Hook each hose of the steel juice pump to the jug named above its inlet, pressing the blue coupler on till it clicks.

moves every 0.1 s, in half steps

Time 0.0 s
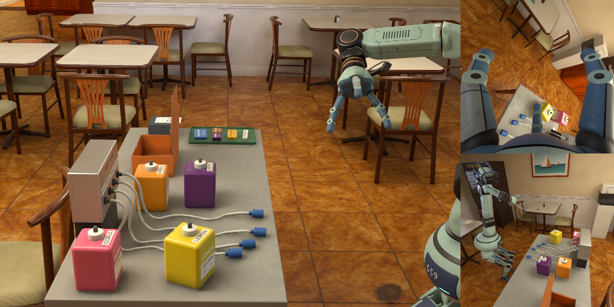C522 R579607572495553415405471487142t500418647i571541647m429541647e662568591

hold
B503499498
B510496494
B520492489
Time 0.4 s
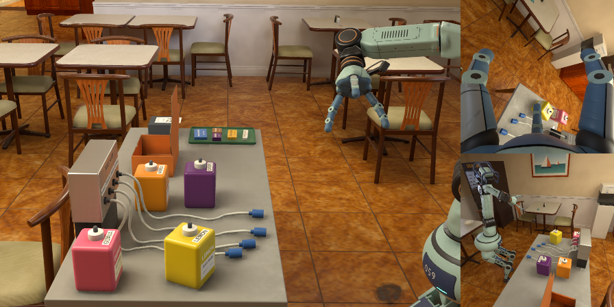C522 R576607573494553415405471489142t500418647i571541647m429541647e660568592

B530489484
B539485479
B546482475
B552479471
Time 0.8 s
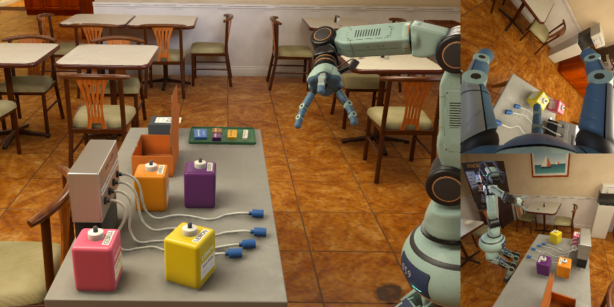C522 R556607581488553416405471495142t500418647i571541647m429541647e643568593

B557477468
B561475466
B561475466
B562475465
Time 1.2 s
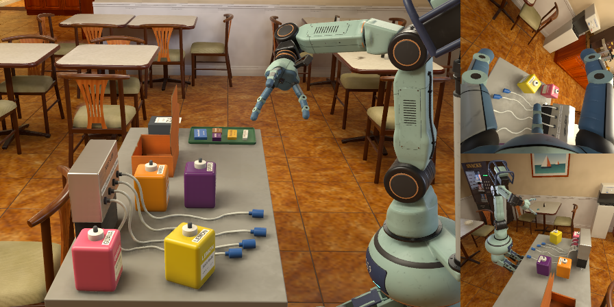C522 R526607595480553418405471505142t500418647i571541647m429541647e614568598

B560476467
B557477469
B552479471
B544482475
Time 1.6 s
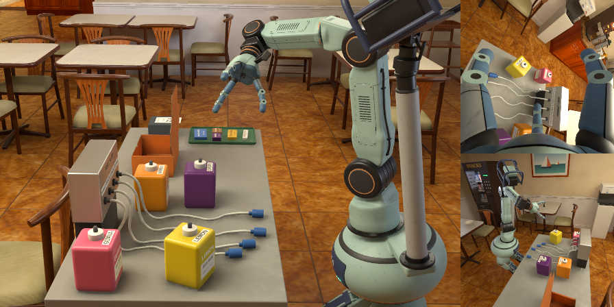C522 R500607610472553420405471514142t500418647i571541647m429541647e588568605

B537485479
B528489484
B519493489
B509497495
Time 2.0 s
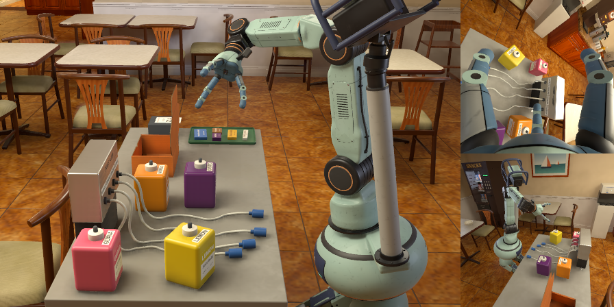C522 R488607618469553421406471518142t500418647i571541647m429541647e574568610

hold
hold
hold
hold
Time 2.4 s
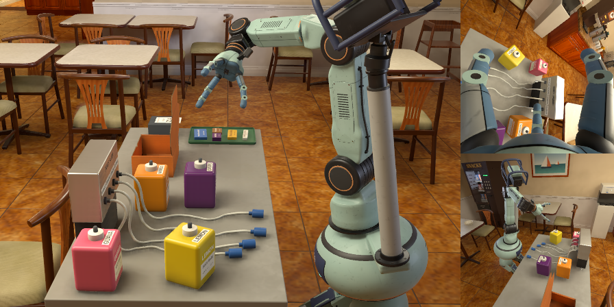C522 R489607617469553421406471518142t500418647i571541647m429541647e574568610

hold
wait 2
R500496500
R500484500e502484501
R500470500e502470501
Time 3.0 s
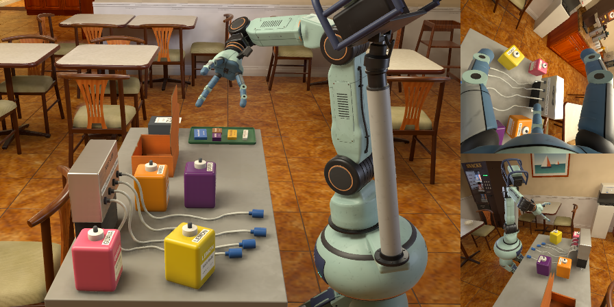C522 R489605617469553421406471518142t500418647i571541647m429541647e574567610

R500458500e504460502
R500452500e502460501
R500446500e502458501
R500454500e501460503
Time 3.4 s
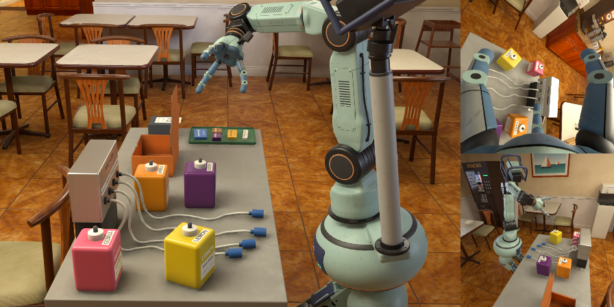C522 R489595617469553421406471518142t500418647i571541647m429541647e574559610

R498460499e502460501
R498460499e502458501
R500456500e502456501
R499456502e502454501
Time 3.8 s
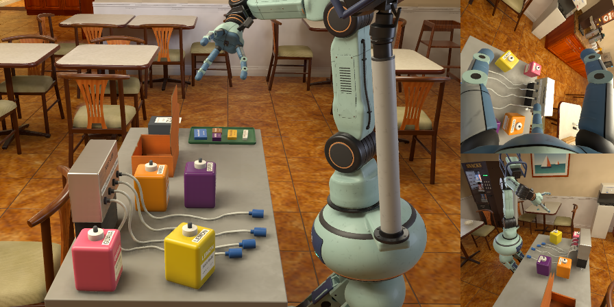C522 R489585617469553421406471518142t500418647i571541647m429541647e575549610

R499456502e502454501
R500458500e502454501
R500462500e502454501
R500466500e501454503
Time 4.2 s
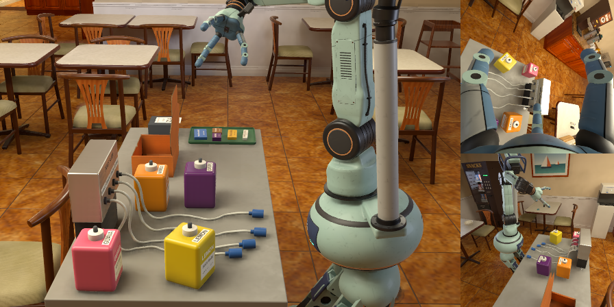C522 R489576617468553421406471518142t500418647i571541647m429541647e575539611

R498478499e501454503
Re501472503
R500500500
hold
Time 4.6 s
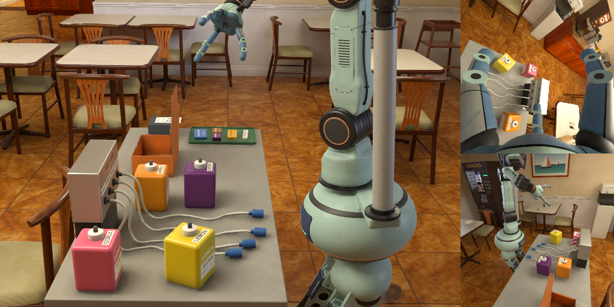C522 R488574617469553421406471518142t500418647i571541647m429541647e575533611

hold
hold
hold
hold
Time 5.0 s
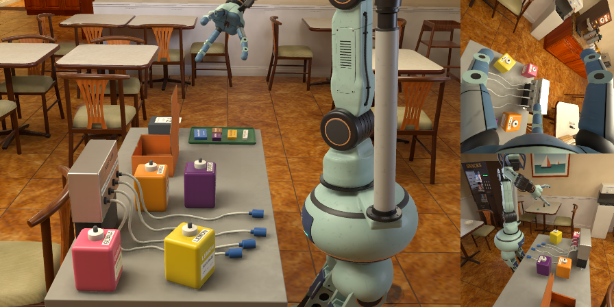C522 R489573617469553421406471518142t500418647i571541647m429541647e575533611

hold
hold
hold
hold
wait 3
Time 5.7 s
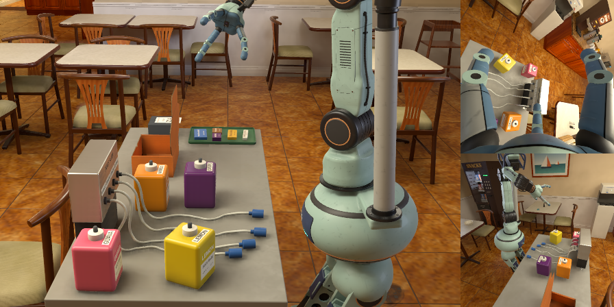C522 R489573617469553421406471518142t500418647i571541647m429541647e575533611

R504524505506498494500t500502500i498499500m502499500
R510550512511494488500t500512500i490494500m510494500
R513576518515492481500i490494500m510494500
R517592523519490476500t500510499i491495499m509495499
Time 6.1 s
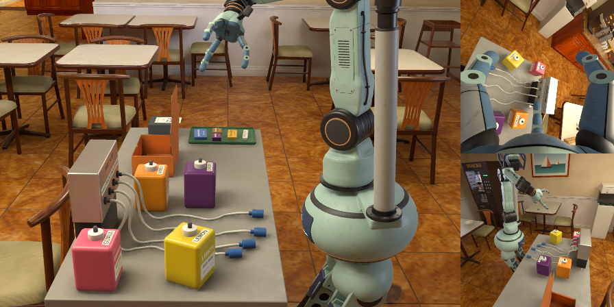C522 R491584620476560424403478513128t500428647i562536647m438536647e573534613

R519600524523488474500t500507499i491495499m509495499
R522602523524488472500t500506500i490495500m510495500
R520602522523488474500t500506500i489494500m511494500
R520602522523488474500t500506500i489494500m511494500
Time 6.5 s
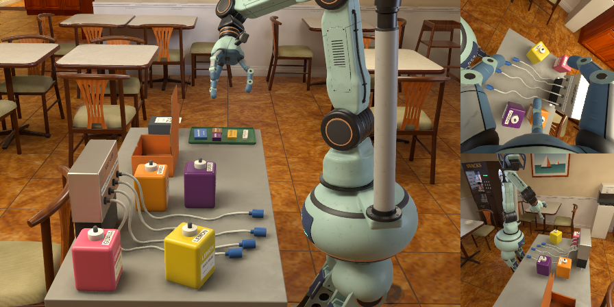C522 R496606625496574433400496501106t500436647i552530647m448530647e566535618

R519602524523488474500t500507500i490494500m510494500
R519602524523488474500t500508500i490494500m510494500
R520600522523488474500t500508500i490494500m510494500
R520604522523488474500t500509500i490494500m510494500
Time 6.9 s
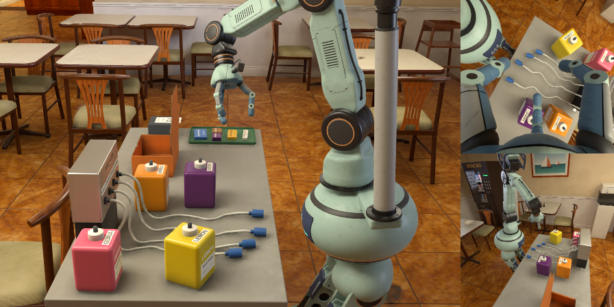C522 R502629630518583447402517493082t500445646i540523647m460523647e556537623

R520602522523490474500t500509500i490494500m510494500
R519602524523490474500t500511500i490494500m510494500
R520602522523488474500t500512500i491495500m509495500
R520602522524488476500t500512500i496497500m504497500
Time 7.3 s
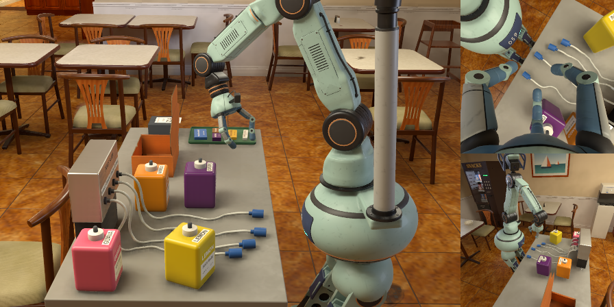C522 R507652636539584463408538489056t500458647i528516647m472516647e541544628

R518602521524488476500t500512500i497498500m503498500
R519602519523488474500t500503499i495497498m505497498
R519606519523488474500t500513496i480489492m520489492
R520606522522488475500t500503499i496498499m504498499
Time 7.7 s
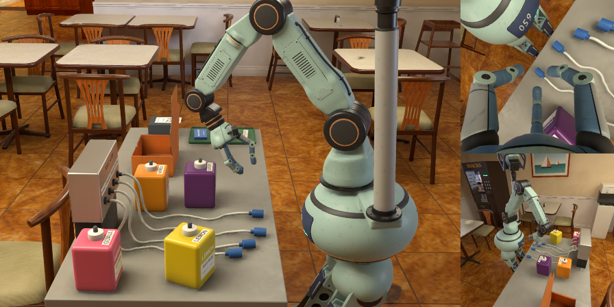C522 R512674641558579481419557489037t500468645i521512645m479512645e524556632

R520606522522488475500t500514496i487492494m513492494
R519602519522488475500t500498502i510506504m490506504
R517594516520488479500
R512582511518490483500t500494503
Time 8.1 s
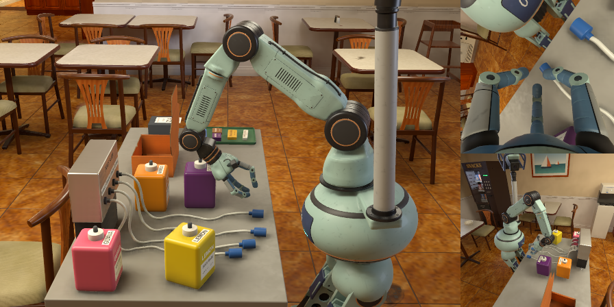C522 R516696646573568498432573492032t500474645i520511645m480511645e506575634

R510564507514492487500
R506544506509496491500
R501522503505498496500
Ri501500500
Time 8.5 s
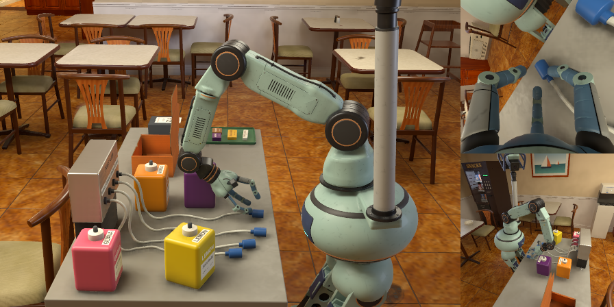C522 R517706647578562505438578496041t500471646i524514646m476514646e500587634

Rm499500500
hold
R503500499501500498500
R507506499501500489500
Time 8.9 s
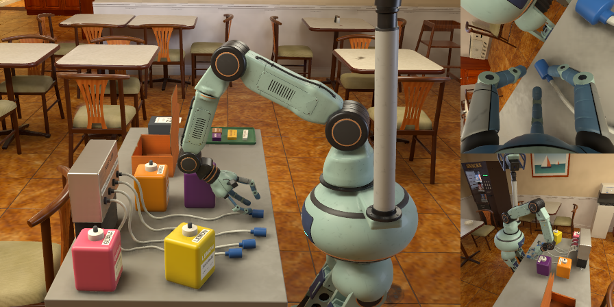C522 R518706647578562506438579496042t500471646i525514646m475514646e499587633

R513516500501502480500
R519530499502502479500
R521536500501502480500
R516532499500500487500
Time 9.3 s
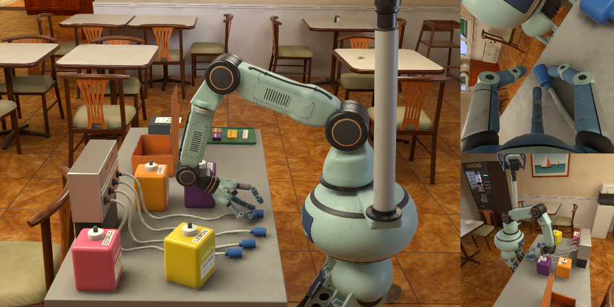C522 R521711647587550505450587497042t500471646i525514646m475514646e495598634

R510522498500500496500
R505510498
hold
hold
R502504501t500506500i495499500m505499500
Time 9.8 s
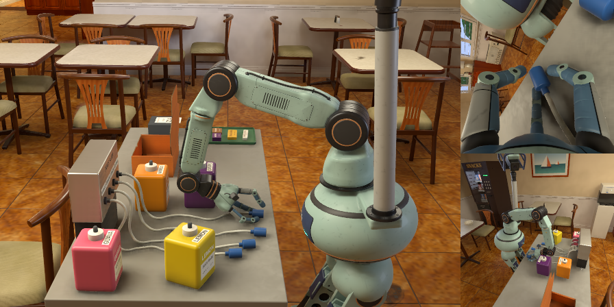C522 R523714647588548505452588497041t500471646i525512646m475513646e494601635

Rt500512500i490496500m510496500
R500506500t500512500m510496500
Rt500501500i498501500m502500500
R500504500t500504497i492498496m508498496
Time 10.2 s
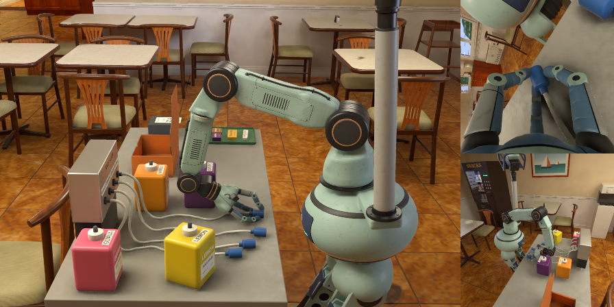C522 R523714647588548505452588497027t500480647i520509647m480509647e494602635

R500506500t500511493i484494491m516493491
Rt500516492i480492489m521491489
Rt500514493m520493490
hold
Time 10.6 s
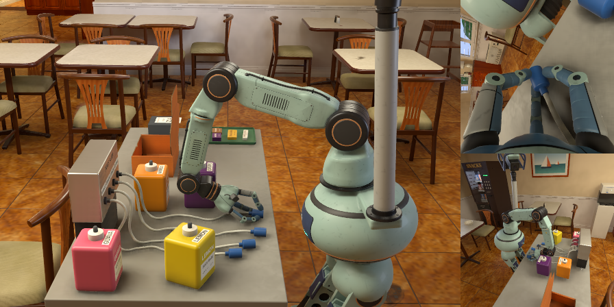C522 R523715647588548505452588497023t500481645i519507645m482507645e494602635

hold
R496480495506498501500
R488454489513496505500
R471432473519490512500
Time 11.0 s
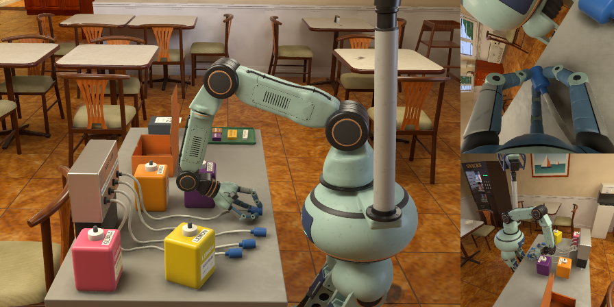C522 R522710646587549508451587501023t500482645i519508645m482508645e495597632

R455426456523482517500
R443430445524480519500
R438438442521482520500
R435444439519484524500t500511495i479492489
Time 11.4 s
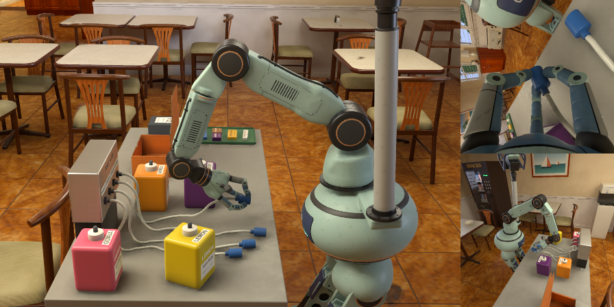C522 R510695636577558529438578507023t500482644i519508645m482508645e500581616

R433448438519484528500
R433454438516486529500
R430458436515490531500
R428462435514492530500
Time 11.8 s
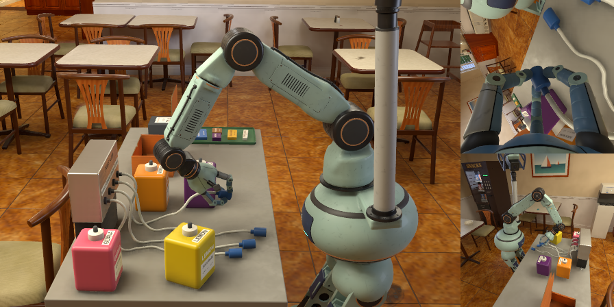C522 R494685623559568544422562509023t500482644i519509645m482508645e507572603

R426462434513494532500
R428464435510496532500
R427466432509498534500
R426470434506500535500
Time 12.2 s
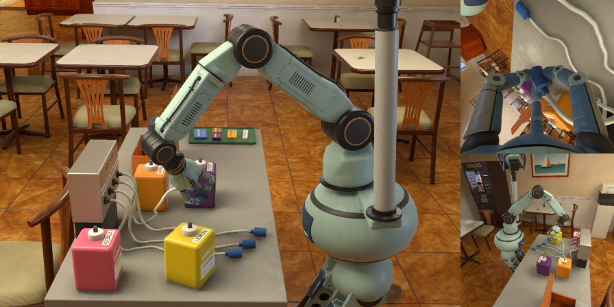C522 R477677608540575552409540511023t500482644i519509645m482508645e511569594

R425472433506502535500
R426474434505504534500
R425474433504504536500m520493490
R423476432501506537500
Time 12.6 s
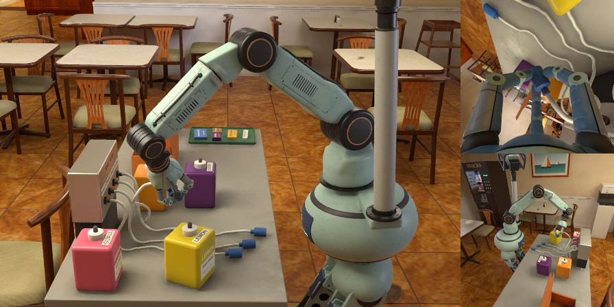C522 R460672594521581555402515515023t500483644i519509645m482509645e512570587

R423478432499506536500
R423482432499508536500
R423484432499510536500
R423486432496512537500
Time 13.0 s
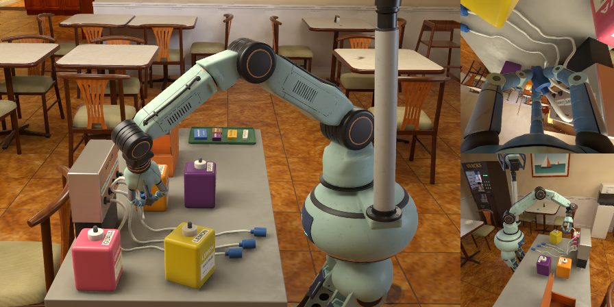C522 R443667579503584554403489522023t500483644i519509645m482509645e510576581

R425488436495512536500
R425492436493512535500t500509496i479491488m521494489
R429498438494512533500
R435504443493510530500
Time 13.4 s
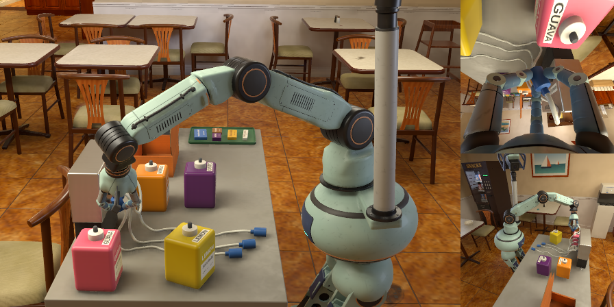C522 R426665565487585551411467532023t500483644i518509645m481508645e507587574

R444512452492510528500
R459514467496508520500
R472514476497504514500i479490488m522496489
R486510488498502508500
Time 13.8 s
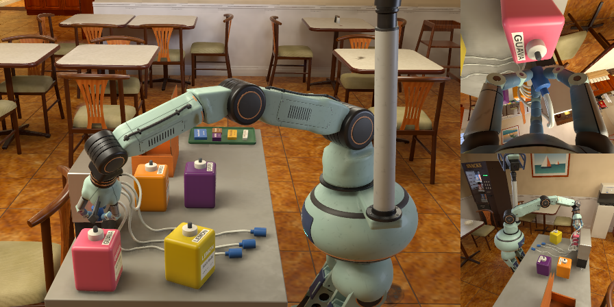C522 R416668556477584549420455539023t500483644i518510645m481508645e504598569

hold
Ri480489488m523497488
R500500500
R500500500502498501500m523497489
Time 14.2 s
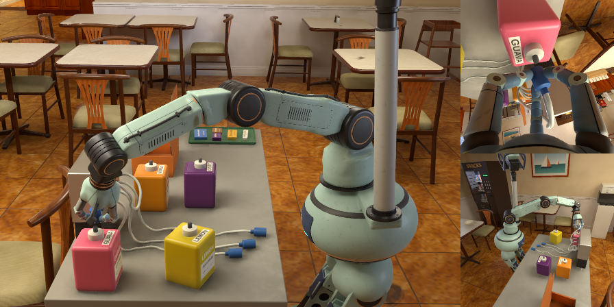C522 R416669556476584548421454540022t500484644i519509645m482508645e504599569

hold
Ri479491488
Rt500508497i478491488
Ri477490487
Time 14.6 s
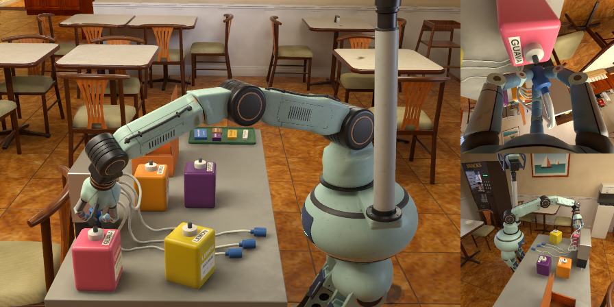C522 R416669556475584549421454539022t500484644i519509645m482509645e504598569

Rt500507497i478491488
hold
hold
Rm523497489
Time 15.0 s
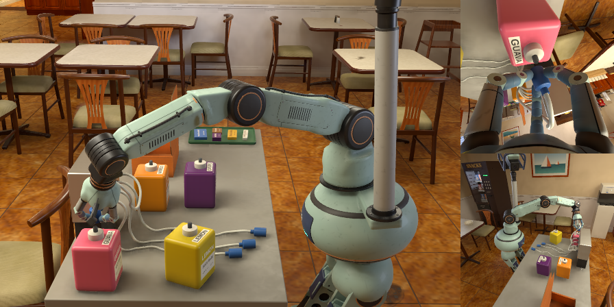C522 R416669556475584549421454539022t500484644i519509645m482509645e504598569

R500500500497500501500t500514493i470486480m530492482
R498502499491500504500t500522486i461480467m538486470
R498506499486500509500t500523486m539485469
R500510500485500510500i460480466
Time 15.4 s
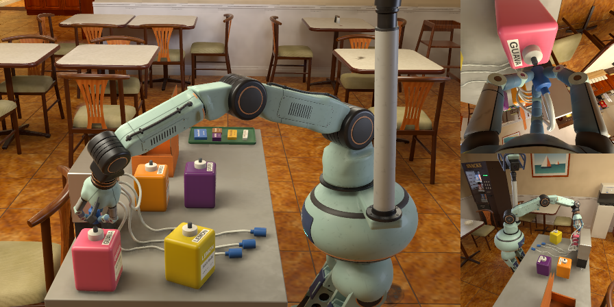C522 R415669556472586544422453542020t500485643i519508645m483508644e505594571

R500514500486500509500t500521488
R498518499m538486470
R497520501i459481465
R500520500
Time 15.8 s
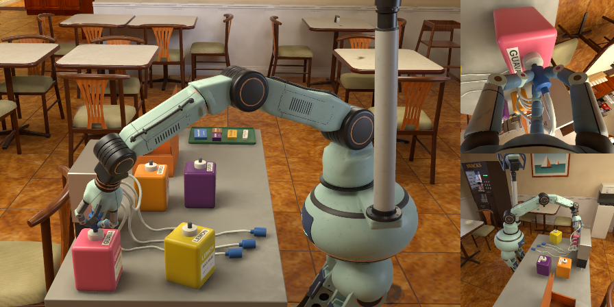C522 R415673556469587538424453545020t500485643i519508645m483508644e506591573

R500520500
R499526502t501520488i460481466
R499530502i461481468
R499530502
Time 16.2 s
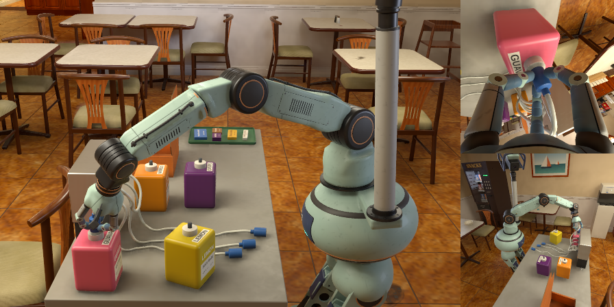C522 R415676555468587538424452545020t500487643i519510645m483509644e505592572

R499532502t500523485i463480471m535481472
hold
hold
R499514502
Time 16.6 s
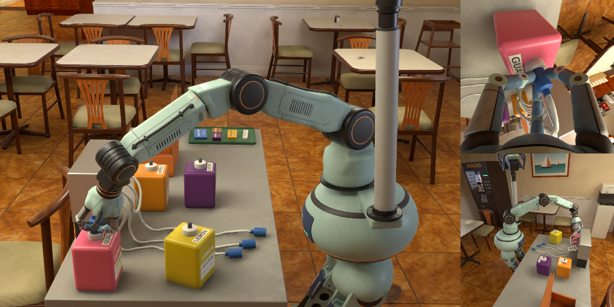C522 R415677555468587538424452545020t500488642i519511645m483509644e505592572

R499508502
R499500502
R499496502
R499494502500500500500
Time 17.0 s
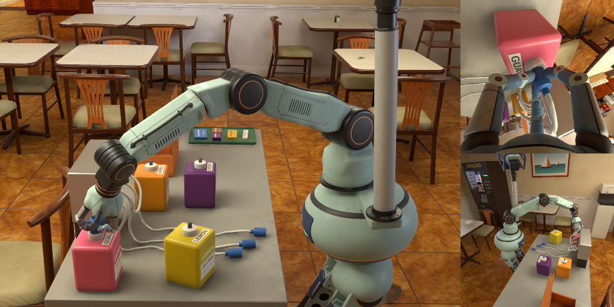C522 R415677555469587538424453545020t500487643i519510645m483508645e505592572

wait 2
R500498500t500518489i470484480m528486481
R500500500t500506497i489494495m511495495
Rt500499500i501500500m499501500
R503496499t500497500i502502500m498502500
R512480495t500496500i504503500m496502500
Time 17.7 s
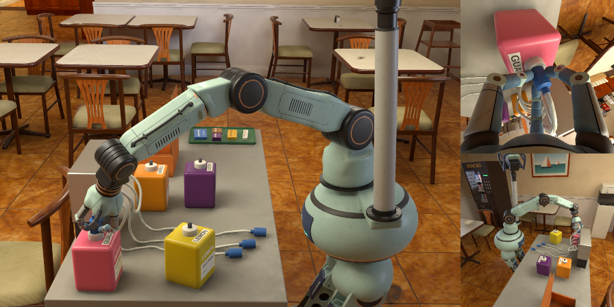C522 R415676555469587538424453545025t500484643i522511646m481509645e505591572

R526458493499496497500t500490501i504504500m495504500
R550442495495492493500t500490502i504504500m495505501
R571438499495488488500t500492502i504504500
R586450509493486487500t500496502i500501501
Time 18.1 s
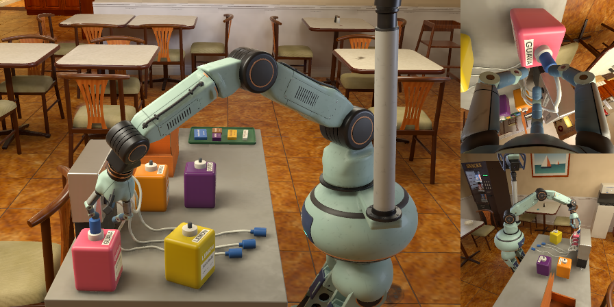C522 R425665554470589534420457541040t500474645i526515646m476513646e513577575

R593468520494484486500t500497502m499501501
R595486530494484486500
R597500535494484486500
R594512541494486486500
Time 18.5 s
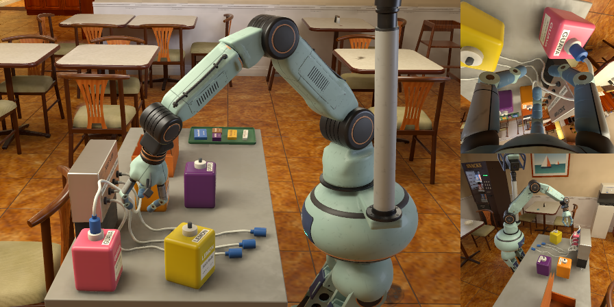C522 R446661560474593526412467532042t500471647i526515647m475514647e525559583

R592520544492486485500
R591528546492484485500
R585532545494484486500
R582536546494484486500
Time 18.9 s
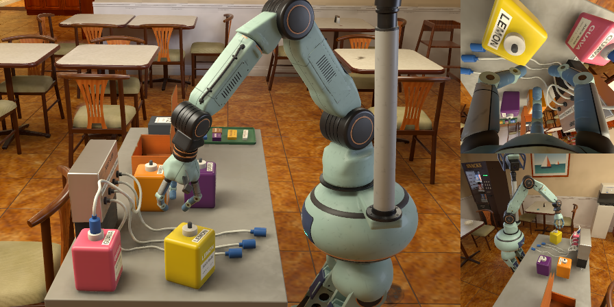C522 R466667569481596519405477523042t500471647i525515647m475514647e534549591

R581540547494486486500
R581544547494486486500
R577546547494484486500
R576548549494484486500
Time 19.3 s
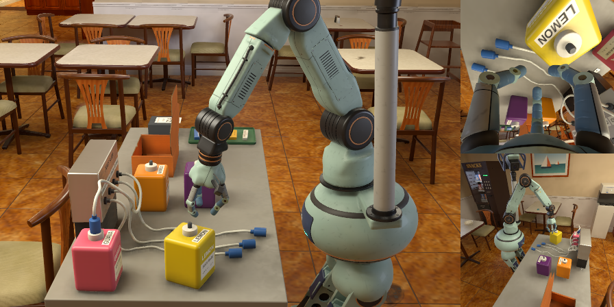C522 R484676579489599512402488512042t500471647i525515647m475514647e538546597

R576550549494484486500
R572552547493484487500
R572556547493484487500
R570558548494486486500
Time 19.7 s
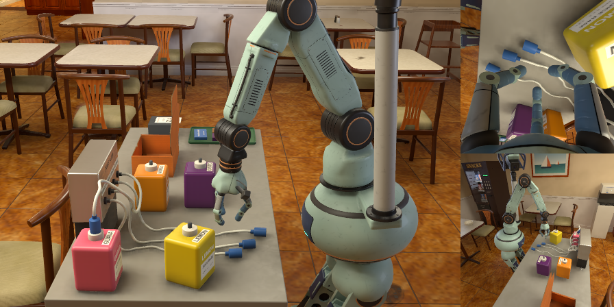C522 R501688590498600506400498500042t500471647i525515647m475514647e535547600

R566560546494486486500
R556556539495486488500
R546552533496488491500
R531542523497490494500
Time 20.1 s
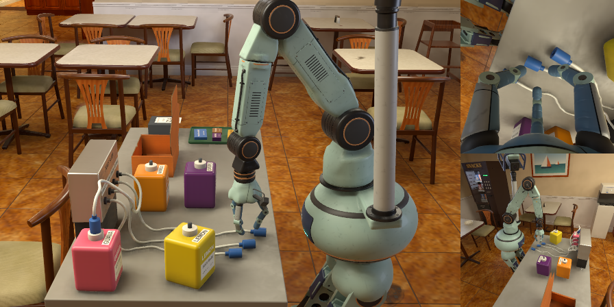C522 R513700598506600502401506490042t500471647i525515647m475514647e526552602

R519534515498494495500
R508518506
hold
R500500500
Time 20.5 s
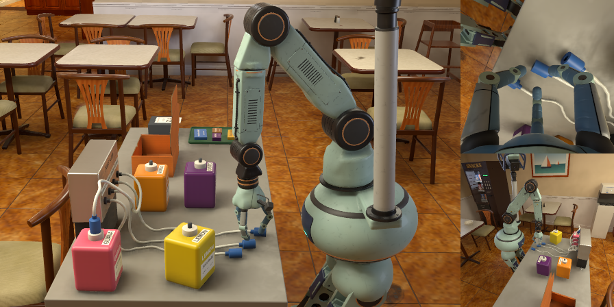C522 R516705600508600501401509487042t500471647i525515647m475514647e521556603

hold
R498502499499498497500
R498508499500498491500
R496518498502498483500
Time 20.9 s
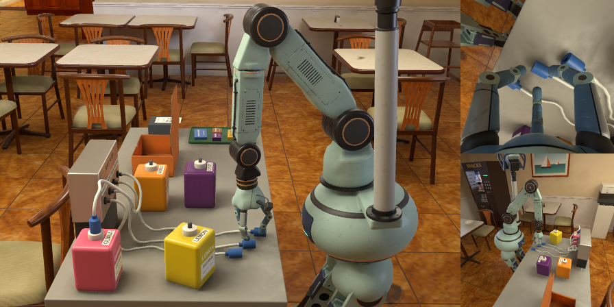C522 R516706600511599502402511486042t500471647i525515647m475514647e520557603

R497530496503498477500
R497538496503498477500
R498536499502498483500
R497528501501498489500
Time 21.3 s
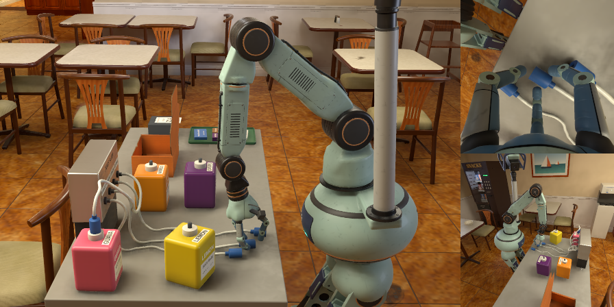C522 R516713599527596504405527485042t500471647i525515647m475514647e511566601

R497516505501500485500
R494504511503502477500
R490498515505502469500
R489498517506502463500
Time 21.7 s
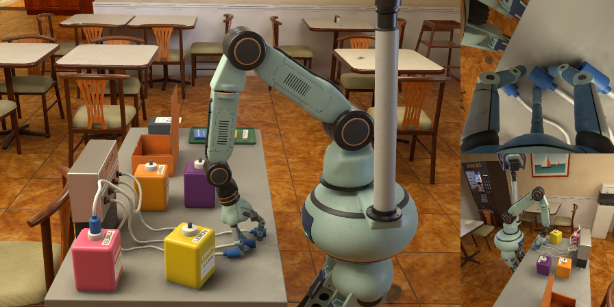C522 R515714602542590506411543487042t500471647i525514647m475514647e506572602

R491500518505502460500
R491502518505504460500
R490502515506504463500
R490504515506502463500
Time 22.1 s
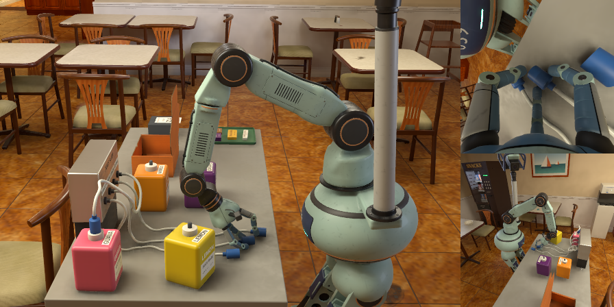C522 R514713605567574508427567491042t500471647i525514647m475514647e499585604

R493506510504502462500
R494506503504502463500
R495506502503502468500
R497508501502502474500
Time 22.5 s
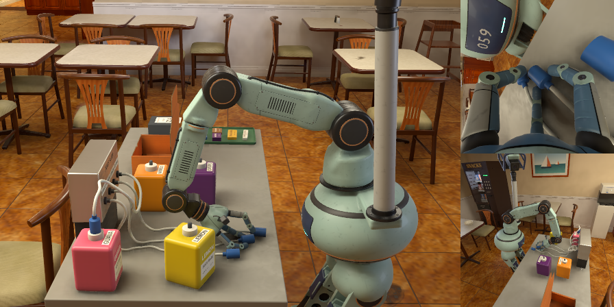C522 R512714607584553508447585494041t500471647i526513647m475513646e492600605

R499506497503500486500i499502500
R501504494m499503501
R503504495500500500500
Ri501504500m500504500
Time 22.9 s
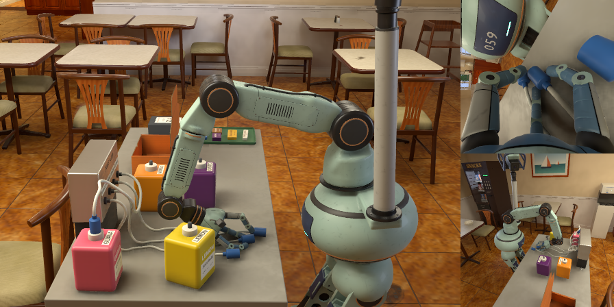C522 R512714606588547508453588495040t500471647i524512646m474512647e491604605

hold
Ri502505500m500505500
Ri502505501
Rm500505501
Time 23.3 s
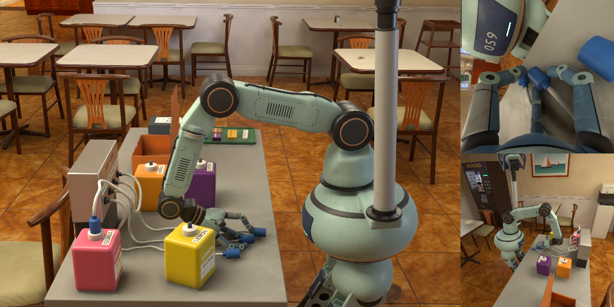C522 R512714606588548508453588495040t500471647i523513646m475513646e491604605

R504504497i503506502m501506501
R506504497
R505504498502500501500i504506502
Rm501506501
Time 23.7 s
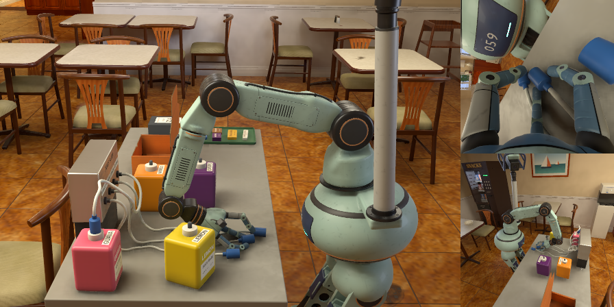C522 R513714606587548509453588496041t500471647i524513646m475514647e491604604

hold
hold
R504508497t500513500i491496501m510496501
Ri490495500m511495500
R503510499t500509500i492497500m508496500
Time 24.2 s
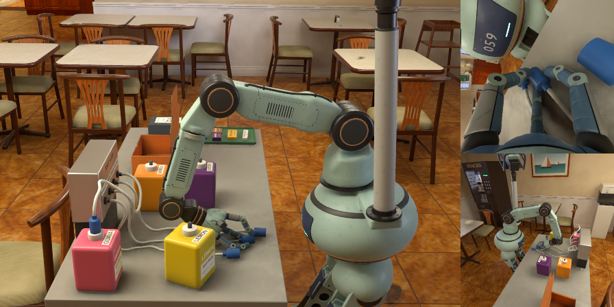C522 R513714606588548509453588496026t500481647i520510648m480510648e491604604

Rt500503498i493498497m507497497
R502506501t500509494i486495492m514494492
R502508501t500516491i478491487m522490487
Rm522491487
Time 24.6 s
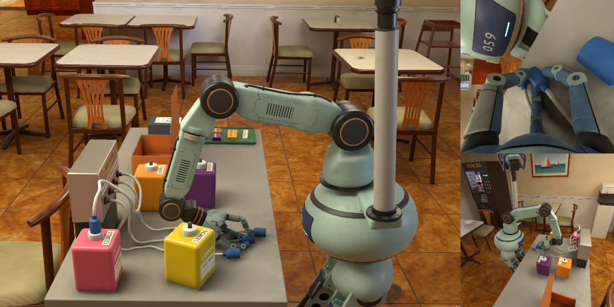C522 R513715606588547509453588495023t500481646i519507645m481507646e491605604

Ri479493489
hold
hold
R499484502497500510500
R499460506496500520500
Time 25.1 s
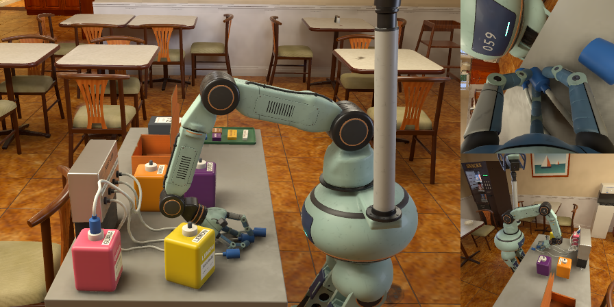C522 R513712606585552508449586494023t500483645i518508645m481509646e492602605

R495440513494500528500
R491432522492502532500
R486428531491502534500
R482432538492502537500
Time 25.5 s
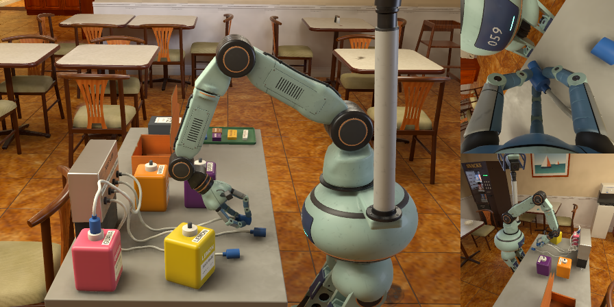C522 R510698612570572504429570491023t500483645i518508646m481509646e502578610

R479438543492502537500
R477442547493500535500
R476444550492500537500
R475446552492502537500
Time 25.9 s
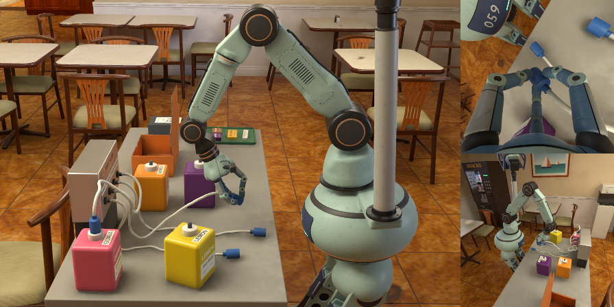C522 R504686622547588498412547488023t500483645i518508646m481509646e518559617

R474450554493502535500
R473456556493502535500
R472458558492502537500t500512494i479493489m523490487
R473460560494500537500
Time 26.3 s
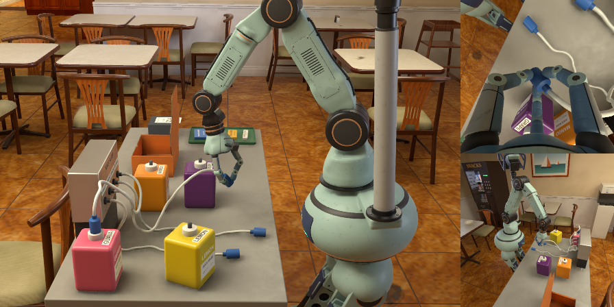C522 R498677634522597491403521487022t500484645i518508646m481510646e533548623

R473464560495500536500
R469466563492502537500
R468468565492502537500
R468472565492502537500t500510495i478494489m522487486
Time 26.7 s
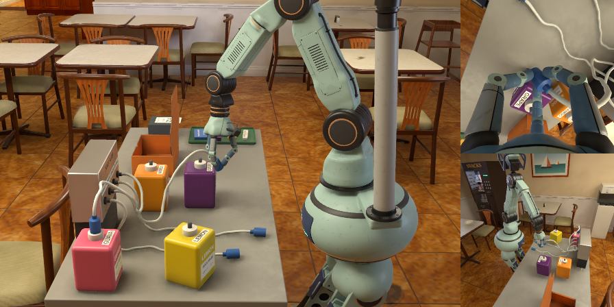C522 R490670647495599486401494488022t500484644i518508646m481511646e543543628

R468478565492502537500
R469482567492502537500
R468486569494502537500
R467492566494502537500
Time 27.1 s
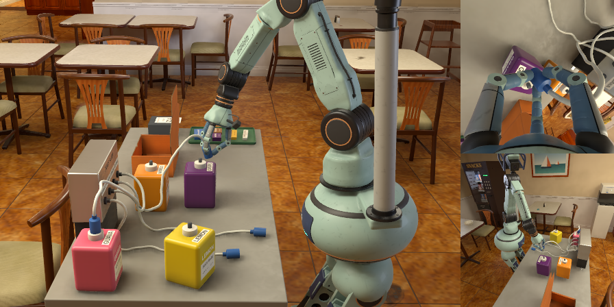C522 R483666662469593480406467490022t500485644i518508646m481510646e545543634

R471502559494500533500t500509496i477495489m523488487
R475510552493500530500
R482514538495502522500
R490512524498502517500
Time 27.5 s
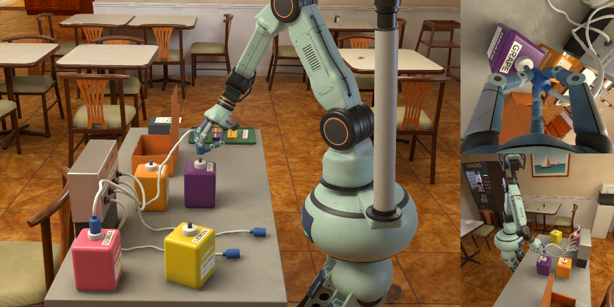C522 R477668672452585477414449493022t500485644i518508646m481510647e543547644

R494508511
hold
R501500498499500502500i477496488m524489486
hold
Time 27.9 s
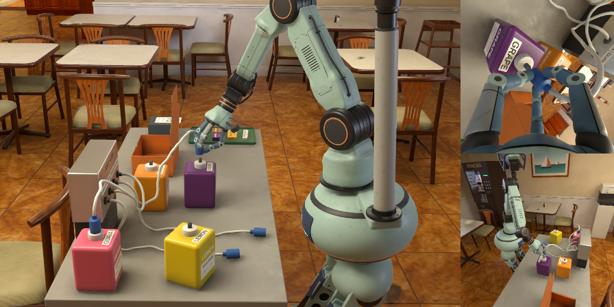C522 R477669672449583477416447493022t500485644i518508646m480510647e542548645

R500500500
Rt500507497i476496488
hold
hold
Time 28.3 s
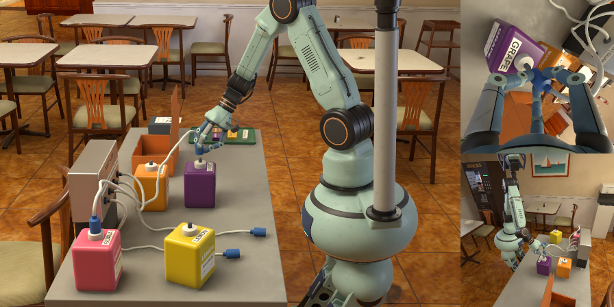C522 R477669672449583477416447493022t500485644i518508646m480510647e542548646

hold
hold
hold
Rt500506498i476497488
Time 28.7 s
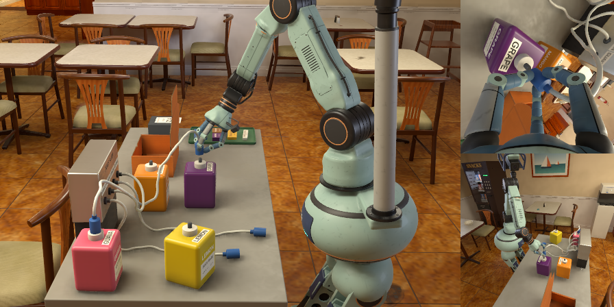C522 R477669672449583477416447493022t500485644i518508646m480510647e542548646

hold
Rt499510496i472495484m531485479
R504508500496500503500t499520489i462487472m541479465
R508516497494500503500t499522487i460486468m543478461
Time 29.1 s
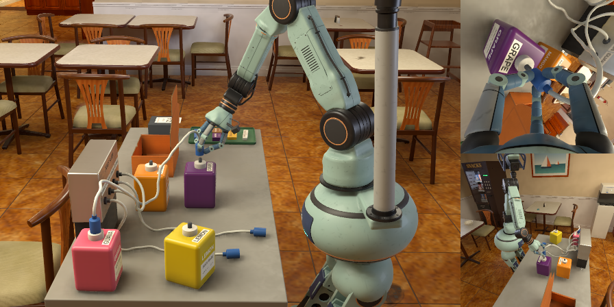C522 R478670672449582475416446493020t500486644i517508646m480510646e542549646

R505520498t499521487m543478460
R502522501t499520487m543479461
R500522500t499520488m542479464
R500518500t499520488
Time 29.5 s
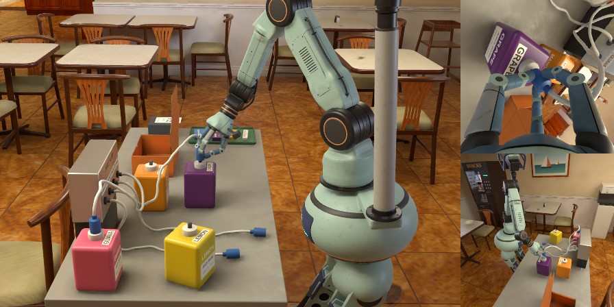C522 R478674672448582474417445494020t500487643i517508645m480510646e540551649

R500520500
R500524500t499518489
R500520500
R498522499
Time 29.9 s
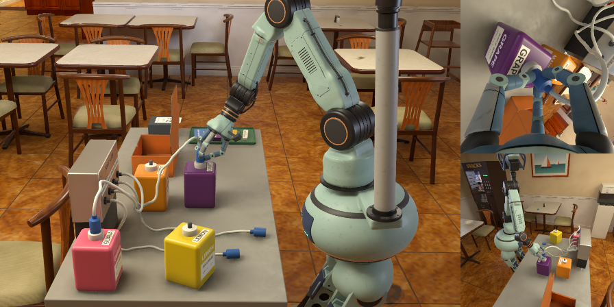C522 R478677672448581475417445494020t500488642i517508645m481512646e539552651

Rt500522485i463480469m539476467
hold
hold
hold
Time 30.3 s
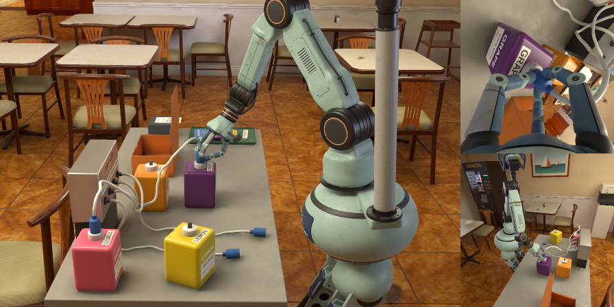C522 R478677672448581475417445494019t500489642i518508645m481513646e538553651

R498508499
R498504499
R496498498i471500482m538471465
R497494494t500517489i474497483m525482476
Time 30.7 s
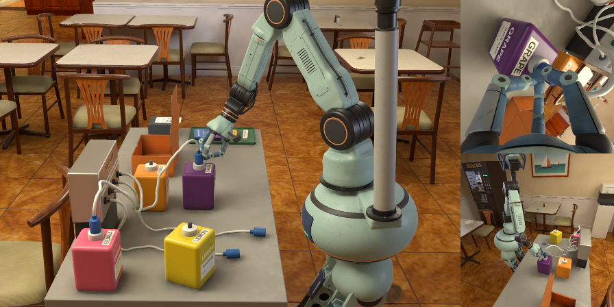C522 R478677672448582474417445494000t500495639i508494637m500505637e538553651

Rt500516490i474497484m518486483
Rt500515491i475497485m516486486
Rt500514492i475497486m515486487
Rt500490506i507509507m487504508
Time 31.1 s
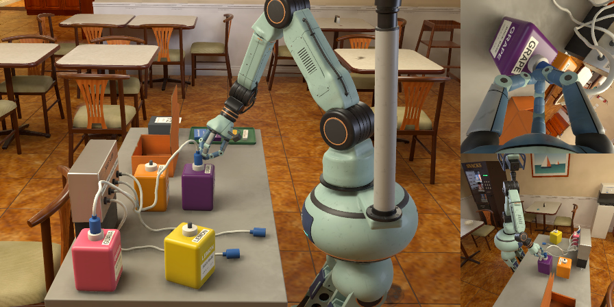C522 R478676672448582474417445494000t500494641i509494639m500505639e539552651

R498500499i507509507m487504508
hold
Ri504509505m493502503
Ri505510505m497500501
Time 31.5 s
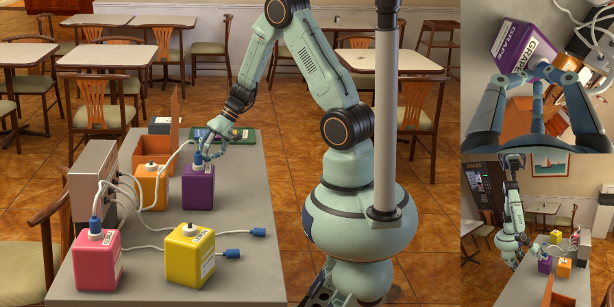C522 R478676672448582474417445494013t500485646i512496643m488508646e539552651

Ri505512505
Ri505513505
Ri505513505
Ri503514504
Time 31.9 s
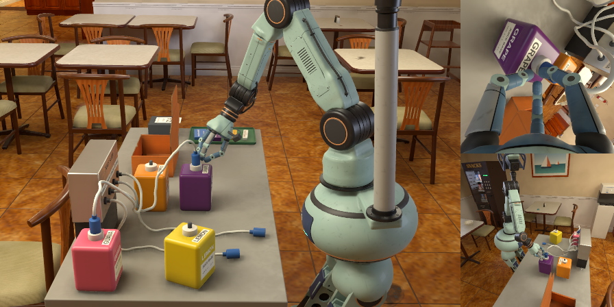C522 R478677672448582474417445494014t500485646i515504646m487508646e539552651

Ri502514503
R498500499i501514502
Ri501512502
hold
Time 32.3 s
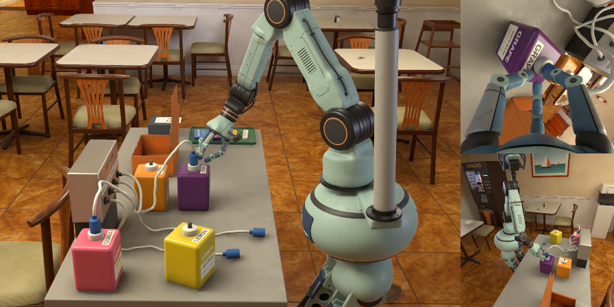C522 R478677672448582474417445494016t500485646i514512648m487508646e539552651

hold
Ri501506501
Ri501505501
Rt500493500i508508500m493504500
R501500503t500486500i515512500m488507500
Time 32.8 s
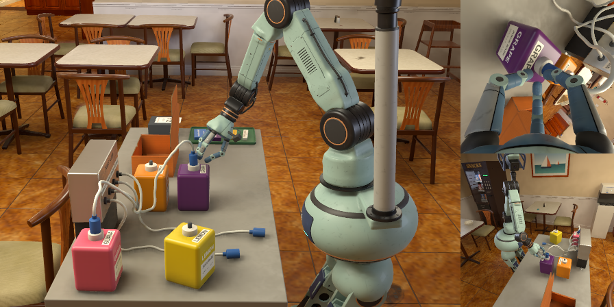C522 R478677672448582474417445494022t500481646i515513647m484509646e539552651

R503500504i517512499
R504498505i516511500
R504496505i513508500
R505492507i509505501
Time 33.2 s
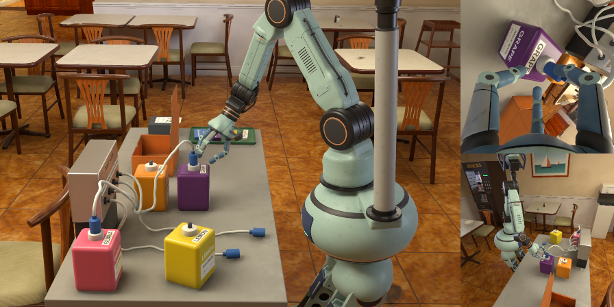C522 R479676673448582474417445494048t500471646i532523646m475514646e539552651

R507488504i502499501
R511482483499504497500i494493500
R517478459497506494500i492492500
R527482431491508484500i493494500
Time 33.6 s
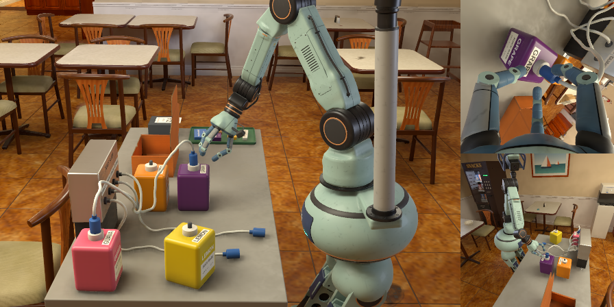C522 R482672668450583474415448498045t500471646i528517647m475515646e542549647

R537490413484506474500
R534504405484504467500i498498500
R531516403484504462500
R526524403487500461500
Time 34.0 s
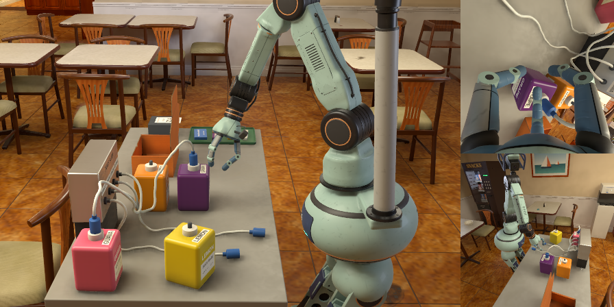C522 R490674647471590466404471506042t500471646i525515647m475515646e544545637

R523528401491498461500
R520530402495496461500
R519534404500492462500
R518538401506490463500
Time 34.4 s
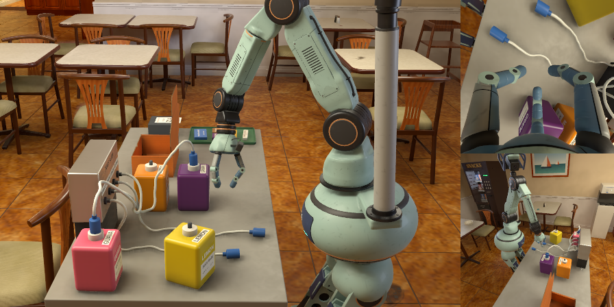C522 R496681626499594465400500502042t500471646i525514647m475515646e536546630

R517540400510488464500
R517542400514488469500
R518546401519486472500
R517550400524484476500
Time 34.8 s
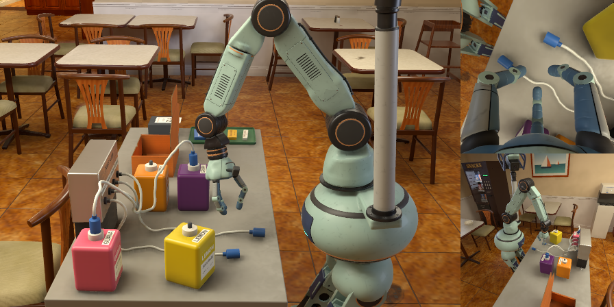C522 R500691604524595479403523493042t500471646i525514647m475515646e525552618

R517552403525486482500
R515550415524488488500
R511546431522490493500
R509540453518494496500
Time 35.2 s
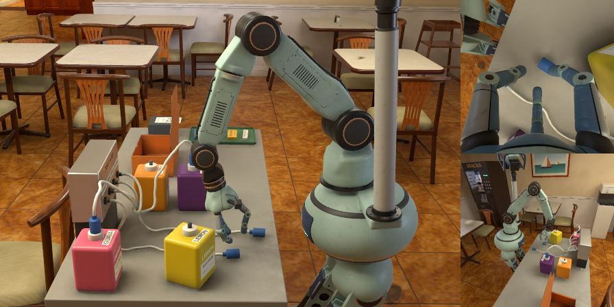C522 R503702588533594500406533490042t500471646i525514647m475515646e516562600

R505532473513498498500
R501518489
hold
hold
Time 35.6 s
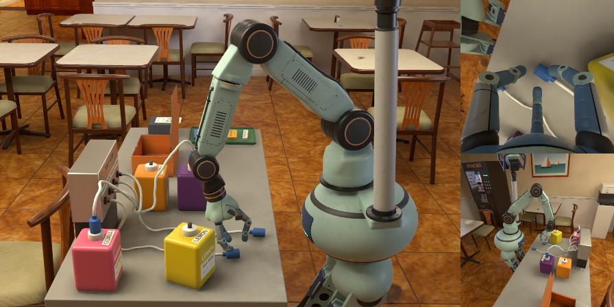C522 R504705586534594504407534491042t500471646i525514647m475515646e513566595

hold
R502520501500498500500
R501542503
R499546502500498500500
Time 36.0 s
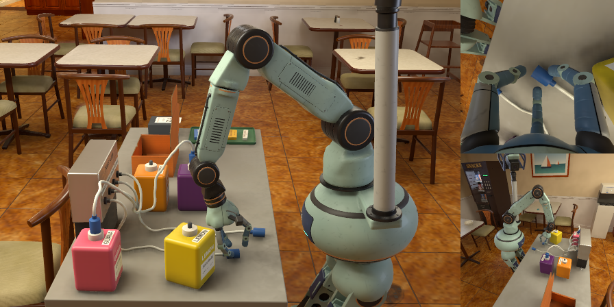C522 R504711586534594504407534490042t500471646i525514647m475515646e511569594

R498536504
R497520514500496491500
R494506524503494481500
R489500530503492477500
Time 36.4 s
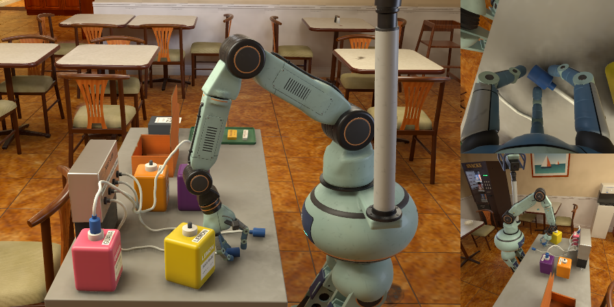C522 R503714590543590506411543487042t500471646i525514647m475515646e506575595

R488500535505492473500
R488500535506492472500
R488500536506490472500
R488500535506490472500
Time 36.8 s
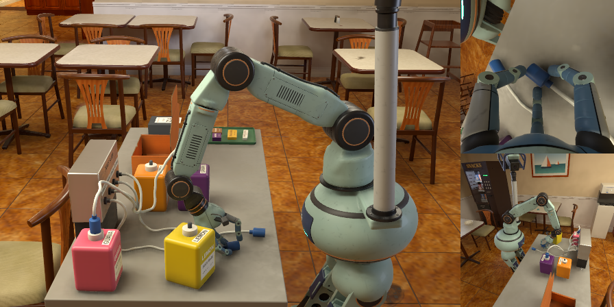C522 R501713598560579513423561483042t500471646i525514647m475515646e500584598

R488502535508490472500
R489502533508490472500
R490502527508490472500
R492504516509490471500
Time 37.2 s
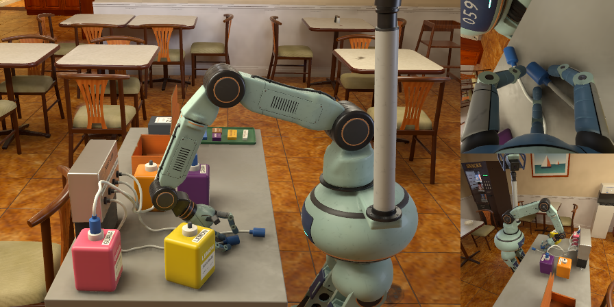C522 R499713605574564521439577482042t500471646i525514647m475515646e495596599

R494506503510490469500
R494508499510492473500
R496506498508494481500
R500504496504496488500
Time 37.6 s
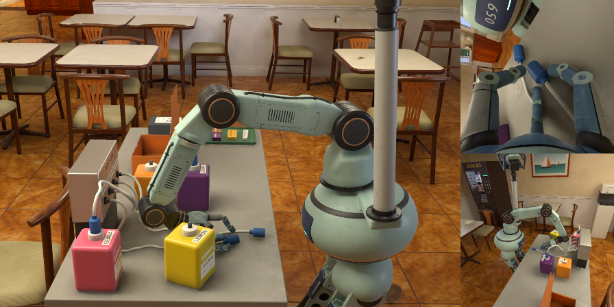C522 R498714605583548529454588484041t500471646i525513646m475513646e491609597

R503504495i500502500
Ri500503500
R502502496m500503501
hold
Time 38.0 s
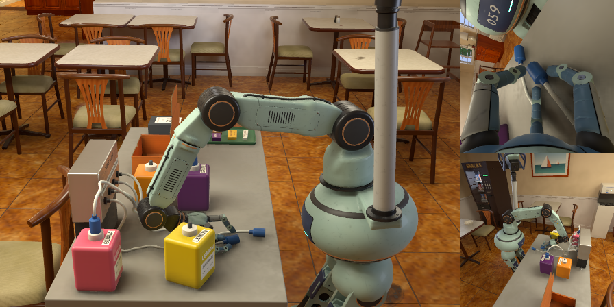C522 R498714604583547529455588484040t500471646i524513646m474513646e491611596

Ri502504501
R503502499i502504501m500504501
R513502500i502505501
R521504502i503505501m501504500
R517504502501500503500
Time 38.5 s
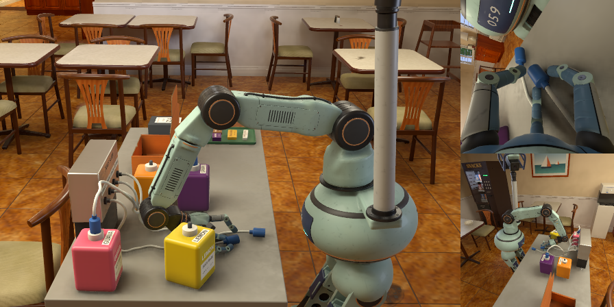C522 R500714604583547529455588484041t500471646i524513646m475513647e491609596

R509504500
hold
Ri503505501m500504500
Rt500506500i497501501m505500500
R503506499t500512500i491496500m510495500
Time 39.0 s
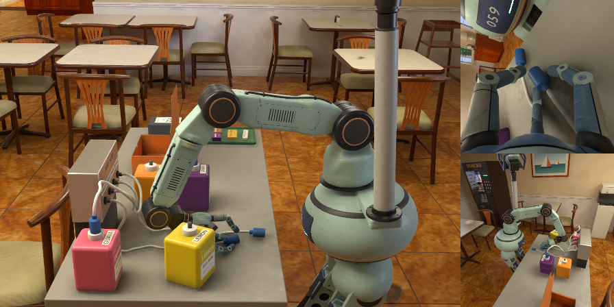C522 R501714604583548529455588484040t500472646i524513646m476514646e492609596

Rt500512500i490495500
R502506501t500502500i497500500m502499500
R502506501t500502498i494498497m505498497
R500506500t500509494i486494492m513494492
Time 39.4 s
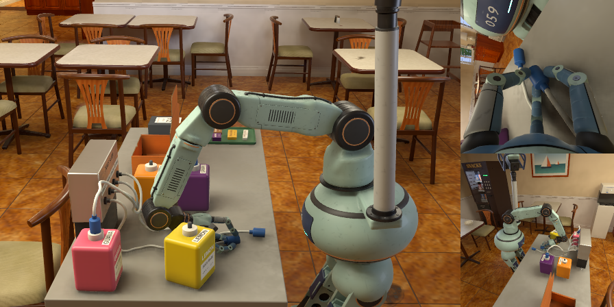C522 R501714604583548529455588484027t500479647i520509646m481509646e491609596

R500506500t500516491i479491488m521491488
Rt500515493i480493490
Rt500513494m520492490
hold
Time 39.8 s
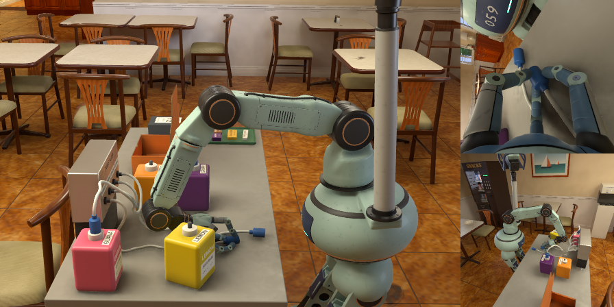C522 R501715604583548530455588484023t500482645i518507645m481508645e491610595

hold
R499480502494498506500i481494491m520493490
R498450504488498514500
R492418511483496523500
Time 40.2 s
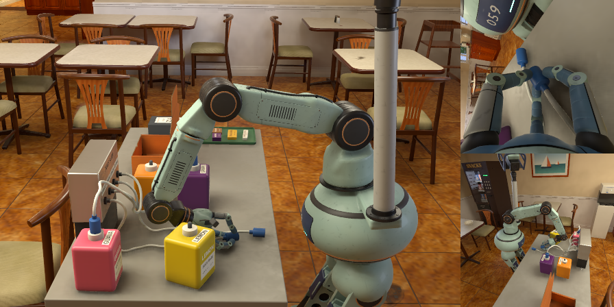C522 R500710605580553528451585480023t500483644i519508645m482510645e493601596

R483402518481494528500
R474396527478494529500i480493490m520490489
R469400533478496529500
R462406539478496529500
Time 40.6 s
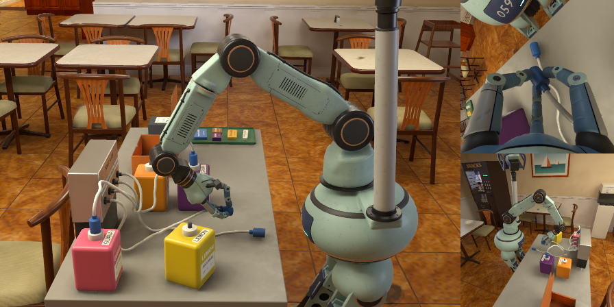C522 R495689610565573521435568466023t500483644i519508645m482510645e505573604

R456406545478494529500
R454414548481494528500
R451420551480494530500t500510495i479494489
R446426555478494529500
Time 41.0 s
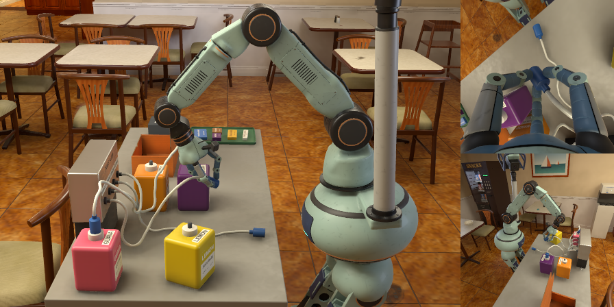C522 R485671620546588510424545454022t500483644i518508645m482510646e520557613

R441428560478494529500
R440434561480494530500
R437440564480494530500
R436448566480494530500t500508496m522490487
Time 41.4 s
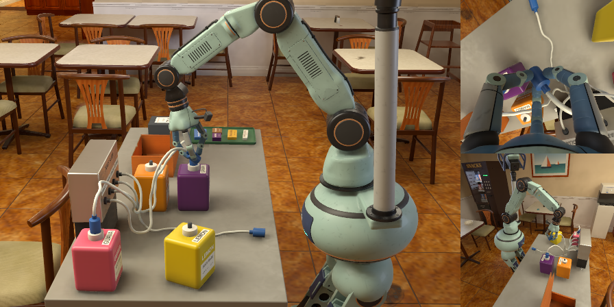C522 R471656633525597496419519445022t500484643i518509645m481510646e528550621

R432454568480494530500
R430464572478496529500
R429476574477496531500
R426492576479494532500
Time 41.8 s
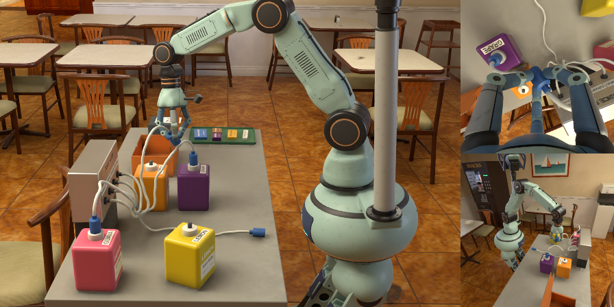C522 R455648648504598480420492440022t500485643i518509645m481510646e527553631

R427510574479494532500
R432536568479496532500t500507498i479494489m523490487
R441558560479496532500
R459572544480496530500
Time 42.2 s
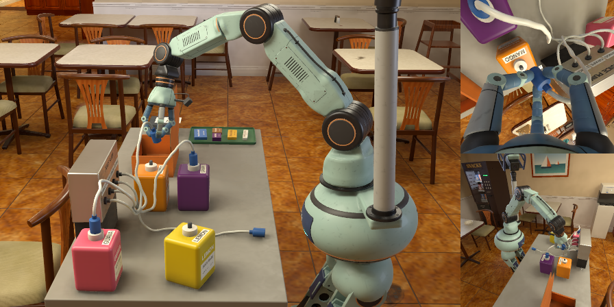C522 R440655662484592465428465440022t500485643i519508645m482511646e520563644

R476574528482498525500t500506498i477496489
R488560514486498518500
R495544504491498513500
R499524502i476497488
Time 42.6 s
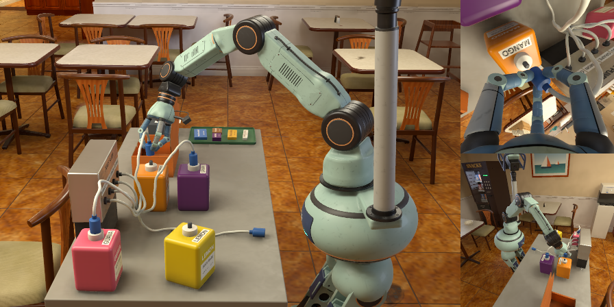C522 R436667666473585456435450443022t500485644i519508645m482511646e516571651

hold
hold
hold
R501500498497502501500
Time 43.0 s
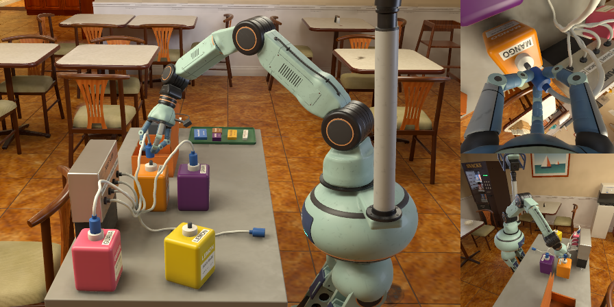C522 R436668666472585455436449443022t500485644i518508645m481511646e516572652

Rt500505498i476498488m522489487
R500500500
hold
hold
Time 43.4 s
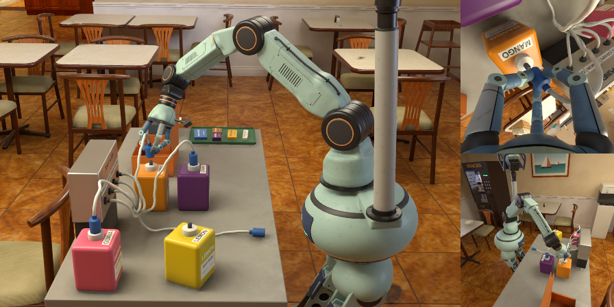C522 R436668666471584455435448444022t500485644i518508645m481511646e516572652

hold
Rt500504498i476499488
hold
hold
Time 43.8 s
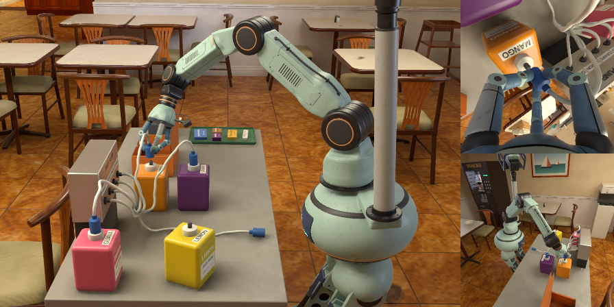C522 R436668666471584455435448444022t500485644i517509645m480510646e516572652

R501510503497500501500t500507497i473495485m531486479
R503520506t500517490i463488473m541480465
R502522505497500501500t500519489i462486470m542479462
R502520501i461486470m543480462
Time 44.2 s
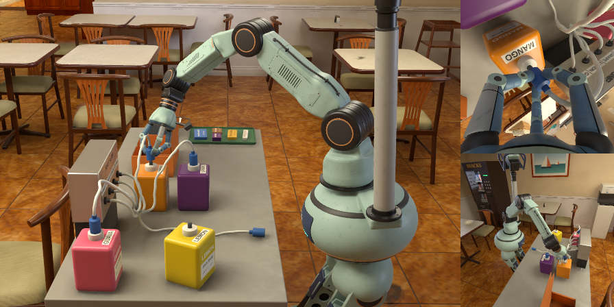C522 R437672667471584454436447445020t500486643i516509644m480509645e515574653

R500520500m542480463
R500520500m542481465
R500524500t499517490m541482466
R500528500500500500500t499517491
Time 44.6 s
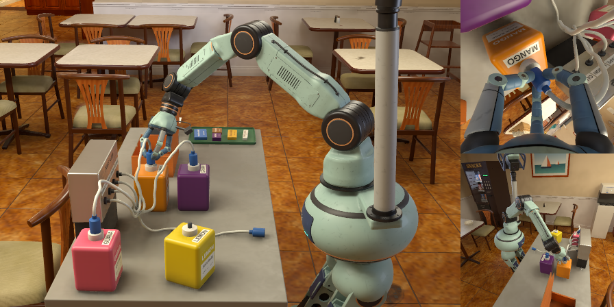C522 R437675667470583453436446445020t500487642i516509644m480510645e515575654

R500526500
R498528499t500521485i465480471m538478469
R498522499
hold
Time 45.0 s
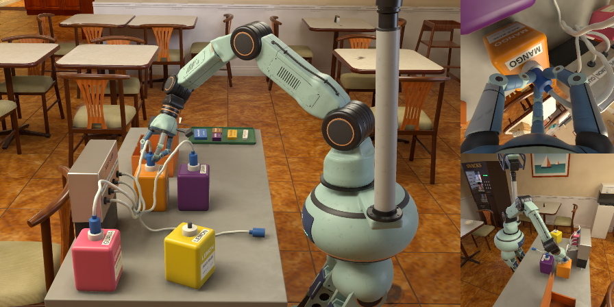C522 R437677667470583453437446445020t500489642i518509644m482513645e514576654

hold
R498514499t500517490i467483476m533478475
R498506499t500514492i470485480m530480479
R498500499t500512493i472486482m528481481
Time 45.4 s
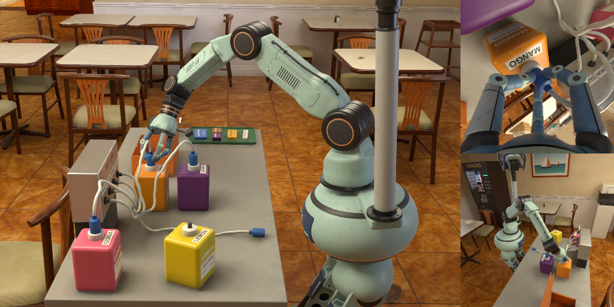C522 R437676667470583453436446445020t500488642i518508645m482513645e514576654

R498498499t500512493i473488483m527483482
R498498499t500512493i474489485m526484484
Ri475490485m525486484
Rt500512493i476491486m525486485
Ri476491487m524487486
hold
R499498502i477492487
R500496500t500512494
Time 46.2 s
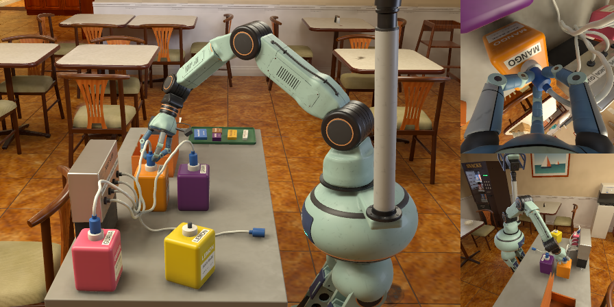C522 R437676667471584454436447445021t500486643i518506645m481511645e514576654

Rm523488487
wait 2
R499498502t500506497i488496495m512494495
R499500502t500500499i499500500m501500500
Rt500498500i502501500m498501500
R504496502t500496500i503502500m497502500
R512478507502502496500t500492501i504505500m495503500
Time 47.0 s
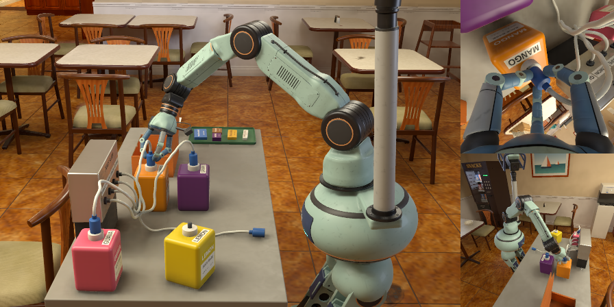C522 R437675667471584454436447445027t500483643i521508645m478512646e515575654

R524454510505504491500t500490502i504506500m494503500
R543434509508508481500t500491503i503505501
R559426504511512474500i502503501m499501500
R571432490514514469500i501502501
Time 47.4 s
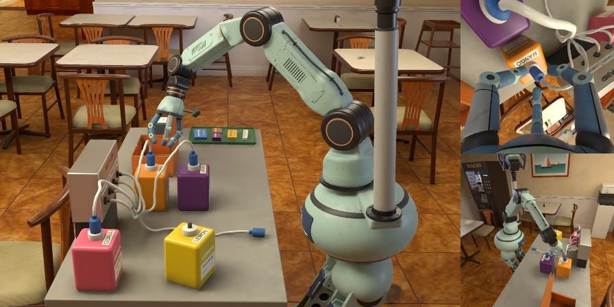C522 R448661669480590462425461447041t500473646i525513646m474515646e521565650

R581448475513514466500t500498500
R586464462513514466500t500499500
R587480451513514466500
R584494445514516465500
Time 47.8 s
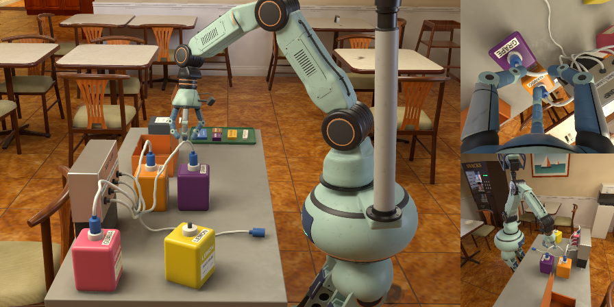C522 R467654660499596472413485453042t500471646i525514647m475515646e531552639

R584506440514516465500
R580516438513514466500
R579526436512514464500
R575534435512514464500m504497500
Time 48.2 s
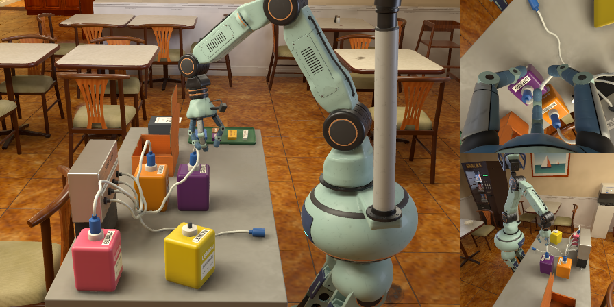C522 R485658647521596482408513464044t500471646i525514647m472517647e536547630

R572540436513514466500m506495499
R567546438513516466500m502498500
R563552441513516466500
R560560441513514466500m500501500
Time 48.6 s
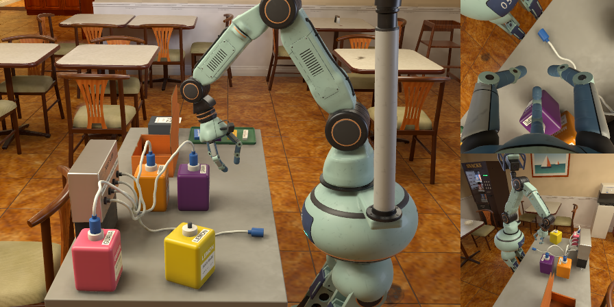C522 R500669634542590488411539477041t500471646i525514647m475514647e532548625

R555566443512514468500
R549572449512516468500
R545578454512516468500
R539586460512516468500
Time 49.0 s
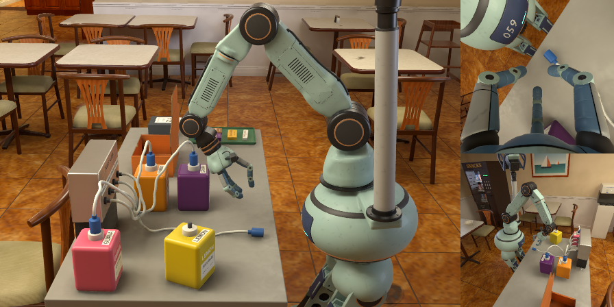C522 R511685623562578491421561492041t500471646i525514647m475515647e518559622

R532590465513514471500
R522584475511514474500
R513574484509512478500
R506558492507508483500
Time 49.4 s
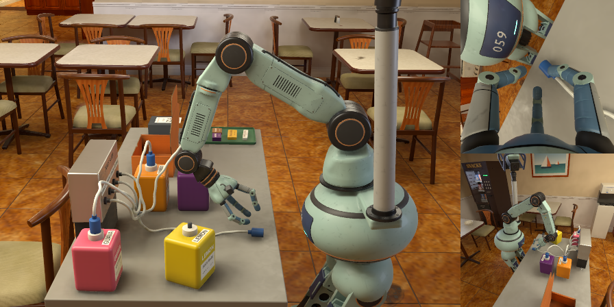C522 R516702618575565491435576505041t500471646i525514647m475515647e502578620

R505544496505506487500
R501522498503504495500
hold
hold
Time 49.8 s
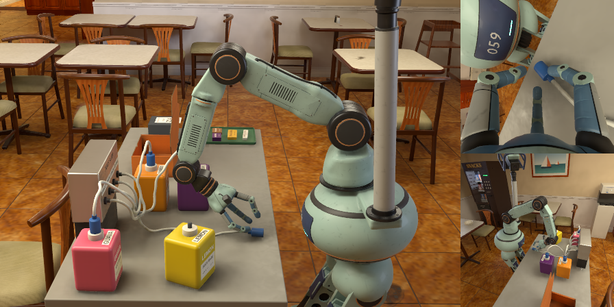C522 R516706618578562490438578508041t500471646i525514647m475515647e498586620

hold
R504508500498498490500
R508516497499498481500
R514528496499498477500
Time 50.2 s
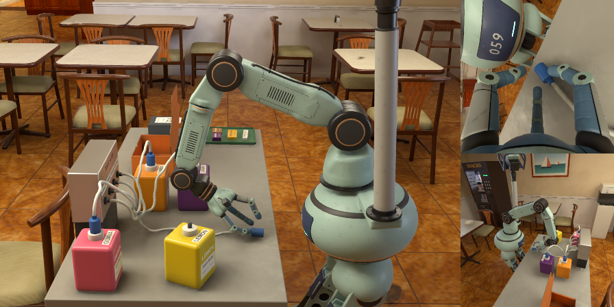C522 R518708617583555490445584507041t500471646i525514647m475515647e496590620

R515536497497498480500
R514534499498498487500
R510524498
hold
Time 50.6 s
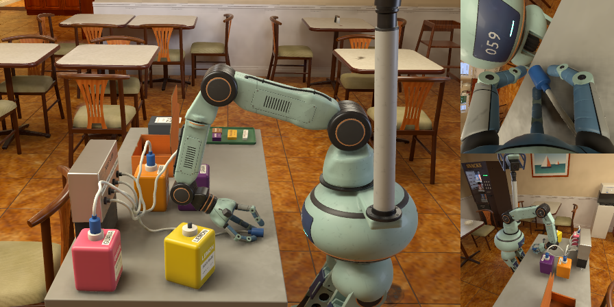C522 R520714617587548491452588505040t500471646i525513646m475513646e492601620

R501504498500500500500
Ri500502500
Ri501503500m499502500
R502502501t500505500i495500500m505499500
R502504501t500511500i490496500m510496500
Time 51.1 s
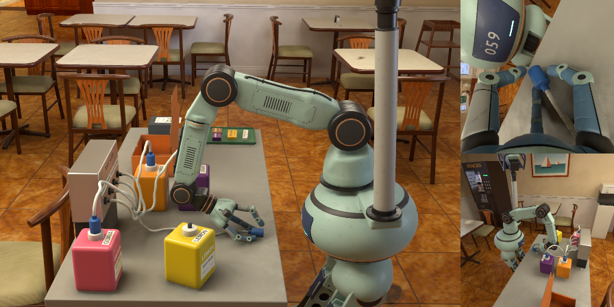C522 R520714617587548491452588505039t500472646i524512646m475512646e492601620

Rt500511500m510496500
R500504500t500501500i497500500m503500500
R500504500t500503497i492497495m509497495
R500506500t500510494i484493491m517493491
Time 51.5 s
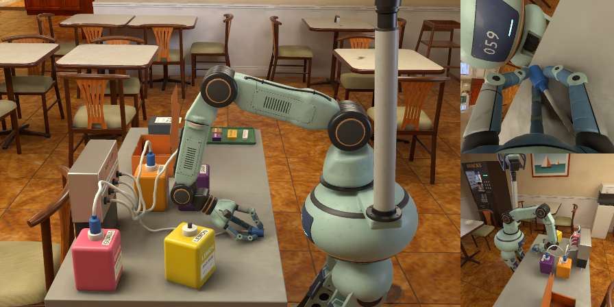C522 R520714617587548491453588505026t500479646i519508646m481509646e492602620

Rt500515492i480492488m521491488
Rt500514494i480494490m520493490
Rt500513494
hold
hold
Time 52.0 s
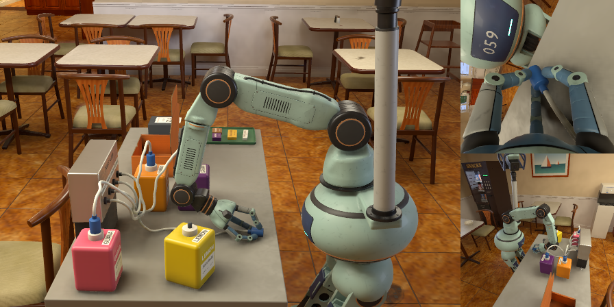C522 R520715617587548491453588505023t500481645i518507645m481507645e492602620

R499482497502500510500
R497458494503500520500
R493436487504500527500
R486424479505500534500t500510495m520491489
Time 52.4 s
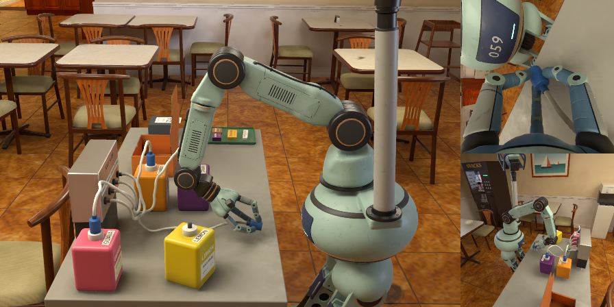C522 R519705615578562492439579507022t500483644i518508645m481509646e497588618

R479422471505502537500
R475428466505502537500
R470432462507500538500
R470438459505500537500
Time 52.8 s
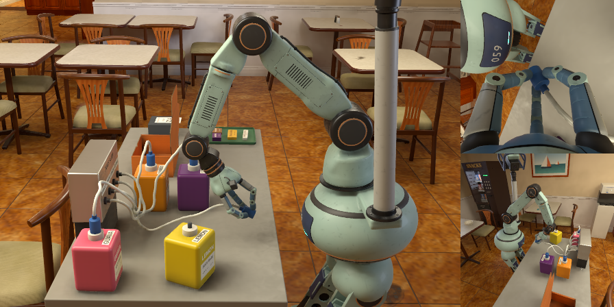C522 R512690607558582496419558511022t500483644i518508645m481509646e512564612

R465440454505500537500
R464444452505502537500
R464448449505502539500i480494490m521491488
R462452448505500539500
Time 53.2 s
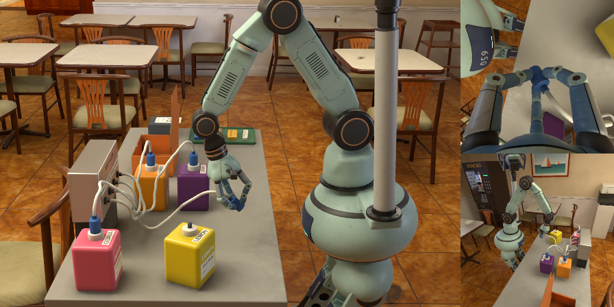C522 R504679597532595499406532513022t500483644i518508645m481509646e530549607

R460454447505500537500
R459458445507500538500
R457462444506500540500
R456466443505500539500t500508497m523492488
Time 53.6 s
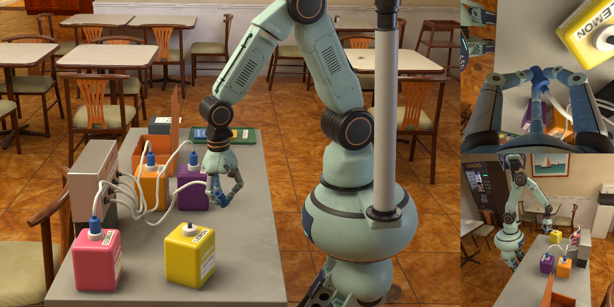C522 R494670585504600505401504514022t500484643i517509645m481509646e542542603

R457470444505502537500
R455476440506502540500
R454482437506500540500
R456488438505500539500
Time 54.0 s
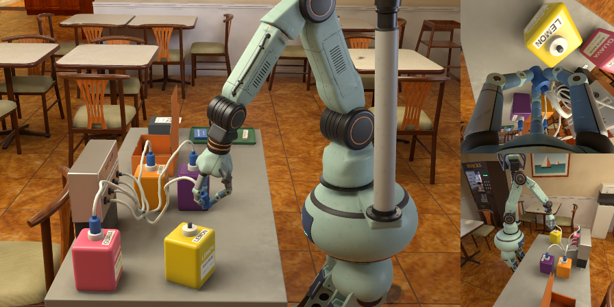C522 R483666572477597510404475514022t500484643i517509645m480509646e547541599

R457498444504500536500t500507497i480492489m524492486
R465508454505500530500
R473514465503500524500
R483514477502500517500
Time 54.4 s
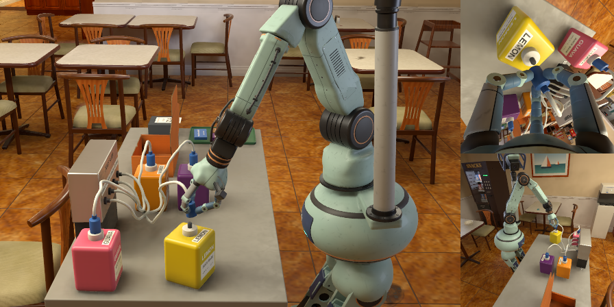C522 R475667563458590512411457513022t500485643i517510645m480509646e544544592

R492508489502500510500t500506498m525494487
hold
hold
hold
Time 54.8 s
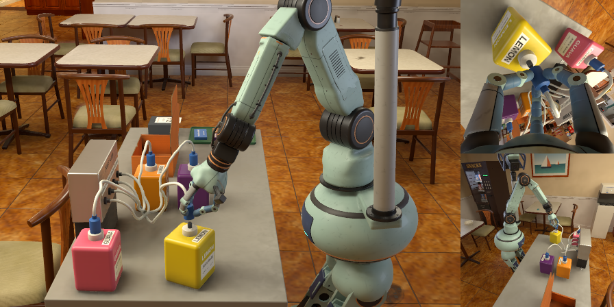C522 R475668562456589512412454513022t500485644i517509645m480509646e543545591

Rm526494485
hold
Ri479493489m525494487
hold
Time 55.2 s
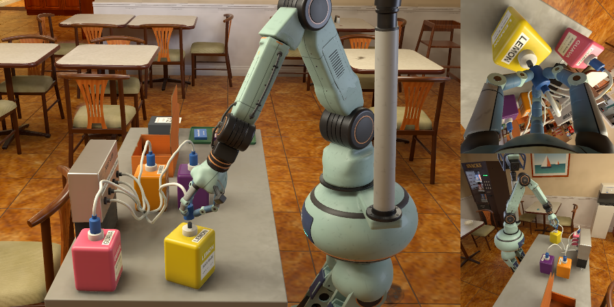C522 R475668562456589512412454513022t500485644i518508645m481510646e543545591

hold
hold
Rt500505498i478494489m525493486
hold
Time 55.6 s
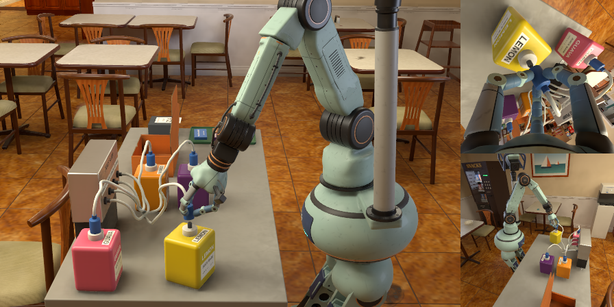C522 R475668562456589512412454513022t500485644i518509645m481510646e543545591

hold
R506510501510500512500t500508497i474491485m531490481
R512518499513500523500t500517490i464485472m540483467
R509520496509500518500t500520488i462483469m542482464
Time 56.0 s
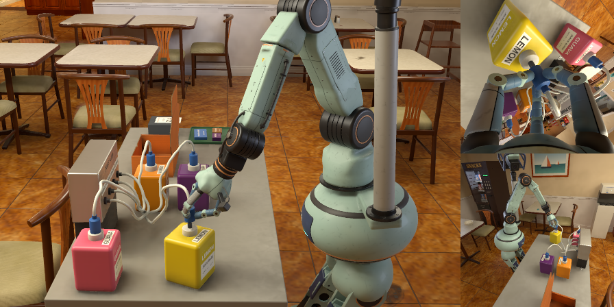C522 R476671562448584517417446510020t500486643i518508645m481510646e543546587

R504520497i461484469m542482464
R500520500t499518490i461484469m542482464
R500520500
R500520500t499516491i461484468m541482465
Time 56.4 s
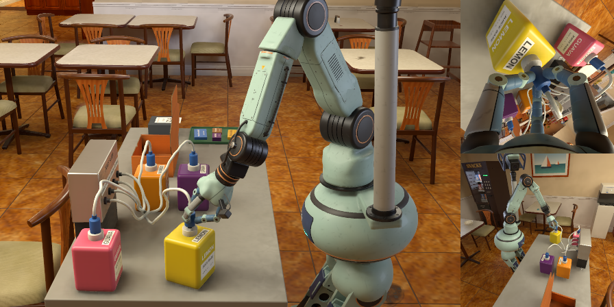C522 R476674562446583518418444510020t500488642i518509645m481510645e540548584

R500524500m541483466
R500522500t499515492
R500522500t500519487i464480471m537478470
hold
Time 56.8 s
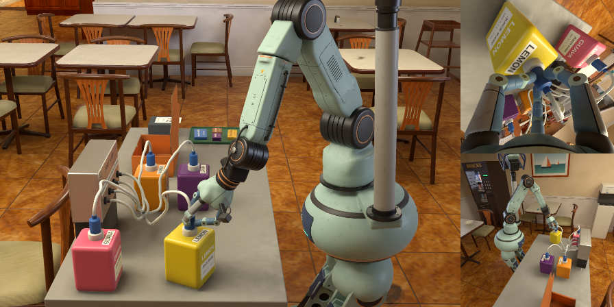C522 R476676562446582518418444510019t500489641i517510645m481512645e539549583

hold
R499510502t500517489i466480473m536479472
R499504502t500514491i469482477m533481476
R500502500t500512493i472484480m531483479
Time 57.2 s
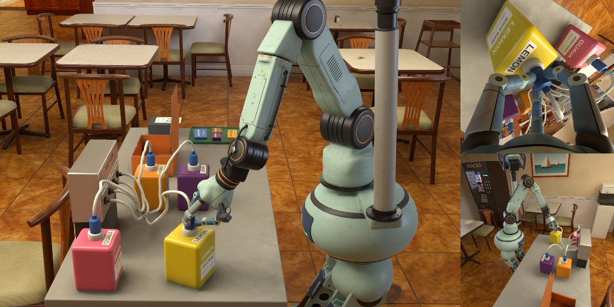C522 R476676562446582518418444510019t500489641i517509645m481510646e539549583

R500498500t500511494i473485482m529484481
Rt500510495i475486484m528485483
Ri475488485m527487484
Rt500510494i476488485m526487484
Ri476489486m526488485
Ri477489486m525488485
R500498500t500509495m525488486
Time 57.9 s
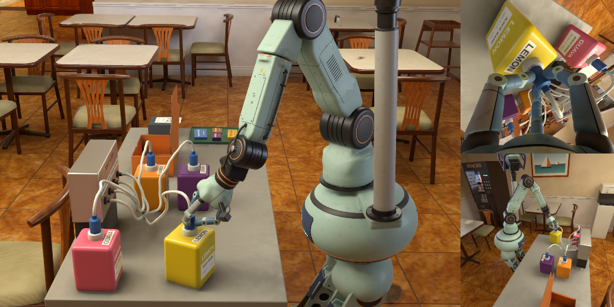C522 R476676562447583518417445510020t500488642i518509645m480510646e539549584

R500496500
Ri477489487
Ri478490487m524489486
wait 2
R503500499t500505497i488495494m513494494
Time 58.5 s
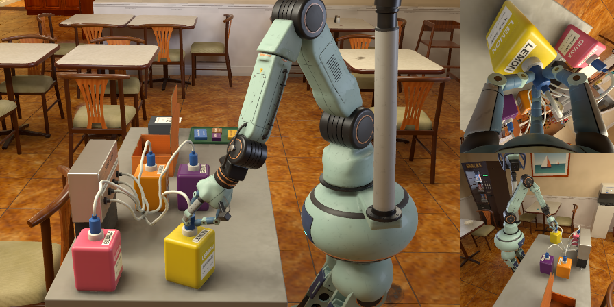C522 R476675562447583518417445510020t500487642i518508645m480509646e539549584

Rt500501500i499500500m501500500
Rt500498500i502501500m498501500
R503496499t500496500i503502500m497502500
R512482499t500487502i508505500m492505500
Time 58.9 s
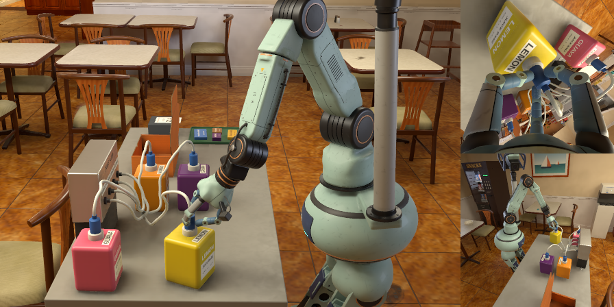C522 R476675562447583518417445510027t500484642i521510646m477511646e540549584

R522462498t500485503i509506500m492506499
R531442496t500487503i507505501m495505500
R540430496t500492502i503503501
R545426497
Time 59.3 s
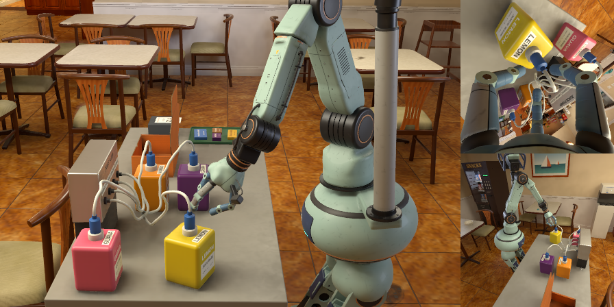C522 R484662561446582517418444510049t500469646i528516646m471517646e550542590

R546426495t500498501i500501500
R541432495
R536444496501500498500
R527458496
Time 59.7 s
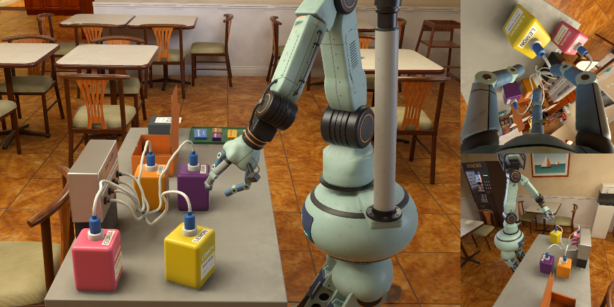C522 R493648560446583517417444510050t500467646i528516646m471517646e561536600

R518472496
R510486498
R503496499
hold
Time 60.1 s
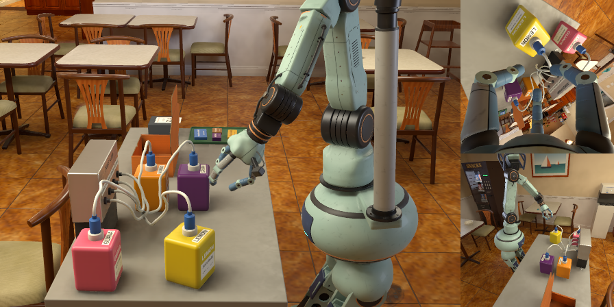C522 R494645560447583518417445510050t500467646i528516646m471517646e564535603

hold
hold
hold
hold
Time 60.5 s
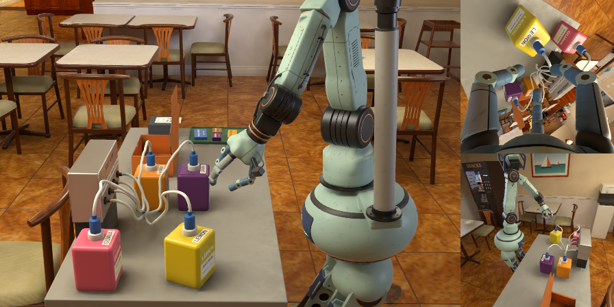C522 R494645560447583518417445510050t500467646i528516646m471517646e564535603

hold
hold
hold
hold
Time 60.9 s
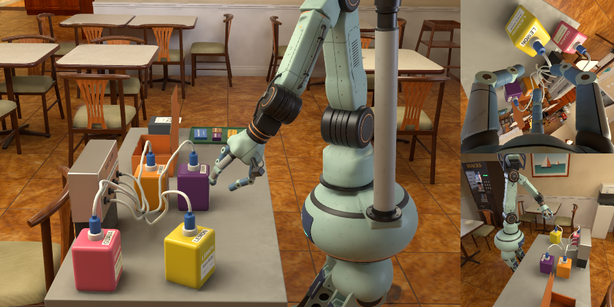C522 R494645560447583518417445510050t500467646i528516646m471517646e564535603

done
